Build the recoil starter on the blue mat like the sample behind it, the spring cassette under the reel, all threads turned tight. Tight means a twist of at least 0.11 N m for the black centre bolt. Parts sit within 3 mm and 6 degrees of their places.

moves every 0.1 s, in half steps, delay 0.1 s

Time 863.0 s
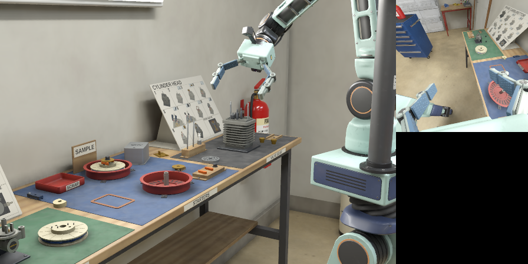C512 R526549611455564438414486549138e608462597

hold
B501503500
B502509500
B504517500
B506524500
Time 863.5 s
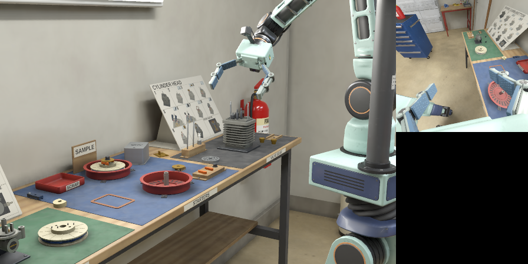C512 R524549610455564438414486549138e607462596

B506528500
B506528500
B506524500
B504517500
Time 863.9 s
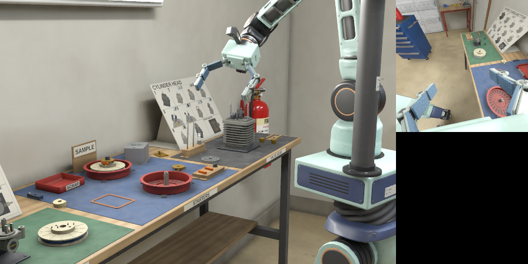C512 R512550604455564438414486549138e596462591

B502508500
hold
hold
hold
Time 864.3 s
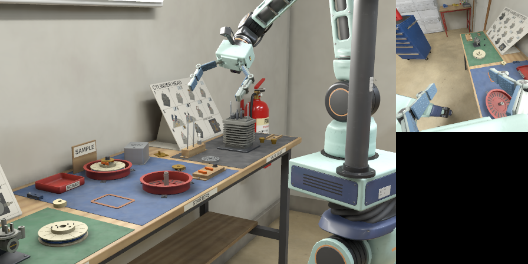C512 R510549603455564438414486549138e592462589

hold
hold
hold
R500512525501504496460
R501526552502510490460
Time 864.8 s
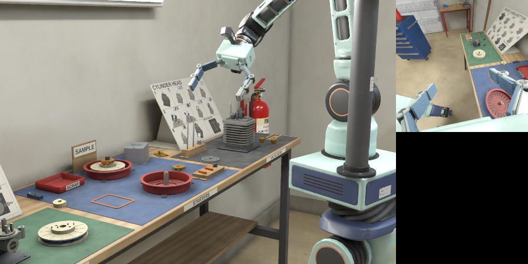C512 R510549603455564438414486549138e592462589

R500540583503518483460
R500548600506526477460
R501552610507532473500
R501554613507538470500
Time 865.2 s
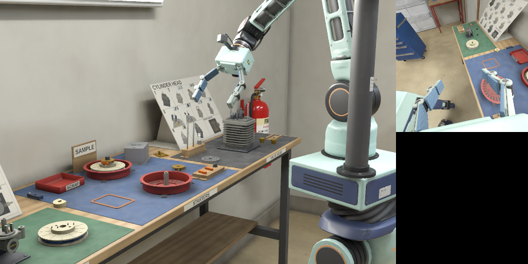C512 R510557619456571445419495559101e587464597

R501554613509544469500
R500554612510548470500
R500554612510552473500
R500552612510556476500
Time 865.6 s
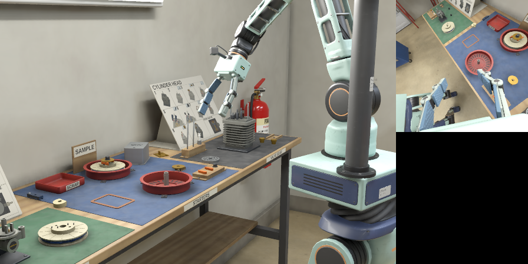C512 R510569644459583463442508581088e580467606

R501552610510558479500
R501554613510560482500
R500552615510560487500
R500552615511562492500
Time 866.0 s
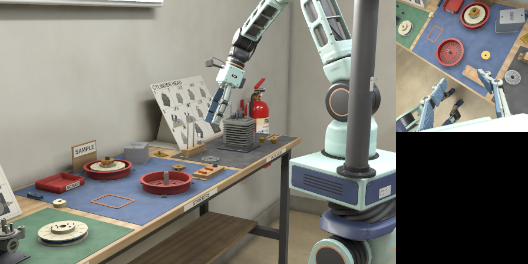C512 R511581668462591485482509598088e573472613

R500552612510560496500
R500552612511556500500
R499556610511552503500
R499562605510548504500
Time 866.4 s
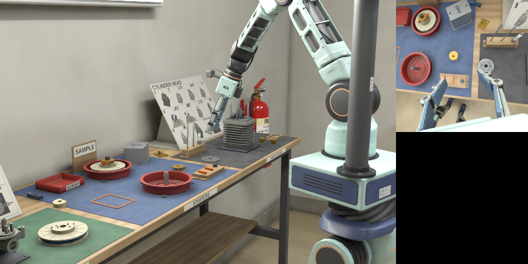C512 R511593693464593507526503596088e565479621

R499574596508542506500
R499578579507534507500
R501568550507524507500
R501550524506514506500
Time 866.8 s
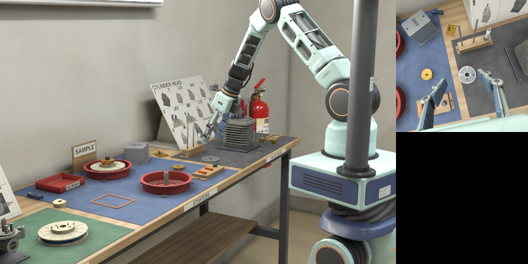C512 R511608714465591522554501584088e558491632

R500526506503508503500
hold
hold
hold
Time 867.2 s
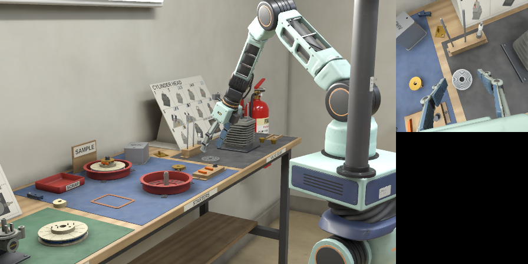C512 R511615717465590526561500580088e558495636

R494512500
R490526498
R490532498
R494528500
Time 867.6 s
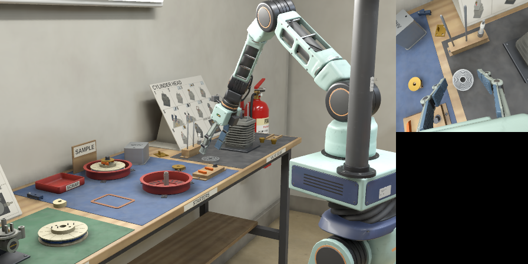C512 R510618717465590526560500580088e557496637

R497522500
R500516500500500500492
R500510500
R500506500
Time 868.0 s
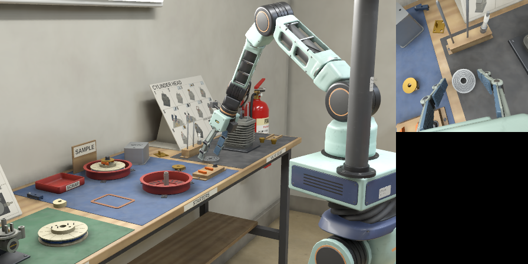C512 R509623717465590526560500580087e556499639

hold
hold
R500500500500500500460
R500500500500500500460
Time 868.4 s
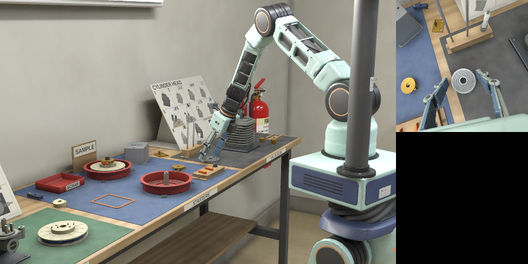C512 R509624717465590526561500580080e556500639

R500500500500500500460
R500500500500498500490
R500500500500498500490
R500500500500500500490
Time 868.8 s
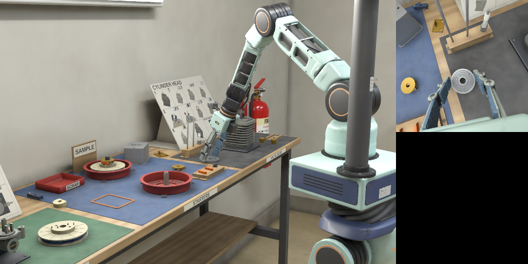C512 R509624717465590526560500580065e556500639

hold
hold
R500488500
R500474500
R497456494500498500500
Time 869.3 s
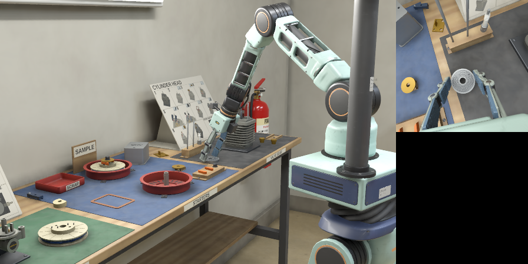C512 R509623717465590526560500580065e557499639

R493442484499492499500
R481432460500484497500
R471436436499478496500
R461452415499474496500
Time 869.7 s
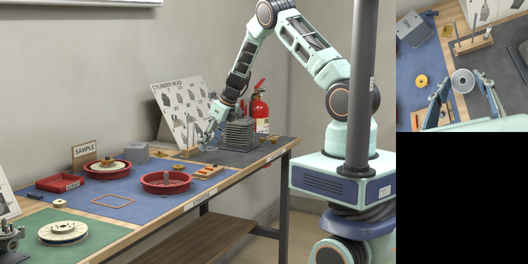C512 R508611713464590524555500584065e557492632

R457472408497470497500
R453488400497466497500
R453496400497464497500
R455500402499464499500
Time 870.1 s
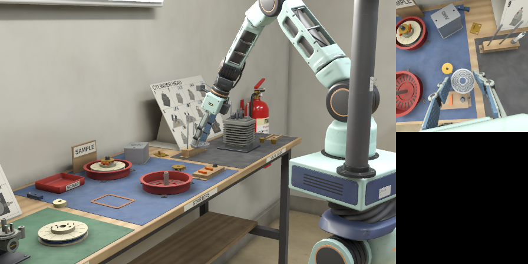C512 R498604693462591515535499594065e557485622

R453500400497464500500
R455498402497464503500
R455500402497466503500
R453500400499466504500
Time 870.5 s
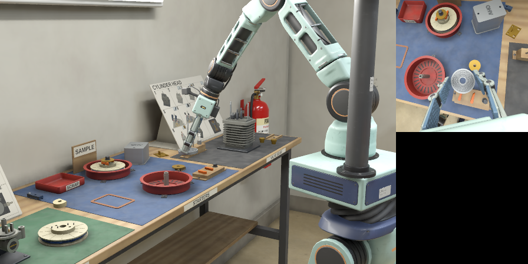C512 R488604671460592503509500600065e557482617

R455502402500470503500
R455506402500472503500
R456510406499476504500
R467518429499484504500
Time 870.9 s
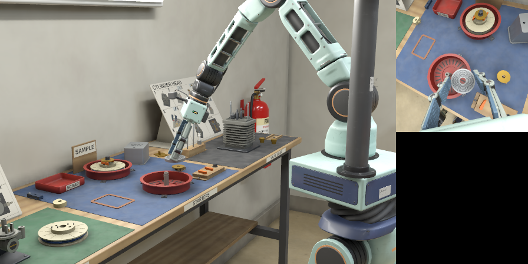C512 R478605649458591494485500599065e555480613

R479522456499492501500
R489514477499496501500
hold
hold
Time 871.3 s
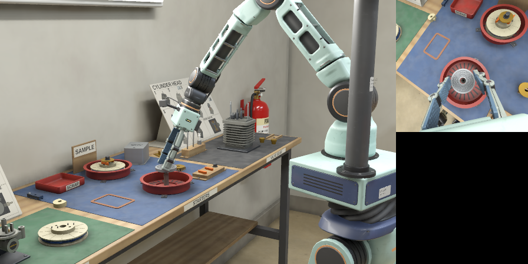C512 R472609638457590490477500597065e553482612

hold
R500500500
R501502499
R501508499
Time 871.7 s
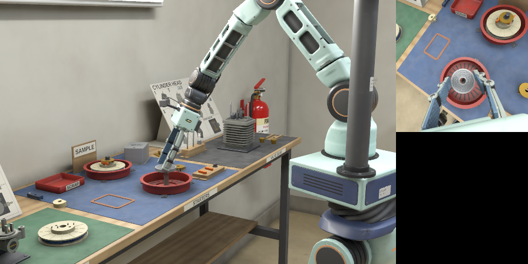C512 R472608638457590490477500597065e553482612

R501512501
R501512501
R501516501
R500524500
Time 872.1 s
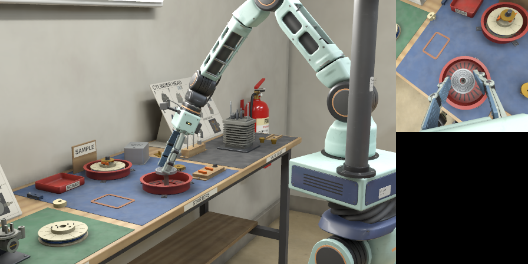C512 R472611638457590490477500597065e552483613

R500530500
R500532500
R500532500
R500532500
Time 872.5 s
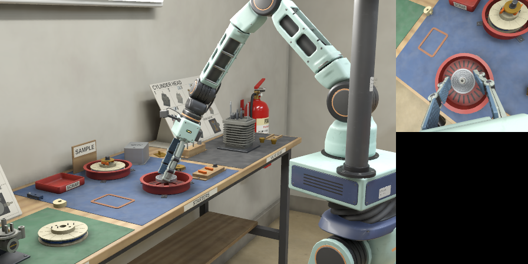C512 R472618638457590490477500597065e550486617

R500526500
R501514499
R501506499
hold
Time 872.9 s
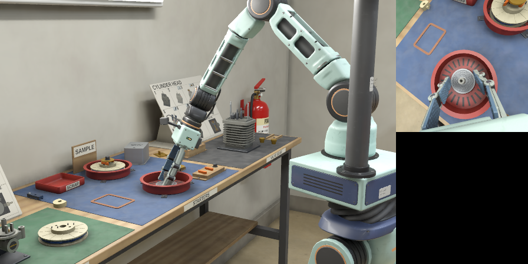C512 R472623638457590490477500597065e549489620

hold
R500500500500500500513
hold
hold
hold
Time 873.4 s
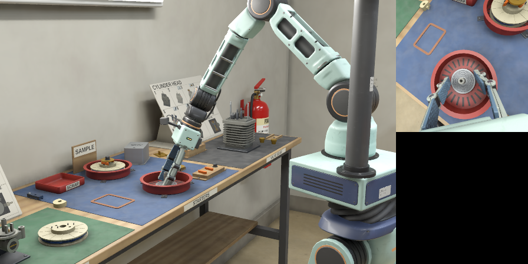C512 R472623638457590490477500597074e549489620

R501494501
R501484501
R497468497
R493452490500502500500
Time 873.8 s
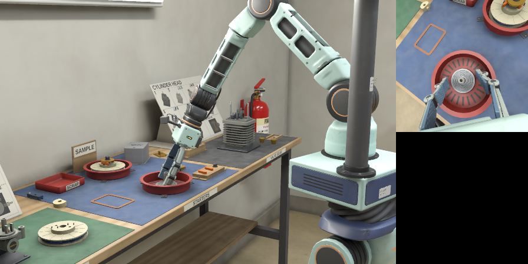C512 R473621638457590490477500597078e550488619

R482442470500504500500
R465438442501506499500
R450450417501510499500
R439468400500512500500
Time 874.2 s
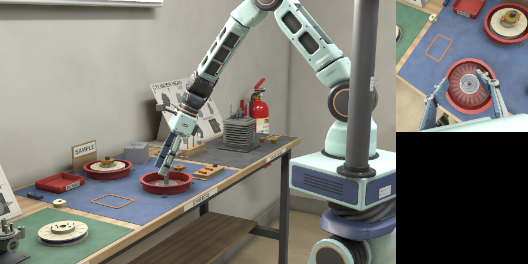C512 R469609632457590491480500598078e551482608

R438488399500512500500
R435496396500514500500
R438498396501514501500
R438500396501514501500
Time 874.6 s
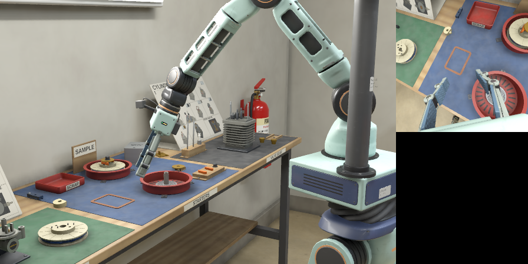C512 R455605609456590495489500599078e545481590

R435498393500516503500
R436500395500516503500
R438500396500514503500
R436500395500514503500
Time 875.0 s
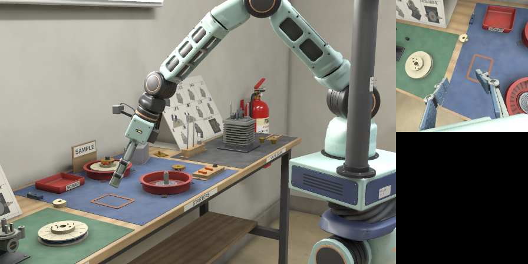C512 R441605587455589501501500600078e538487569

R438502396500514503500e484564384
R438502399500514503500e489582374
R436506395500512503500e492596385
R440514402500510503500e490606407
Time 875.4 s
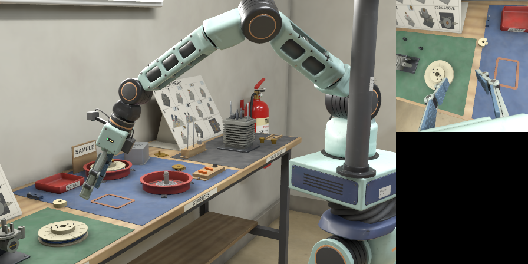C512 R427605564455589505511500599078e534501544

R453522423500506503500e492608424
R468530447500504503500e496600442
R482526473e503566466
R493512490500500503500e500528486
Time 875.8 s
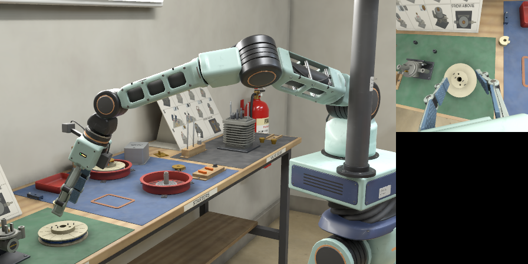C512 R417610547455589508517500599078e532524527

hold
hold
hold
hold
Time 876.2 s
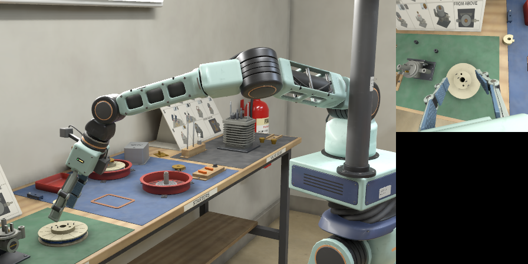C512 R416611545454588508517500599078e532528525

R500500503
hold
hold
hold
R499522496500492500500
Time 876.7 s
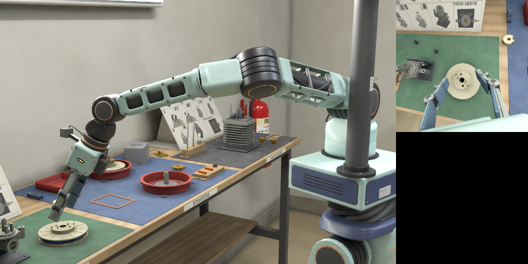C512 R416611546454588508517500599078e532528525

R497542491500486500500
R497540494500490500500
R500526497500496500492
R501512499
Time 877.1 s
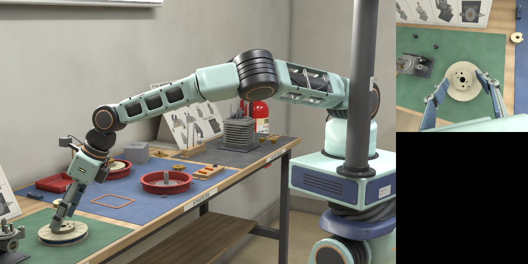C512 R415618545453588505511500599078e531529526

R500506500
hold
hold
R500500500500500500460
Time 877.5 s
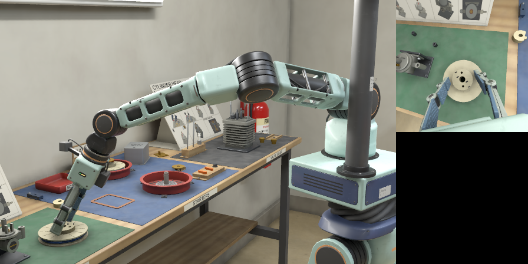C512 R416620544453588505510500599070e530530526

R500500500500500500460
R500500500500500500460
R500500500500500500490
R500500500500500500490
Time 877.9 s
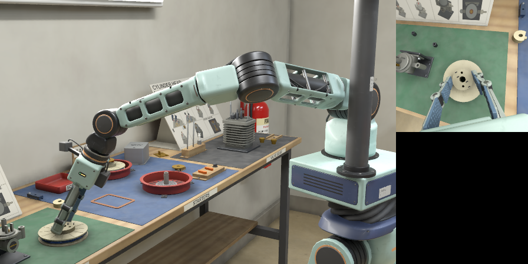C512 R416620544453588505510500599057e530530526

R500500500500500500490
hold
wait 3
R500488500
R501474501
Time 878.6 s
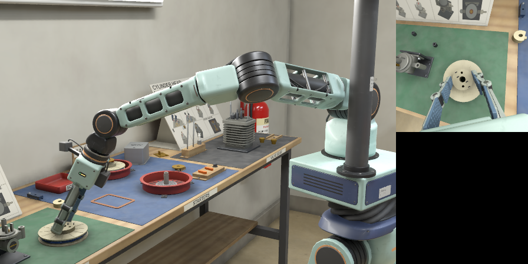C512 R416620544453588505510500599057e530530526

R503454506500498500500
R508440514500494500500
R525432540500488497500e514440514
R543432570500482497500e518420527
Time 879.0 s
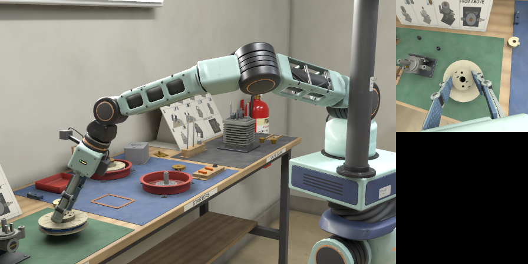C512 R416611546453588504508500600057e532524527

R555450591500478497500e515414544
R562474604500476494500e508422557
R564492605500474494500e502434565
R564498605501472496500e498444572
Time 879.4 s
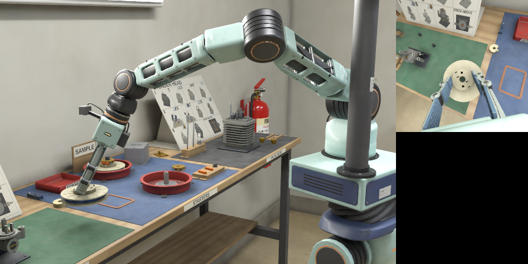C512 R428600564455589497492500600057e535506536

R564500605500470497500e496454576
R565498607500470497500e493462579
R565500607500468497500e492470581
R564500603499468499500e489480580
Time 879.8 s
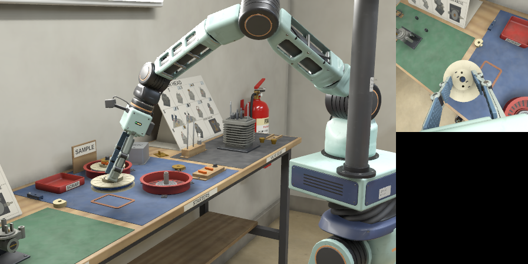C512 R442600588458590487471500596057e535495553

R567500608499470501500e490486582
R565498607499470501500e490492582
R564500605499472501500e489500580
R562502604499476501500e489506580
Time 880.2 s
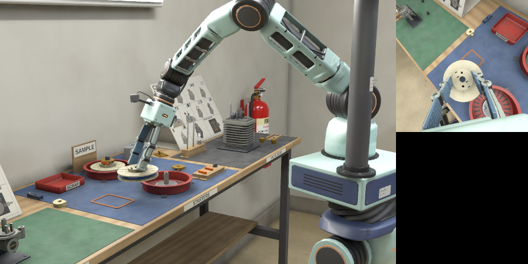C512 R456600611462589477449501586057e533492571

R561508603500480503500e489512578
R557514595500482503500e491518573
R546522573500488500500e491522559
R526524544500494500500e491520537
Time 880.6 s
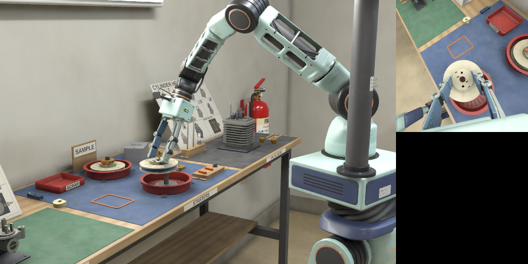C512 R470601633464588470436500577057e531494588

R511516520
hold
hold
hold
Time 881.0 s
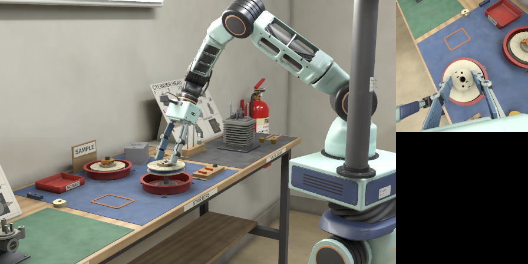C512 R474605639465588469434500575057e530497593

R500500500500498500500
hold
hold
R500504497
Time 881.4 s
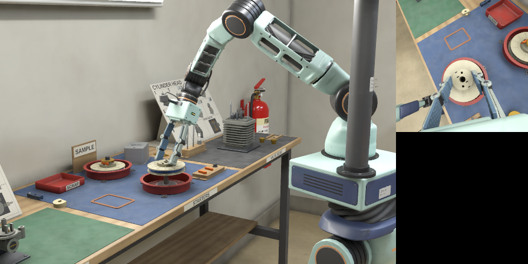C512 R474605639465588469433500574057e530497594

R500508497
R499510499
R500512500
R500520500
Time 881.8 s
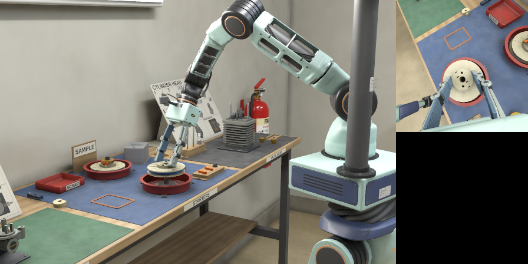C512 R473606639465588468433500574057e529498594

R500526500
R500526500
R500528500
R500524500
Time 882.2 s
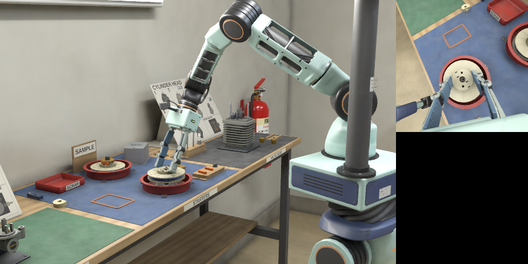C512 R473612639465588468433500574057e528500595

R500520500
R500512500
R500504500
hold
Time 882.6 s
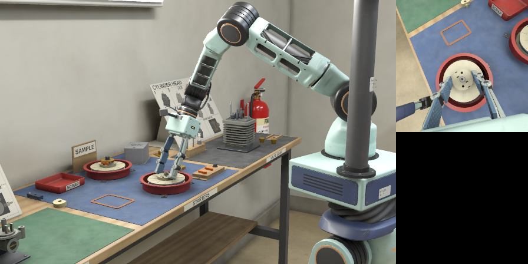C512 R473616639465588468433500574057e526502596

R501500501
hold
hold
R500500500500500500511
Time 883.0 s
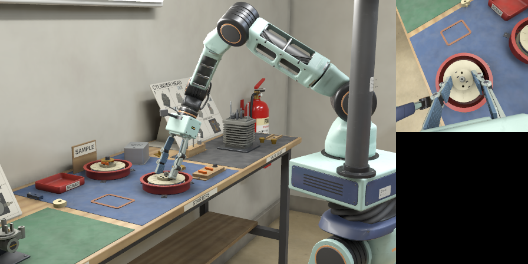C512 R473616639465588468433500574057e526502596

hold
hold
hold
R500494500
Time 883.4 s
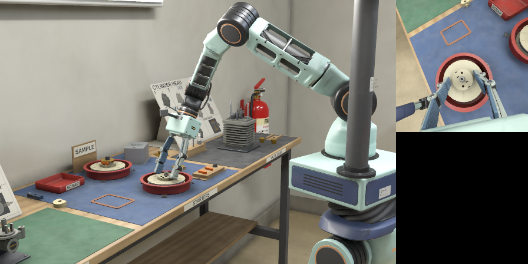C512 R473616639465588468433500574068e526502596

R500484500
R506468506501500499484e506486489
R517456517507498496500
R535456536513492490500
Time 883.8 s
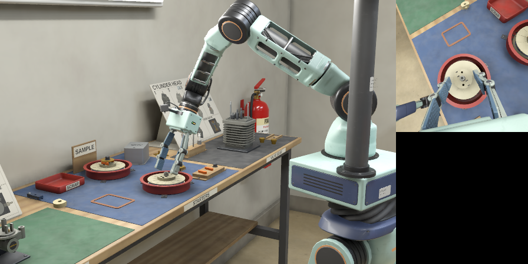C512 R474611640466589469433500574061e527501595

R557466562520488483500
R570482577526486478500e502498493
R578494583530482474500e490510490
R577512582530480474500e483520494
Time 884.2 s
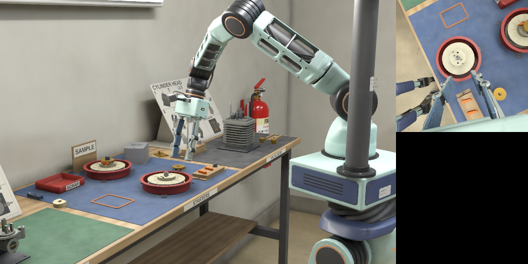C512 R487605653480596482426497567052e529497593

R573530580527482473500e479530501
R557544562521486479500e479536504
R534548534513492487500e480534503
R517540514507496493500
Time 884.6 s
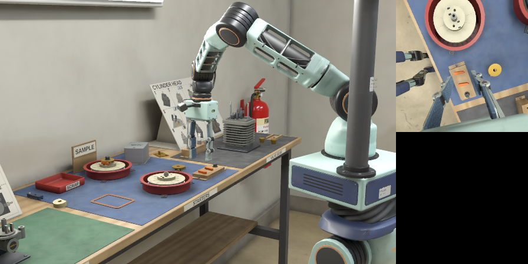C512 R501612668498600498418499557052e526503594

hold
R500504500
hold
hold
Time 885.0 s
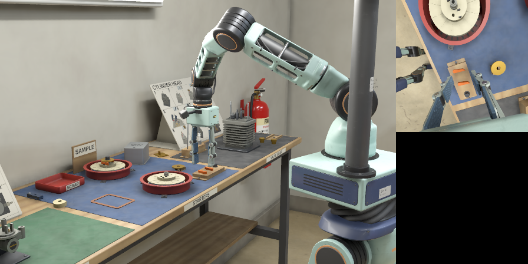C512 R502616669500600500418500557052e524506594

hold
hold
R499500499
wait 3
R499506490500508500500
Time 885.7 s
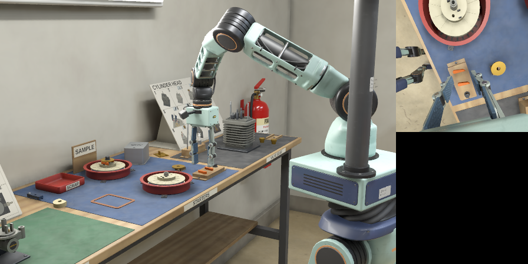C512 R502616669500600500418500557052e524506594

R496512482500516500500
R495514483500520500500
R497514489500518500500
R500514494500512500500
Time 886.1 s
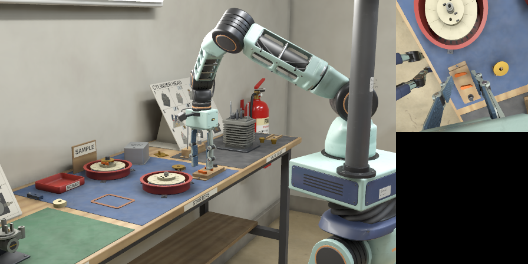C512 R501618666500600500424500565052e523507591

R500514497500504500495
R499512499
hold
R500502500
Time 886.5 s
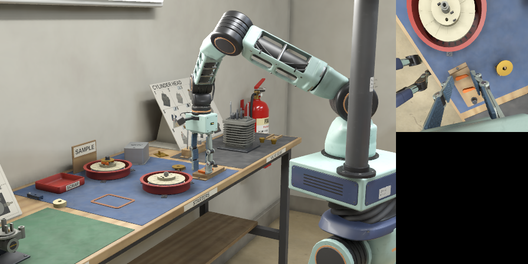C512 R501621665500600500427500568047e522508591

R501500501500500500460
R500500500500500500460
R500500500500500500460
hold
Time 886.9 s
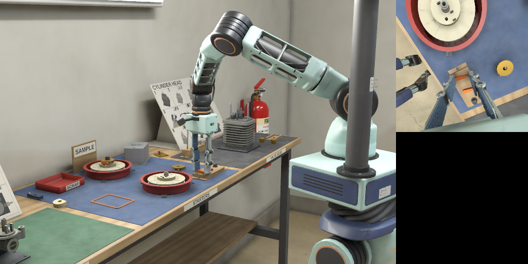C512 R501621665500600500427500568038e522508591

hold
hold
hold
hold
R500484500
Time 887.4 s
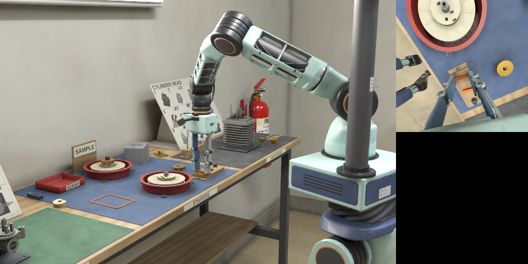C512 R501621665500600500427500568037e522508591

R500468500
R496456496
R486452489
R464452471e503488469
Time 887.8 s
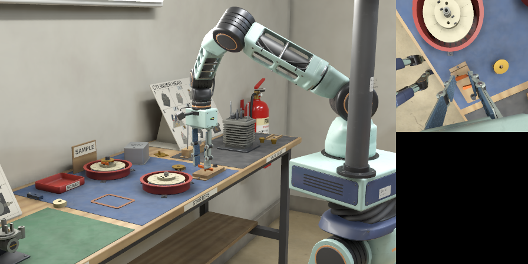C512 R501615665500600500427500568037e524505590

R444458454e499496459
R430474443500498500500e495504458
R426490438500498500500
R426506438500498500500
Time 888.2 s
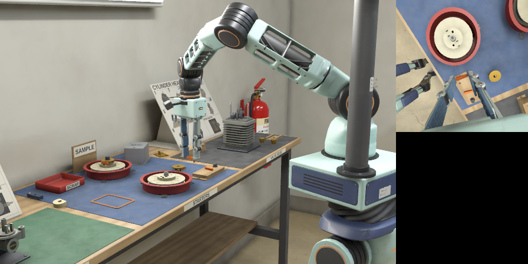C512 R490606656500600500427500568037e524504582

R429514441
R451522458
R472524477
R487518490
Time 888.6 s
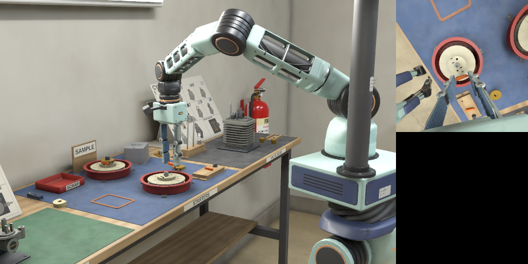C512 R476609644501600501426500567037e521508576

hold
hold
hold
hold
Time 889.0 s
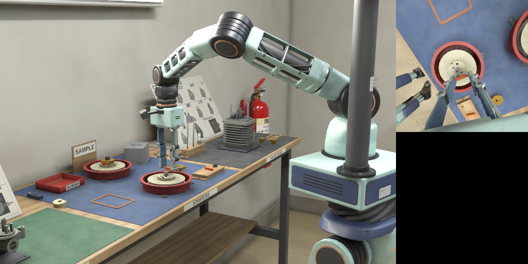C512 R474611643500600500426500567037e521509576

R500504500
R499506499
R499508499
R500508500
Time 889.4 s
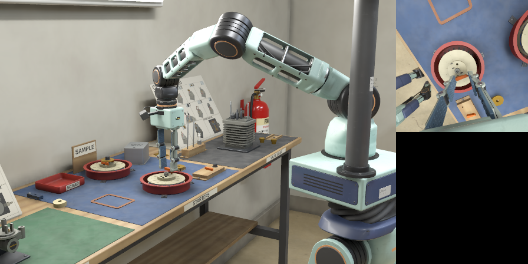C512 R474612643500600500426500567037e521509576

R500510500
R500512500
R500510500
R500506500
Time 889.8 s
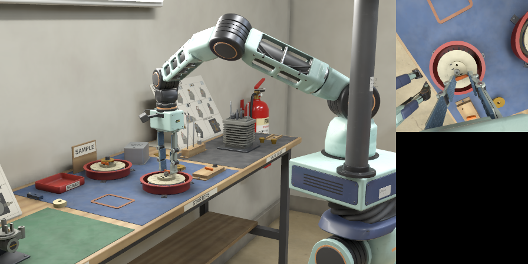C512 R474614643500600500426500567037e520510576

hold
hold
R500500500500498500510
hold
hold
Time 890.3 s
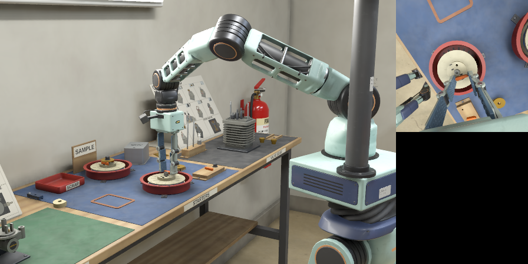C512 R474614643500600500426500567038e520510576

hold
hold
R500490500
R501476501500500500505e503494494
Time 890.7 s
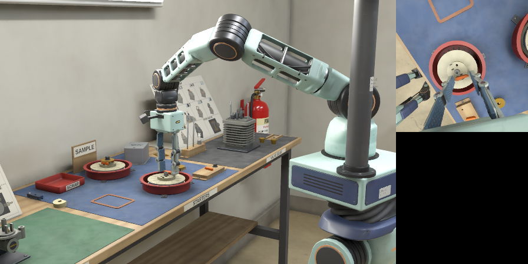C512 R474614643500600500425500567047e520510576

R510466510
R522466523
R545470543500502500500
R561480560
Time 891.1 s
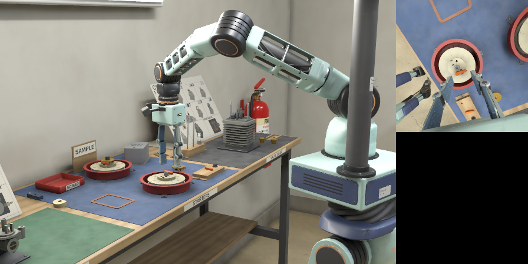C512 R476608645500600500425500567052e521507576

R568488567e508486540
R571496570499502499500
R568504567
R568512567500502500500
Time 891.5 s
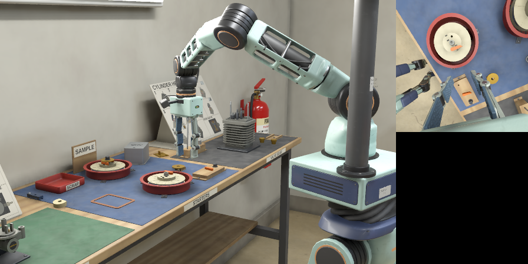C512 R491605659500600500426500568052e524504584

R566528564
R556540554501502499500e495520544
R535544536e490526530
R514538514e491520517
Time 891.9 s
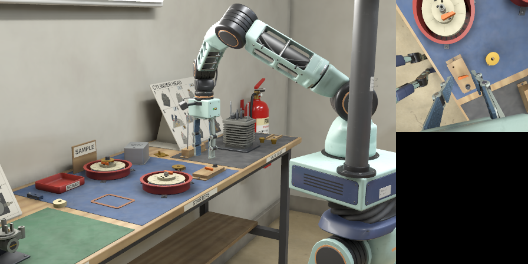C512 R505611673500600500427500569052e525505596

R506524503e496512507
Re499504501
hold
hold
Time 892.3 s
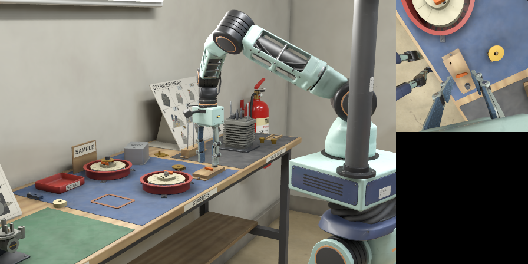C512 R507616675500600500427500569052e524508598

R500508500
R500518503500498500500
R501520501
R500518500500500500495
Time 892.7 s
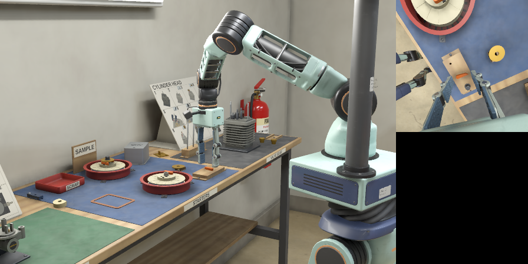C512 R507618675500600500427500568052e523508598

R500510500
R500504500
R500502500
R499502499500500500460
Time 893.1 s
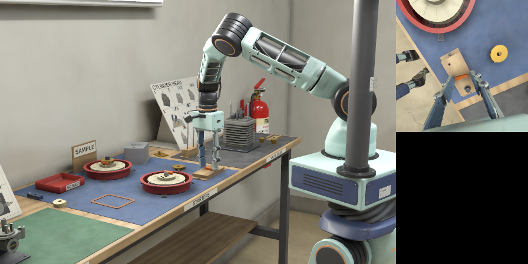C512 R507621675500600500427500568047e523510599

R500500500500500500460
R500498500500500500460
R500500500500500500490
R500500500500500500490
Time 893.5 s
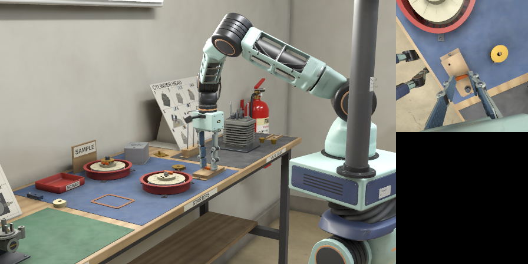C512 R507621675500600500427500568038e523510599

R500500500500500500490
hold
hold
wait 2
R500484500
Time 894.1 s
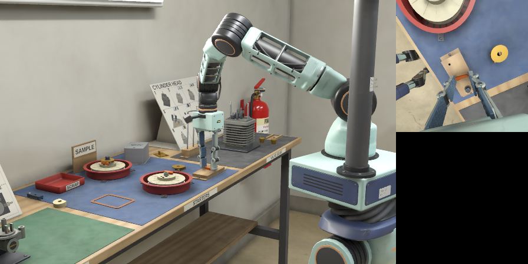C512 R507621675500600500427500568037e523510599

R499468499500496500500
R493456493500482500500
R487454484499464501500e513472482
R475458469500438500500
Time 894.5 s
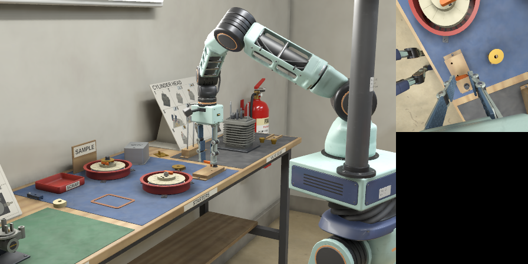C512 R506613674500600500421500561037e524506598

R464468457500416500500
R461478454499406499500
R465486459499408499500e516476487
R468492461499408501500e514480489
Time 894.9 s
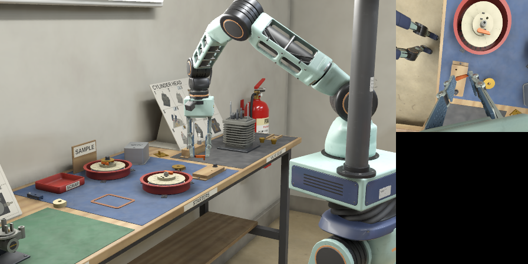C512 R499607665500600500400500503037e528499593

R468494461499406501500
R468496461500406500500
R467498463500404500500
R468500461499406499500
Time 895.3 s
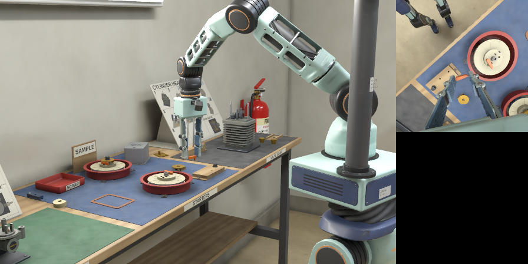C512 R492606657500600500423500437037e532494591

R467500463497406500500e507490502
R468500464499406501500e506492500
R468502461500406500500
R467504457500406500500
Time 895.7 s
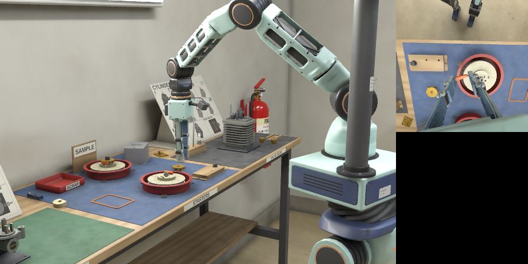C512 R484606648500600500485500401037e534492591

R464504457499408501500
R461508454499408501500
R458512451500410500500e494506497
R465518459500434500500e487512493
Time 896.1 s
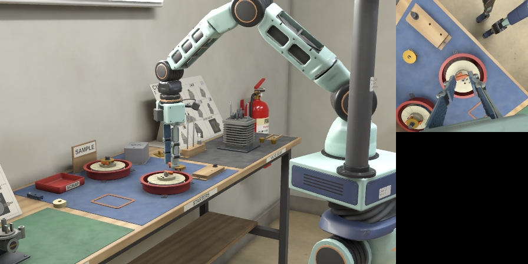C512 R476607638500600500552500415037e535491593

R476522470500458500500
R489516486499478501500
R496506496
hold
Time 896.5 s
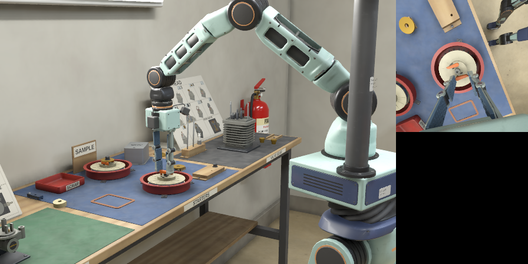C512 R471611633500600500574500433037e532493592

hold
R500502500
R500504500
R500506500
R500508500
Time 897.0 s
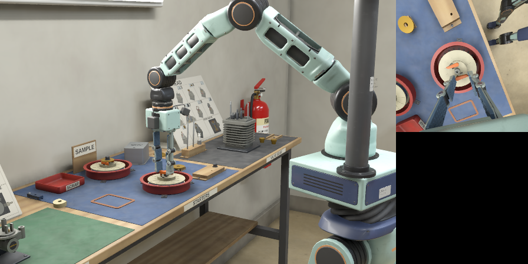C512 R471611633500600500574500433037e532493592

R500510500
R500510500
R500510500
hold
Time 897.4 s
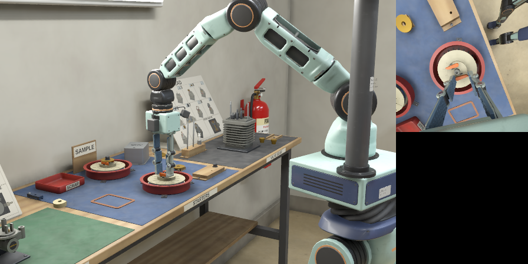C512 R471613633500600500574500433037e532494592

R500502500
hold
hold
R500502500501500499510
hold
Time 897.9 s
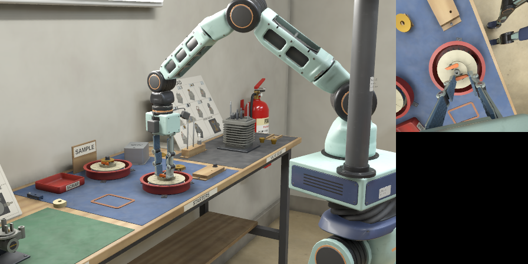C512 R471614633500600500574500433037e531494593

R500500500
hold
R500492500
R500482500
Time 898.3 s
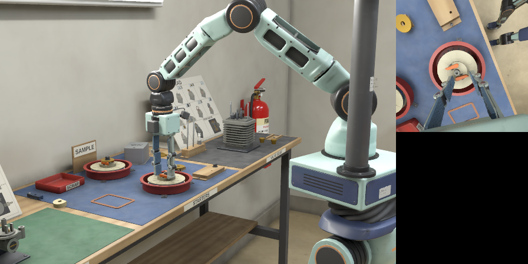C512 R472614633500600500574500433047e531495592

R500474508
R504468524503498500500
R508470548507494496517
R512476575513492493500
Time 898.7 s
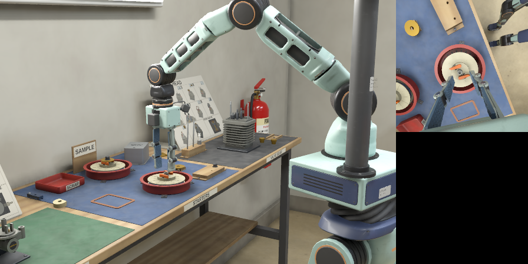C512 R472608637501600502575501434047e533493593

R514486589516490490500
R513492596519488488500
R514496598521486488500e479530512
R514502598521484488500e477534511
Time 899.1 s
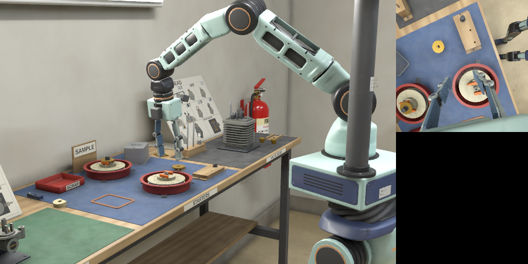C512 R475605656508599514580502440064e531496597

R516506596523484486500
R514512595521486485500
R512526589520488486500
R510544577517490489500
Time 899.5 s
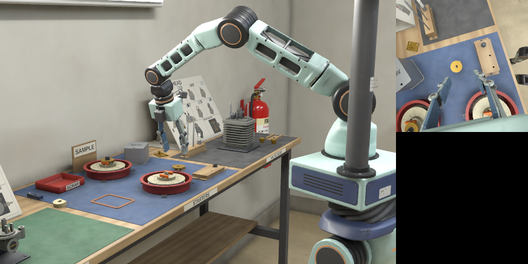C512 R478607678516594531587501450064e526504601

R509550555513492493500
R505546531509494494500
R501530510
R499514501
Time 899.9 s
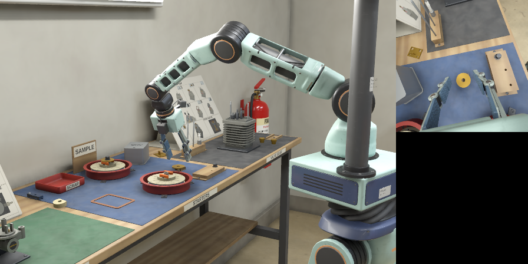C512 R480617688520590538589499455064e522514605

R500504500
hold
hold
R499510499
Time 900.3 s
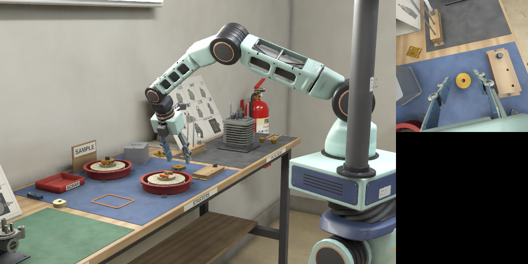C512 R480618688520590539589500455064e522516605

R500520497
R499524499
R499520499500500500493
R500512500
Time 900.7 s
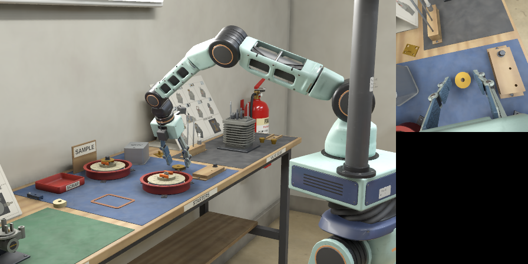C512 R480622688520590539589500455064e521517605

R500506500
hold
hold
R500500500500500500460
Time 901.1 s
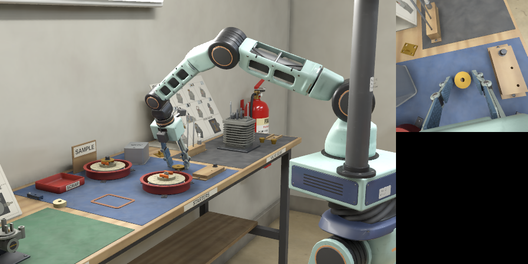C512 R480624687520590539589500455057e520519605

R500500500500500500460
R500500500500500500460
R500500500500500500490
R500500500500500500490
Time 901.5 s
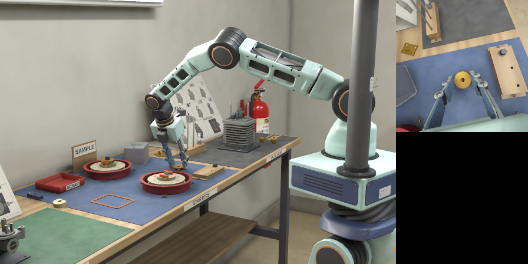C512 R480624687520590539589500455044e520519605

R500500500500500500490
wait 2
R500488500
R501474499
R500458492500496500500
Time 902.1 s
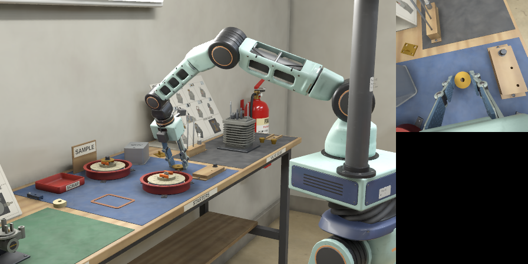C512 R480623688520590539589500455044e521518605

R496450479500492500500
R492448449499486499500e515448455
R490452421499478499500e519438437
R487466404500472500500e524438430
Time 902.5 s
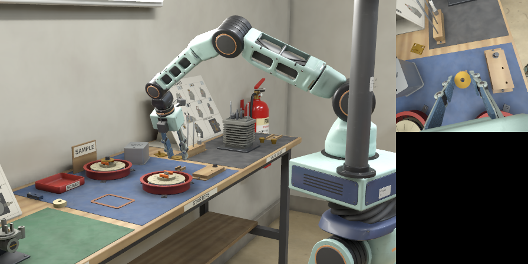C512 R479613682517590540592500461044e523509600

R487482401499470499500e526446435
R486494399499470499500e525456439
R484498398499470499500e525462439
R486502397500472500500e521472441
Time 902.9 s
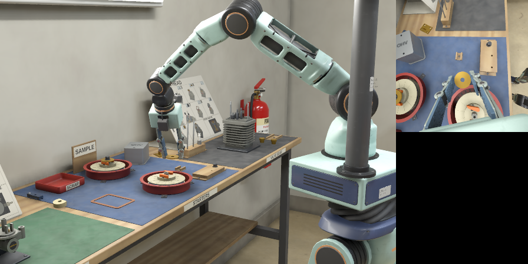C512 R476608661508590543598500482044e529497585

R487508404500476500500
R490516426500484500500
R492518455500492500500
R496514479499496499500
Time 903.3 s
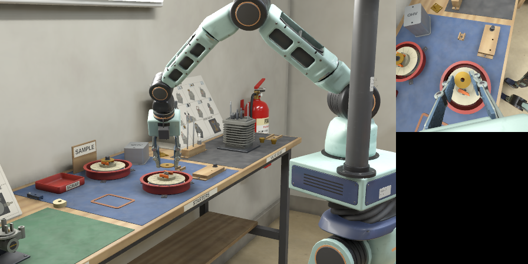C512 R473609640500590544600500500044e532492573

hold
R500500500
hold
hold
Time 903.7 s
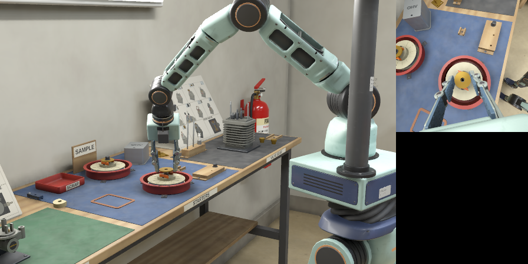C512 R473611638500590543600500502044e532493572

R500502500
R500506500
R500508500
R500508500
R501506499
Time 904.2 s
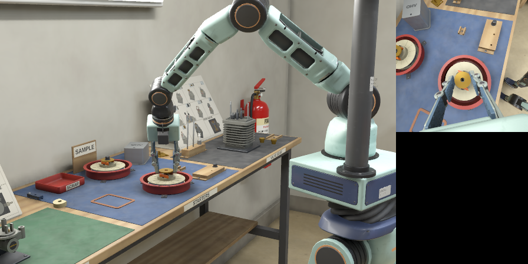C512 R473612638500590543600500502044e531493572

R501504499
R500502500
hold
hold
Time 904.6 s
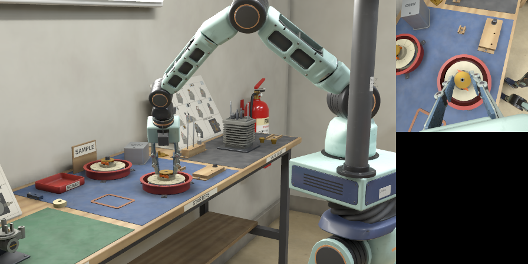C512 R473613637499590543600500502044e531494572

hold
R500500500501500501512
hold
R500500500500500500500
R500500500
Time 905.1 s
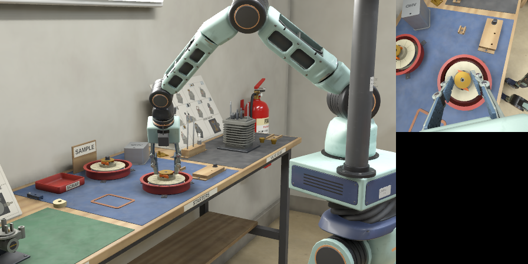C512 R473613637499590544600500502056e531494572

R500494500
R501482499
R507472507499500499474
R520468523497500500500
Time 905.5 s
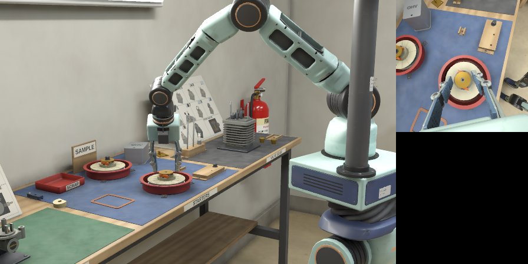C512 R473611637499590544600500502056e532493572

R536474543492500500500
R553480563486502500500
R563488576482502501500e534470578
R564494574476502501500e534476584
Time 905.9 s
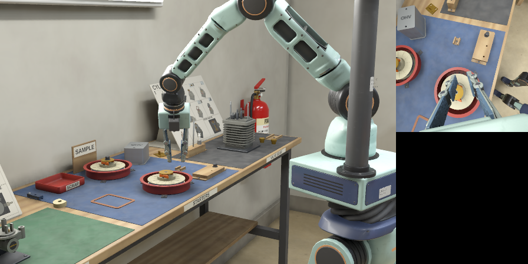C512 R482606648500593537600500501030e538486581

R566498573475504500500e536484591
R566500576475504500500e534494592
R567504577475502500500
R568506579476502501500
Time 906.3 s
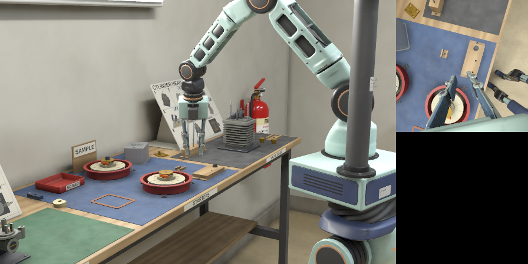C512 R497605665500598519600500499030e545483600

R564516574477502500500
R560530570482502498500
R547540557486502500500
R529542533492502500500
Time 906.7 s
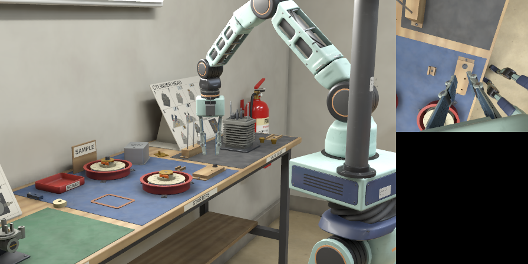C512 R510610681500600503600500498030e551487619

R513532513497502500500
hold
hold
hold
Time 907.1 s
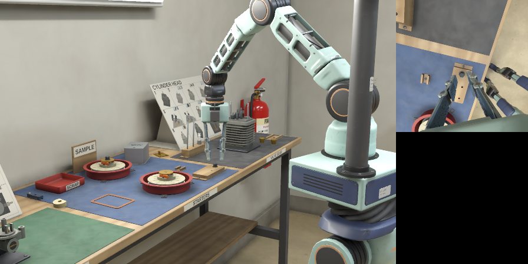C512 R513615684500600500600500496030e552491626

R500500500
R499506501500496500500
R499514501500490500500
R500520503500488500500
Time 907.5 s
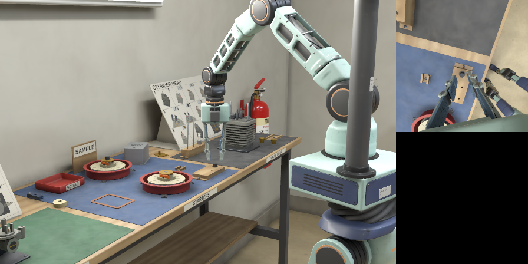C512 R513616684500600500600500499030e552492626

R501524501
R500520500500500500494
R500510500
R500502500500500500500
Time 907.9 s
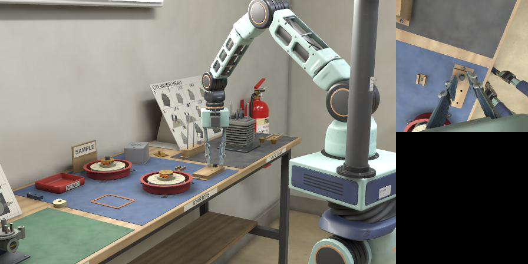C512 R513620684500600500600500502027e551494628

R500500500500500500476
Re493502496
hold
hold
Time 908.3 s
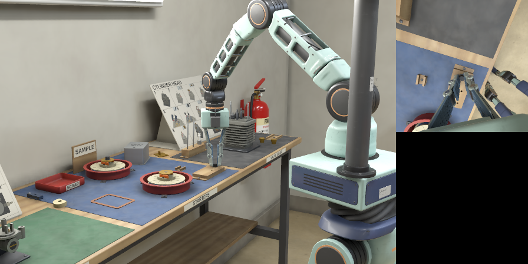C512 R513621684500600500600500502013e550494628

hold
hold
hold
hold
R500484500
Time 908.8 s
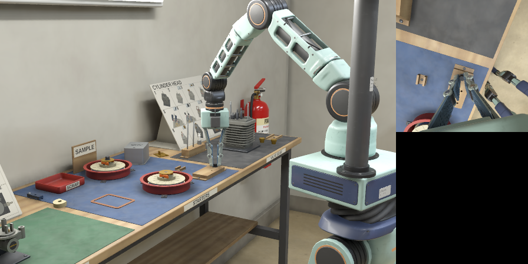C512 R513621684500600500600500502013e550494628

R499468499500498500500
R494456491500492500500
R485452481500484500500
R465454461500470500500
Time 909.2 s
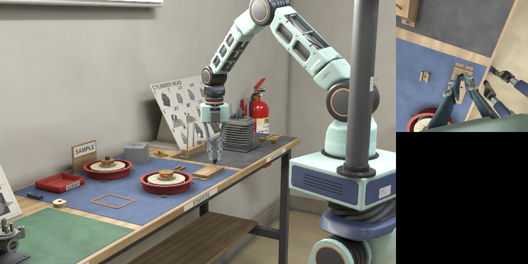C512 R512615683500600500600500505013e552491626

R447460440499456499500
R437472427499444499500
R433484423500436500500
R436494423500432500500
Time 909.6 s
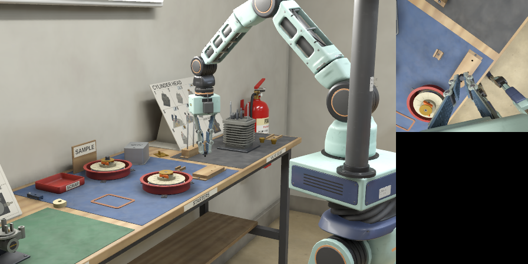C512 R502606672500600500593500536013e552486620

R434498424497432500500e501502504
R433498423497434500500e505510523
R433500426499436501500e503516525
R436504426499444501500e493522524
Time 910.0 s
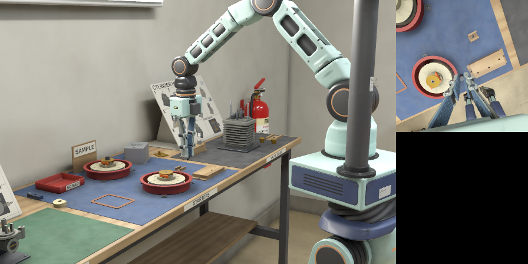C512 R487605655501600500563499578013e551487619

R439508429499452501500e486528525
R453516446499466501500e484528524
R469518466499482501500e487524518
R486512483e494514511
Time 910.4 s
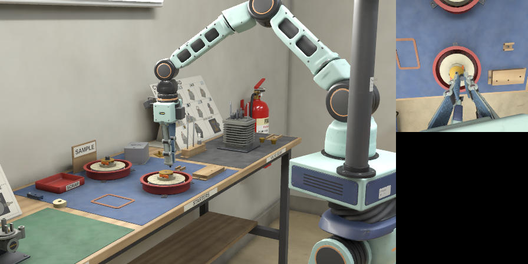C512 R475607640501600500532500595013e549492624

R496504496e500504506
R500500500e501500501
R500500500500500500500
hold
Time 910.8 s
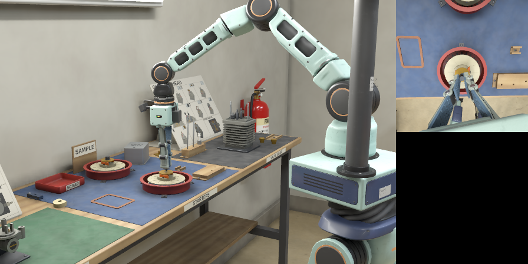C512 R473608638500600500529500596013e548494626

R499502501
R499504501e501506510
R499506501e503510514
R500508500e503508511
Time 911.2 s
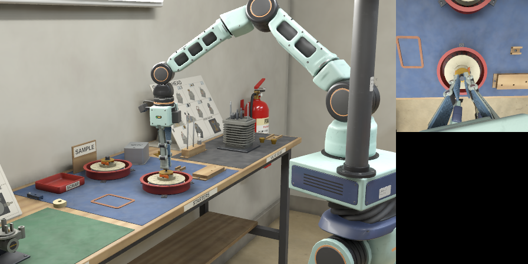C512 R472609638500600500529500596013e548495626

R500508500e501506507
R500506500e500504503
R500504500e499502501
Re499500501
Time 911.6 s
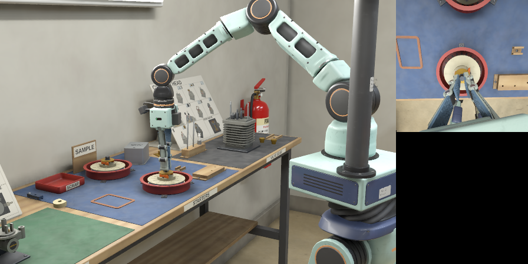C512 R472610638500600500529500596013e548496628

hold
hold
R500502500500548500500
R500502500500596500500
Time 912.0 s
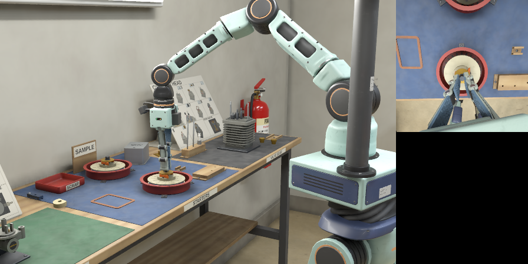C512 R472610638500600500529500596013e548496628

R500502500503612500500
R500502500503612500500
R500502500500616500500
R499502499500616500500
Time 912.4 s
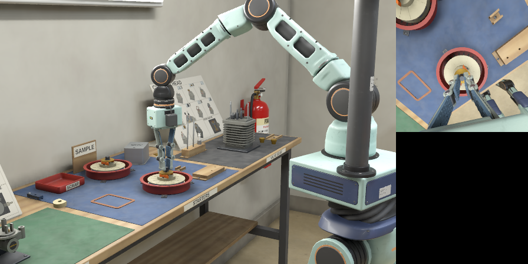C512 R472610638500600500588500548013e545494622

R499500499501616499500
R499500499501614499500
R499500499503614500500
R499500499501614501500
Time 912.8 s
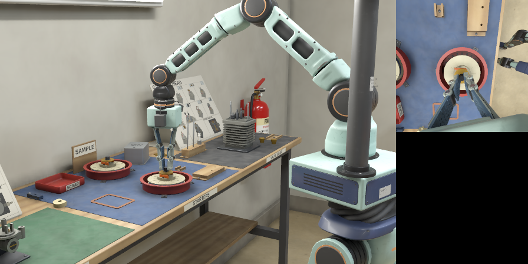C512 R473610638500600500593500464013e543492616

R497500500500614500500
R497500500500614500500
R497500500503612500500e484500460
R497500500503612500500
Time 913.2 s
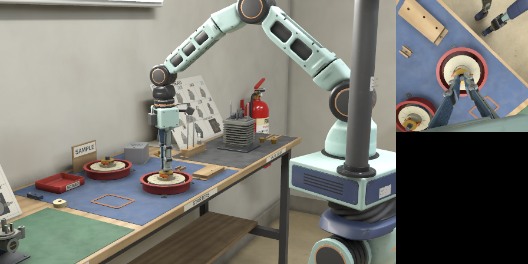C512 R473610638500600499532499405013e540491609

R497500500501616501500
R497500500501614501500
R496500501503612500500
R496500501503612500500
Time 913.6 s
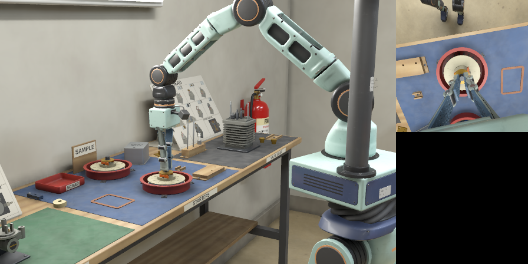C512 R473610638500600499449500414013e536492602

R497500503501614501500
R497500503501614501500
R497500503503614500500e482512462
R499500501503616500500
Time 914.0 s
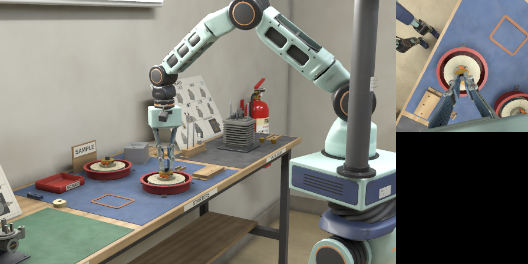C512 R473610638500600499402500482013e533493595

R499500501503614500500
R499500501503614500500
R499500501503614500500
R499500501501614499500
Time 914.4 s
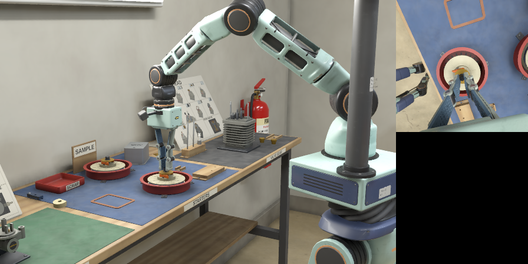C512 R472610638500600500423500564013e529496588

R499498501500614500500
R500498500503614500500e485520464
R500498500503614500500
R500498500503606500500
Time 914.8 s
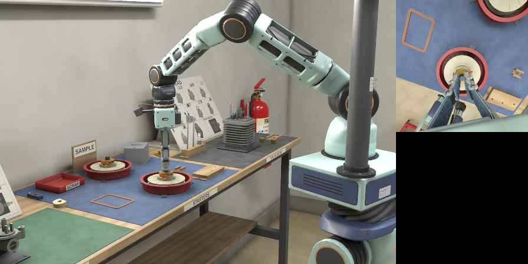C512 R472610638500600500499501600013e526500582

R500498500500564500500
R500498500500524500500
hold
hold
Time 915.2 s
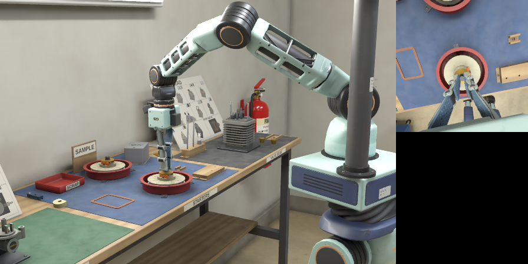C512 R472610638500600500548500588013e524503578

R500498500500498500512
hold
hold
hold
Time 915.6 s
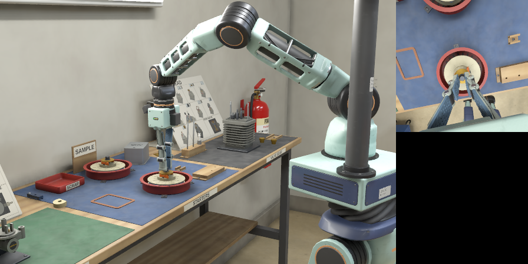C512 R472610638500600500548500588022e524503578

R500502500500492500500
R500502500500452500500
R501502501500406500500
R501502501500384500500e512482524
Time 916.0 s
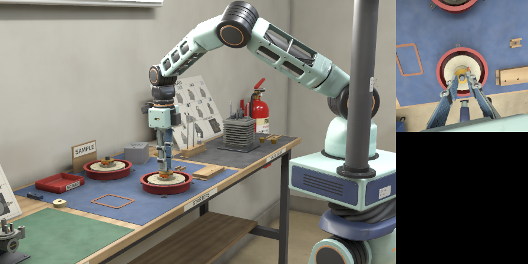C512 R472610638500600500534500594025e525502579

R500500500500382500500
R500500497500380500500
R500500500499382499500
R501500501499380499500
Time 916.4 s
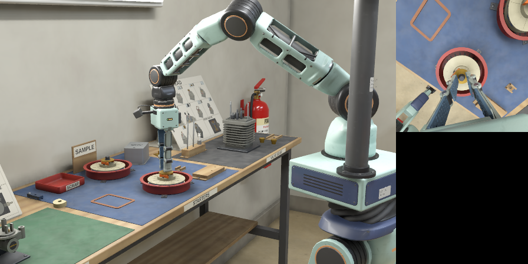C512 R472611638500600500449500586025e528498585

R500500500499382501500
R500500500499380501500
R500498500499382499500
R500500500499382499500e511492526
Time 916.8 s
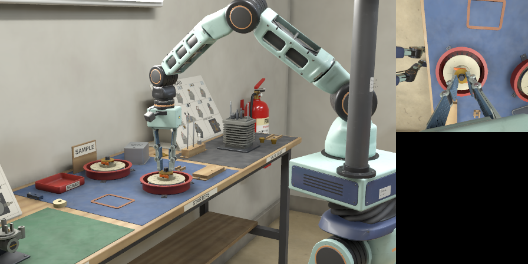C512 R472611638500600500401500514025e532494593

R500500500500382500500
R500500500500382500500
R500500500499382499500
R500500500499384499500
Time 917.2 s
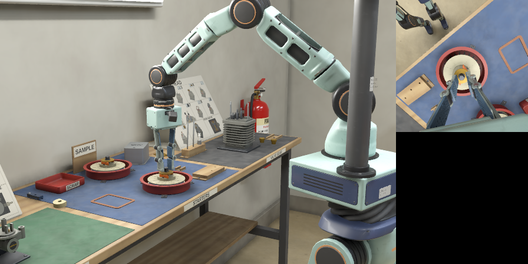C512 R472610638500600500428500430025e535492599

R500500500499382501500
R500500500499382501500
R500500500499384499500
R500500500499384499500
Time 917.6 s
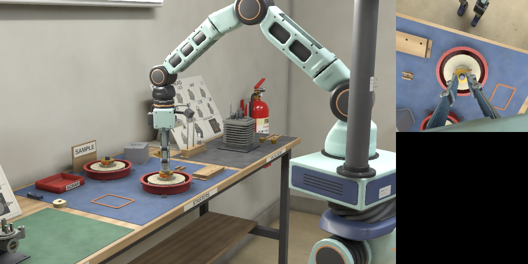C512 R472610638500600500510500401025e538491607

R500500500500382500500
R500500500500382500500
R500500500499384499500e512504527
R500502500499380499500
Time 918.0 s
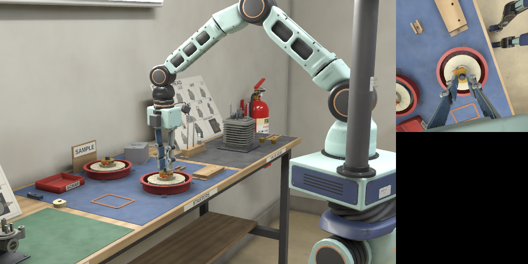C512 R472610638500600500583500445025e542492614

R500502500497382500500
R500500500499380501500
R500500500500382500500
R500500500500382500500
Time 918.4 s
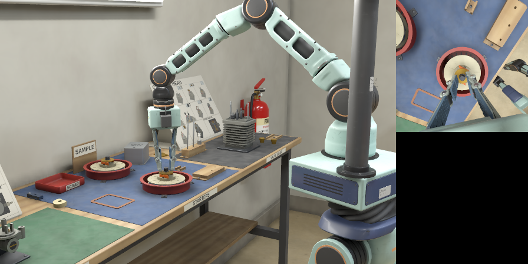C512 R472610638500600500595500531025e545494621

R500500500499390499500
R501500501499430499500
R499500499499478501475
hold
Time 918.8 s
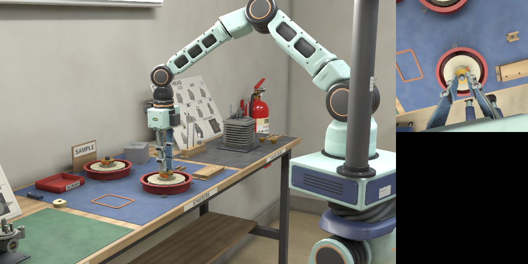C512 R472610638501600500549500587025e547496627

hold
hold
R500500500
hold
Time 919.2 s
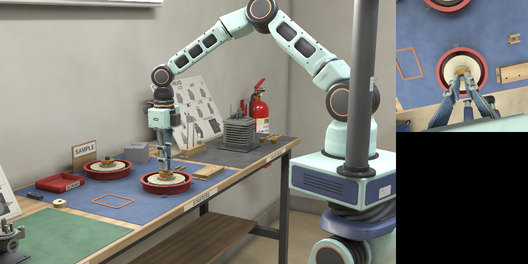C512 R472610638500600500548500588013e547496627

R500500500500508500500
R500500500500550500500
R500500500500594500500
R500500500501612499500
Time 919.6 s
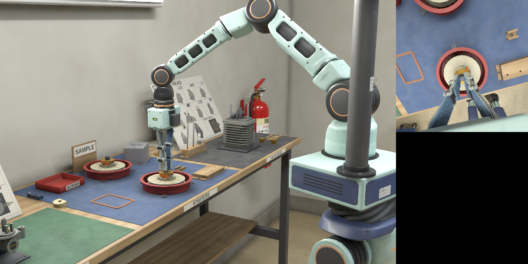C512 R472610638500600500562500579013e547495626

R500500500501616499500e482488459
R499500499503620500500
R499500499503622500500
R499500499500616500500
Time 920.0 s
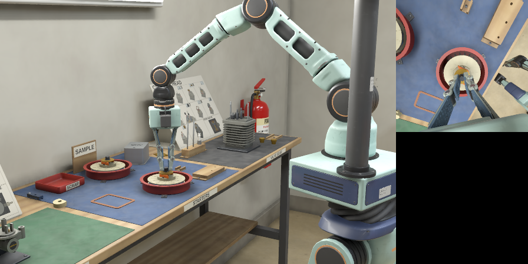C512 R473610638500600500600500502013e544493618

R499500499500618500500
R499500499503620500500
R497500500503618500500
R497500500501618501500
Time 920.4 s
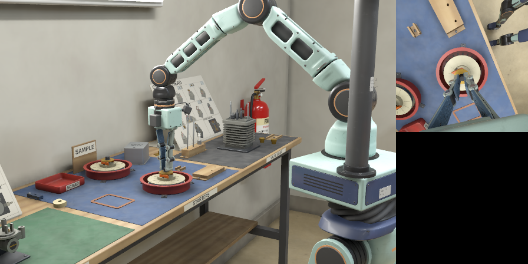C512 R473611638500600500565500424013e541492611

R497500500501616501500
R497500500500618500500
R496500501501620501500
R496500501503618500500
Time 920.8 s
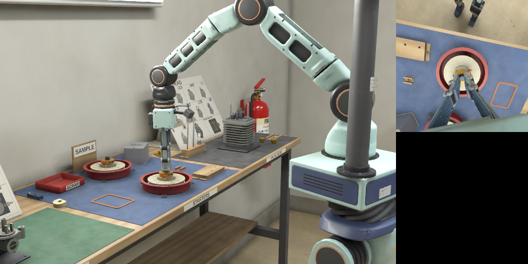C512 R473611638500600499480499402013e537492605

R496500501503616500500e481508460
R497500503503618500500
R497500503503618500500
R497500503503620500500
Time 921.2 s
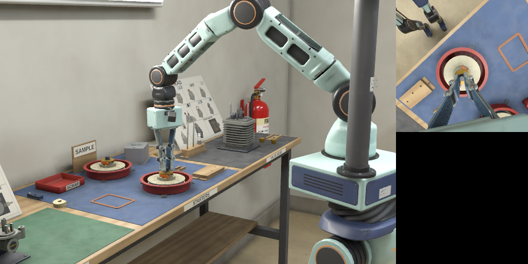C512 R473611638500600499412500453013e534493597

R497500503503618500500
R497500503503618500500
R500500503503618500500
R500500503503618500500e482518462
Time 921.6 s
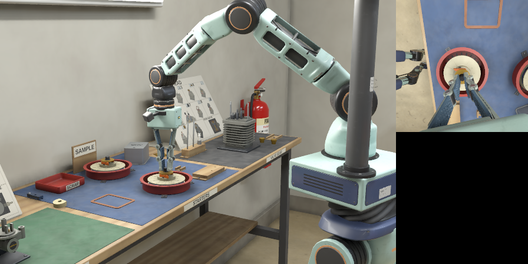C512 R472611638500600499409500541013e530495590

R500500503501616499500
R500500503501616499500
R500500503503618500500
R500500500503620500500
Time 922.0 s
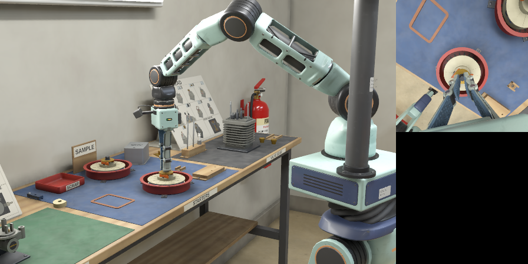C512 R472611638500600499474501597013e527499584

R500500500501610499500
R500498500501570499500
R500498500501522499500
hold
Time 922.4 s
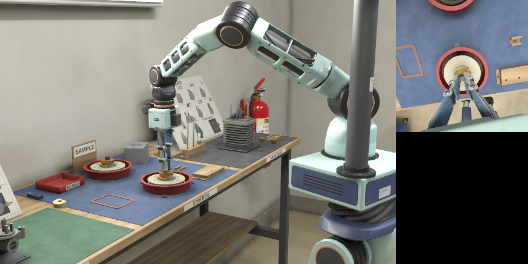C512 R472611638500600500546500589013e524503578

R500498500500500500500
R500498500500500500512
hold
hold
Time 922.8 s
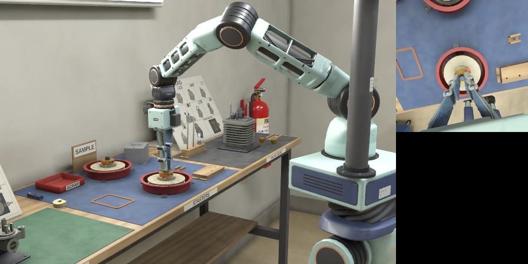C512 R472611638500600500548500588016e524503578

hold
R500502500500492500500
R500502500500450500500
R500502500500406500500e508486517
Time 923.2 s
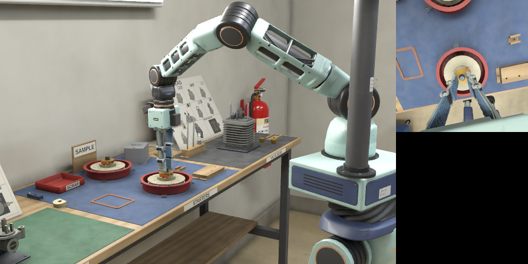C512 R472611638500600500546500589025e524503578

R500500500500386500500
R501500499499382499500
R501500501500382500500
R500500500499384501500
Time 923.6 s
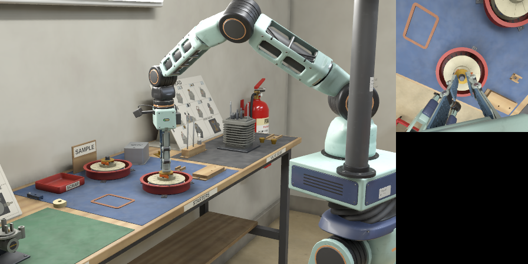C512 R472611638500600500468500595025e527499583

R500500500499382499500
R500500500499382499500
R500500500500382500500
R500498500499382501500e515488527
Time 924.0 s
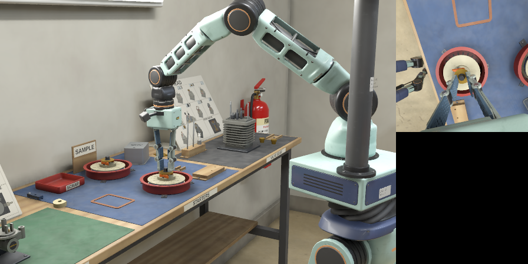C512 R472611638501600500406501535025e530495591

R500500500497382500500
R500502500499380499500
R500500500500384500500
R500498500500384500500
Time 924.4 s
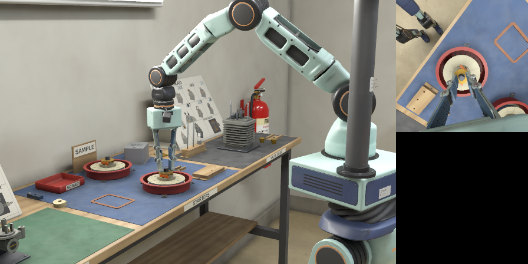C512 R472611638500600500415500448025e534493597

R501500501500382500500
R500500500499382499500
R500500500499382499500
R500500500497382500500
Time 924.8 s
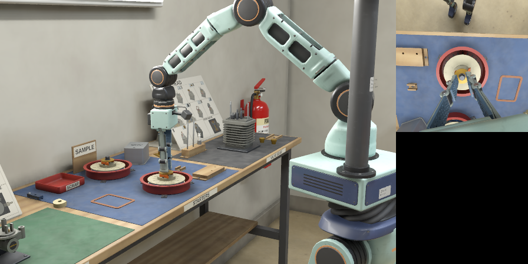C512 R472611638500600500487500401025e537492605

R500500500497384500500
R500500500500382500500
R500500500500382500500e511500526
R500500500500382500500
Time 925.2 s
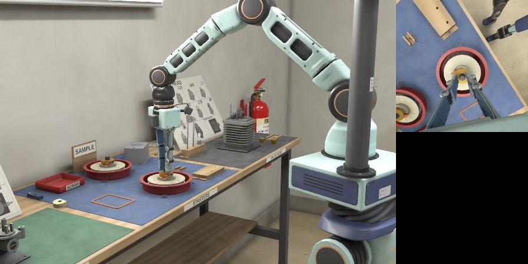C512 R472611638500600500570500428025e541492612

R500500500499382499500
R500502500499382499500
R500500500497382500500
R500500500499382501500
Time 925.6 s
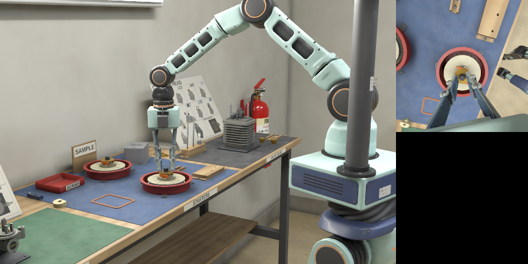C512 R472611638501600500600499509025e543493619

R500500500499382501500
R500500500500390500500
R500500500500432500500
R501500499500474500475
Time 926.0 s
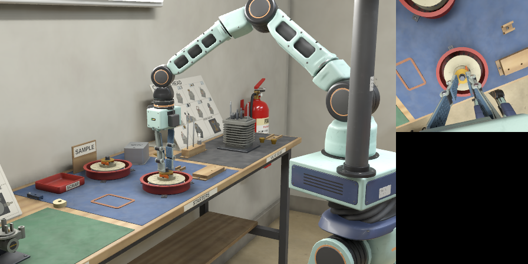C512 R472611638500600500557500582025e547495626

hold
hold
hold
hold
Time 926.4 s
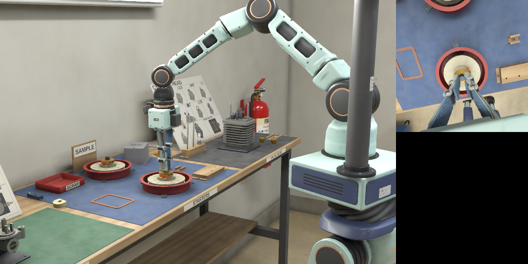C512 R472611638500600500547500588013e547496627

hold
R500500500500510500500
R500500500500550500500
R500500500500594500500
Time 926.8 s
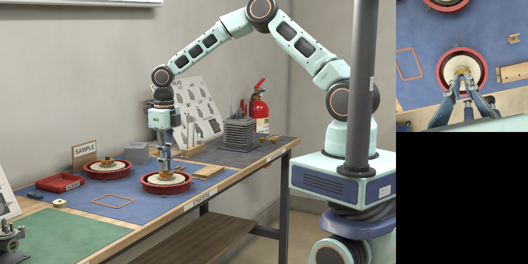C512 R472611638500600500550500587013e547495627

R500500500500612500500e483490463
R500500500500616500500
R499500499500618500500
R499502499501616499500
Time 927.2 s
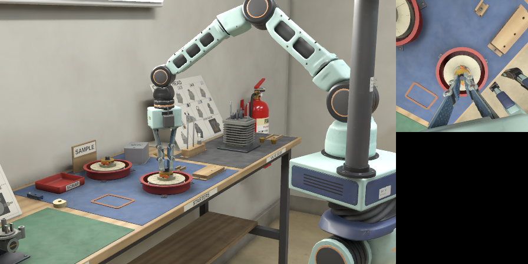C512 R473611638500600500597500525013e544493620

R499500499503616500500
R499500499503620500500
R497500500500618500500
R497500500500618500500
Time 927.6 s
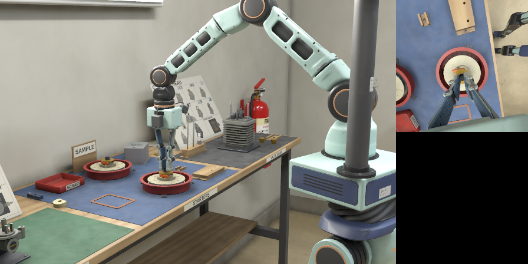C512 R473611638500600500580500440013e541492613

R497500500503618500500
R497500500503620500500
R497500500501620501500
R497500500501618501500e482504462
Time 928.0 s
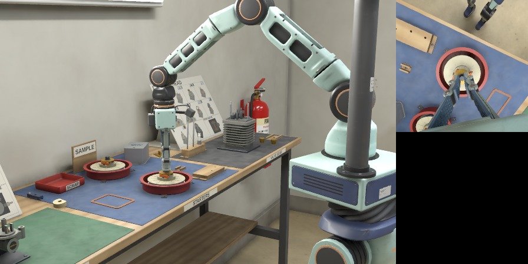C512 R473611638500600500503500400013e538492606

R497500500501620501500
R497502500503620500500
R499502501503616500500
R497502503503618500500
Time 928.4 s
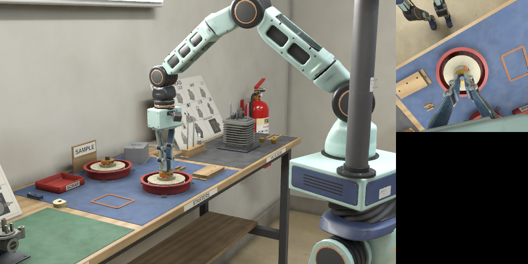C512 R473611638500600500424500436013e535493599

R499500501501618501500
R499500501501618501500
R499500501501616499500
R499500501501618499500
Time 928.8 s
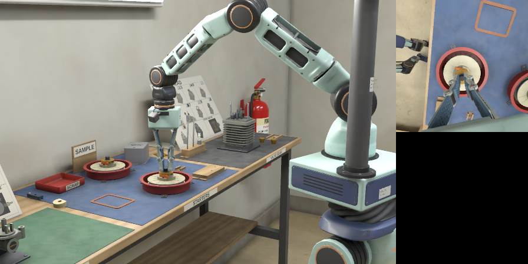C512 R473611638500600499402500519013e531495592

R499500501503618500500e479518462
R499502501503618500500
R499500501503620500500
R499500501503618500500
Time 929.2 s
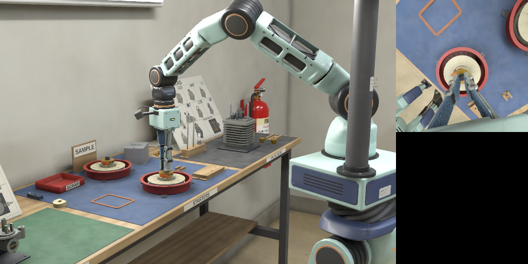C512 R472611638500600499454501589013e527498585

R499500501501616499500
R499500501501612499500
R500500500503570500500
R500500500501524501500
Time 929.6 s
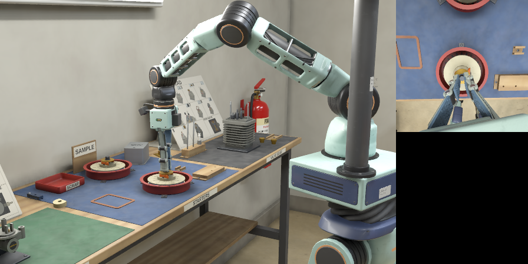C512 R472611638500600499538501592013e524503579

hold
R500500500500500500500
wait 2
R500500500500500500512
hold
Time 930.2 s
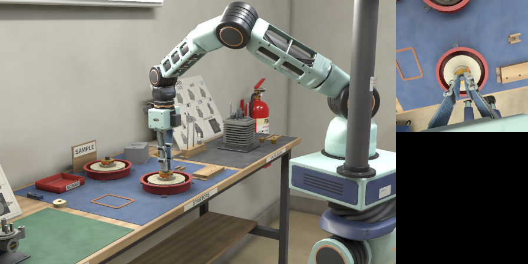C512 R472611638500600500548500588013e524503578

hold
hold
R500500500500490500500
R500502500500450500500e503496509
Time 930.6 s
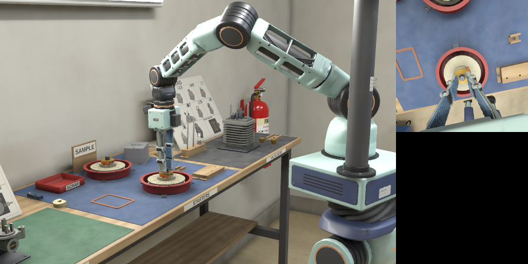C512 R472611638500600500548500588025e524503578

R500500500500406500500
R500500500499386499500
R501500499499384499500
R500500500500382500500
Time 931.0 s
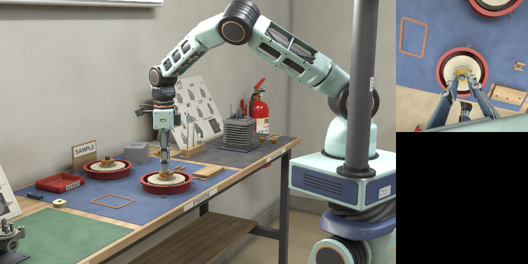C512 R472611638500600500491500600025e526500582

R500500500500380500500
R501500501500384500500
R500500500497380500500e514486528
R500500500497382500500
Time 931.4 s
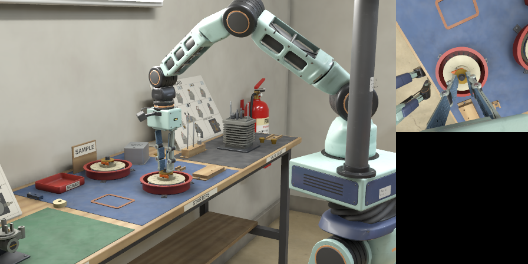C512 R472611638500600501416500555025e530496589

R500500500499382499500
R500498500500382500500
R500500500500380500500
R500500500499380499500
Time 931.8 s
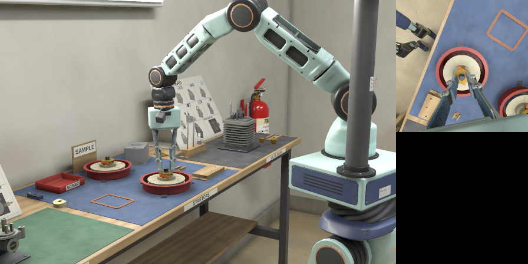C512 R472611638500600500405500469025e533494595

R500500500499382499500
R500500500499382501500
R500500500499384501500
R500500500499382499500
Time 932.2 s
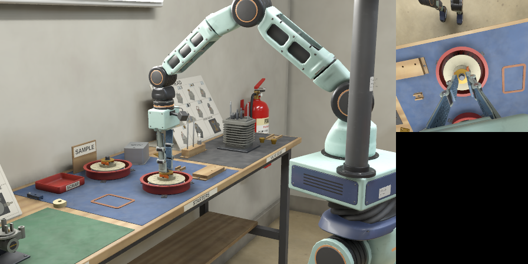C512 R472611638500600500465500406025e536492603

R500500500499382499500
R500500500500384500500e512500527
R500500500500382500500
R500500500499384499500
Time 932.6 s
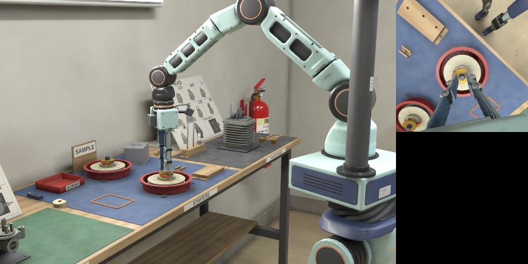C512 R472611638500600500552500415025e540492610

R500500500499380499500
R500500500499380501500
R500500500499382501500
R500502500499382499500
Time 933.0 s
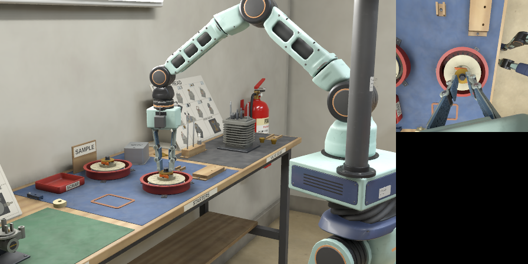C512 R472611638500600500599500487025e543493617

R500502500499384499500
R500500500500382500500e512508527
R500498500500390500500
R500500500500430500500
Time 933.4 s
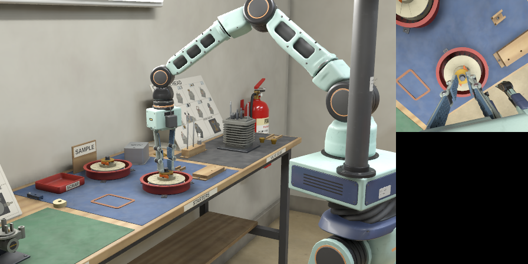C512 R472611638500600500572500569025e546495624

R500500500499476501475
hold
R500500500
hold
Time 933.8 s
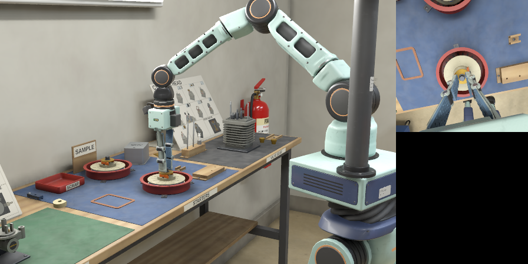C512 R472611638500600500548500588017e547496627

hold
hold
R500500500500508500500
R500502500500550500500
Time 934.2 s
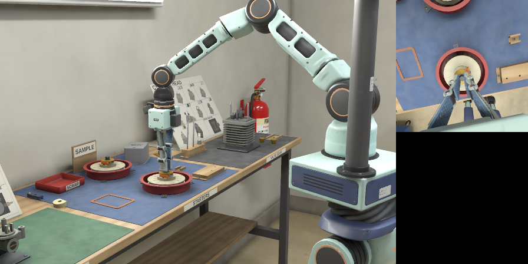C512 R472611638500600500548500588013e547496627

R500502500500594500500
R500502500500614500500
R500502500501616499500
R499502499501618499500
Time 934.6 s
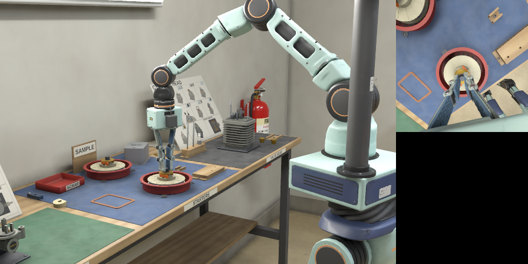C512 R472611638500600500589500546013e545494622

R499502499500618500500
R499502499500620500500
R499502499501618499500
R499502499501620499500e481496457
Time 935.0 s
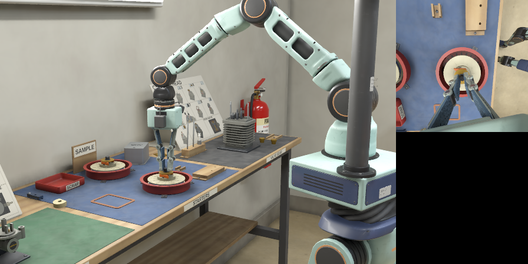C512 R473611638500600499592500460013e542492616

R497502500503618500500
R497502500503616500500
R497502500501620501500
R497502500501618501500
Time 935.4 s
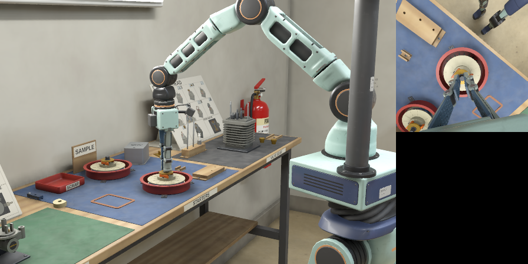C512 R473611638500600500525500403013e538492607

R497502500501618501500
R496502501501618501500
R496502501503618500500
R497502503503620500500
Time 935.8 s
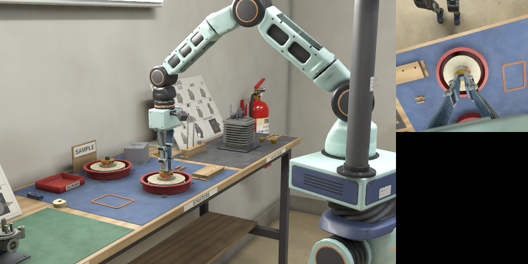C512 R473611638500600499441499419013e536492601

R497502503503616500500
R497502503501620501500e482512462
R497502503501618501500
R499502501503620500500
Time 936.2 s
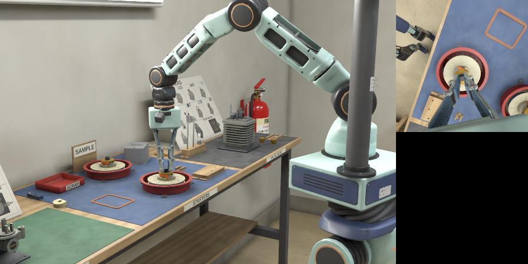C512 R473611638500600499400500496013e532494594

R500502503501618499500
R500502503501620499500
R500502503501618499500
R500502503501618499500
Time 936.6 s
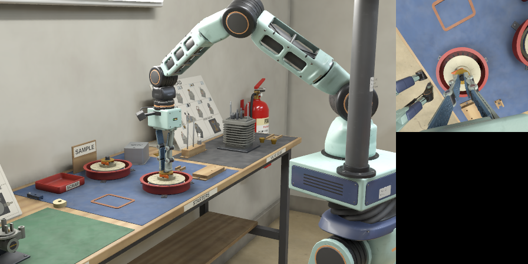C512 R472611638500600499435500576013e528497587

R501502501501616499500
R501502501501620499500e482526462
R500502500501610499500
R500502500501570499500
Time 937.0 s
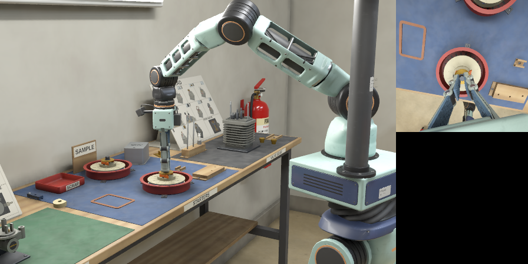C512 R472611638499600499518501598013e525502580

R500502500501524499500
hold
hold
R501502499500504500512
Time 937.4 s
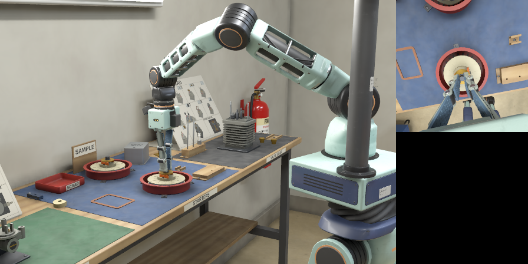C512 R472611638500600500547500588013e524504578

hold
hold
R500500500500500500500
R500496500
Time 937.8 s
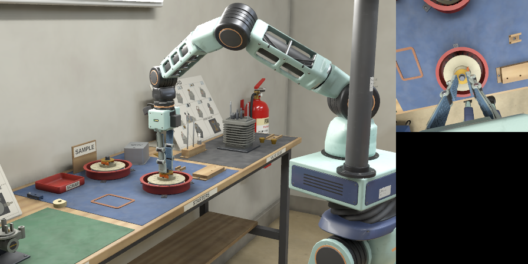C512 R472612638500600500548500588025e524504577

R500476500501496504500
R501454499504490510535
R510436496507486516500
R520426492508484517500
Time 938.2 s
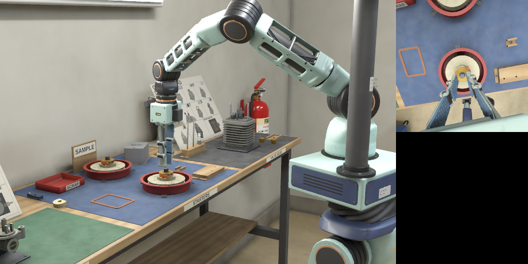C512 R473605638495600502543501590027e527499576

R534424486507482518500
R544434479507482518500
R543448481507486516500
R530468485504490510500
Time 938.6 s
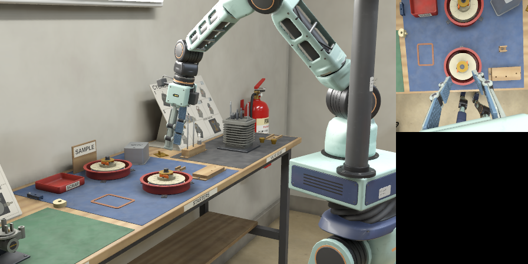C512 R481589634480598506532500595060e543482572

R513486493
hold
hold
hold
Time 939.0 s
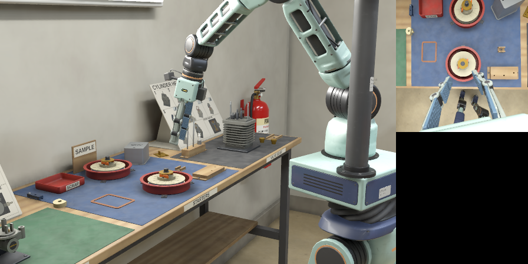C512 R483586633477597507529500596060e551476571

hold
hold
hold
hold
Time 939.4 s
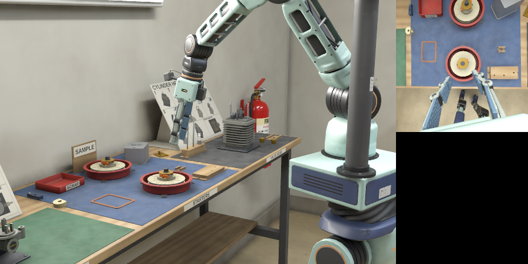C512 R483587633477597507529500596060e551476571

hold
hold
hold
hold
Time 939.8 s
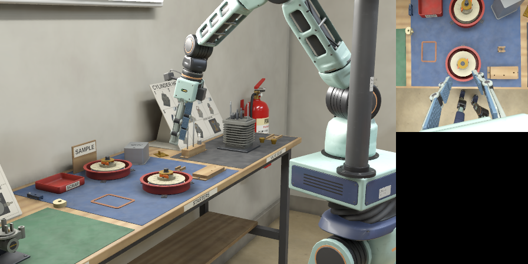C512 R483587633477597507529500596060e551476571

done
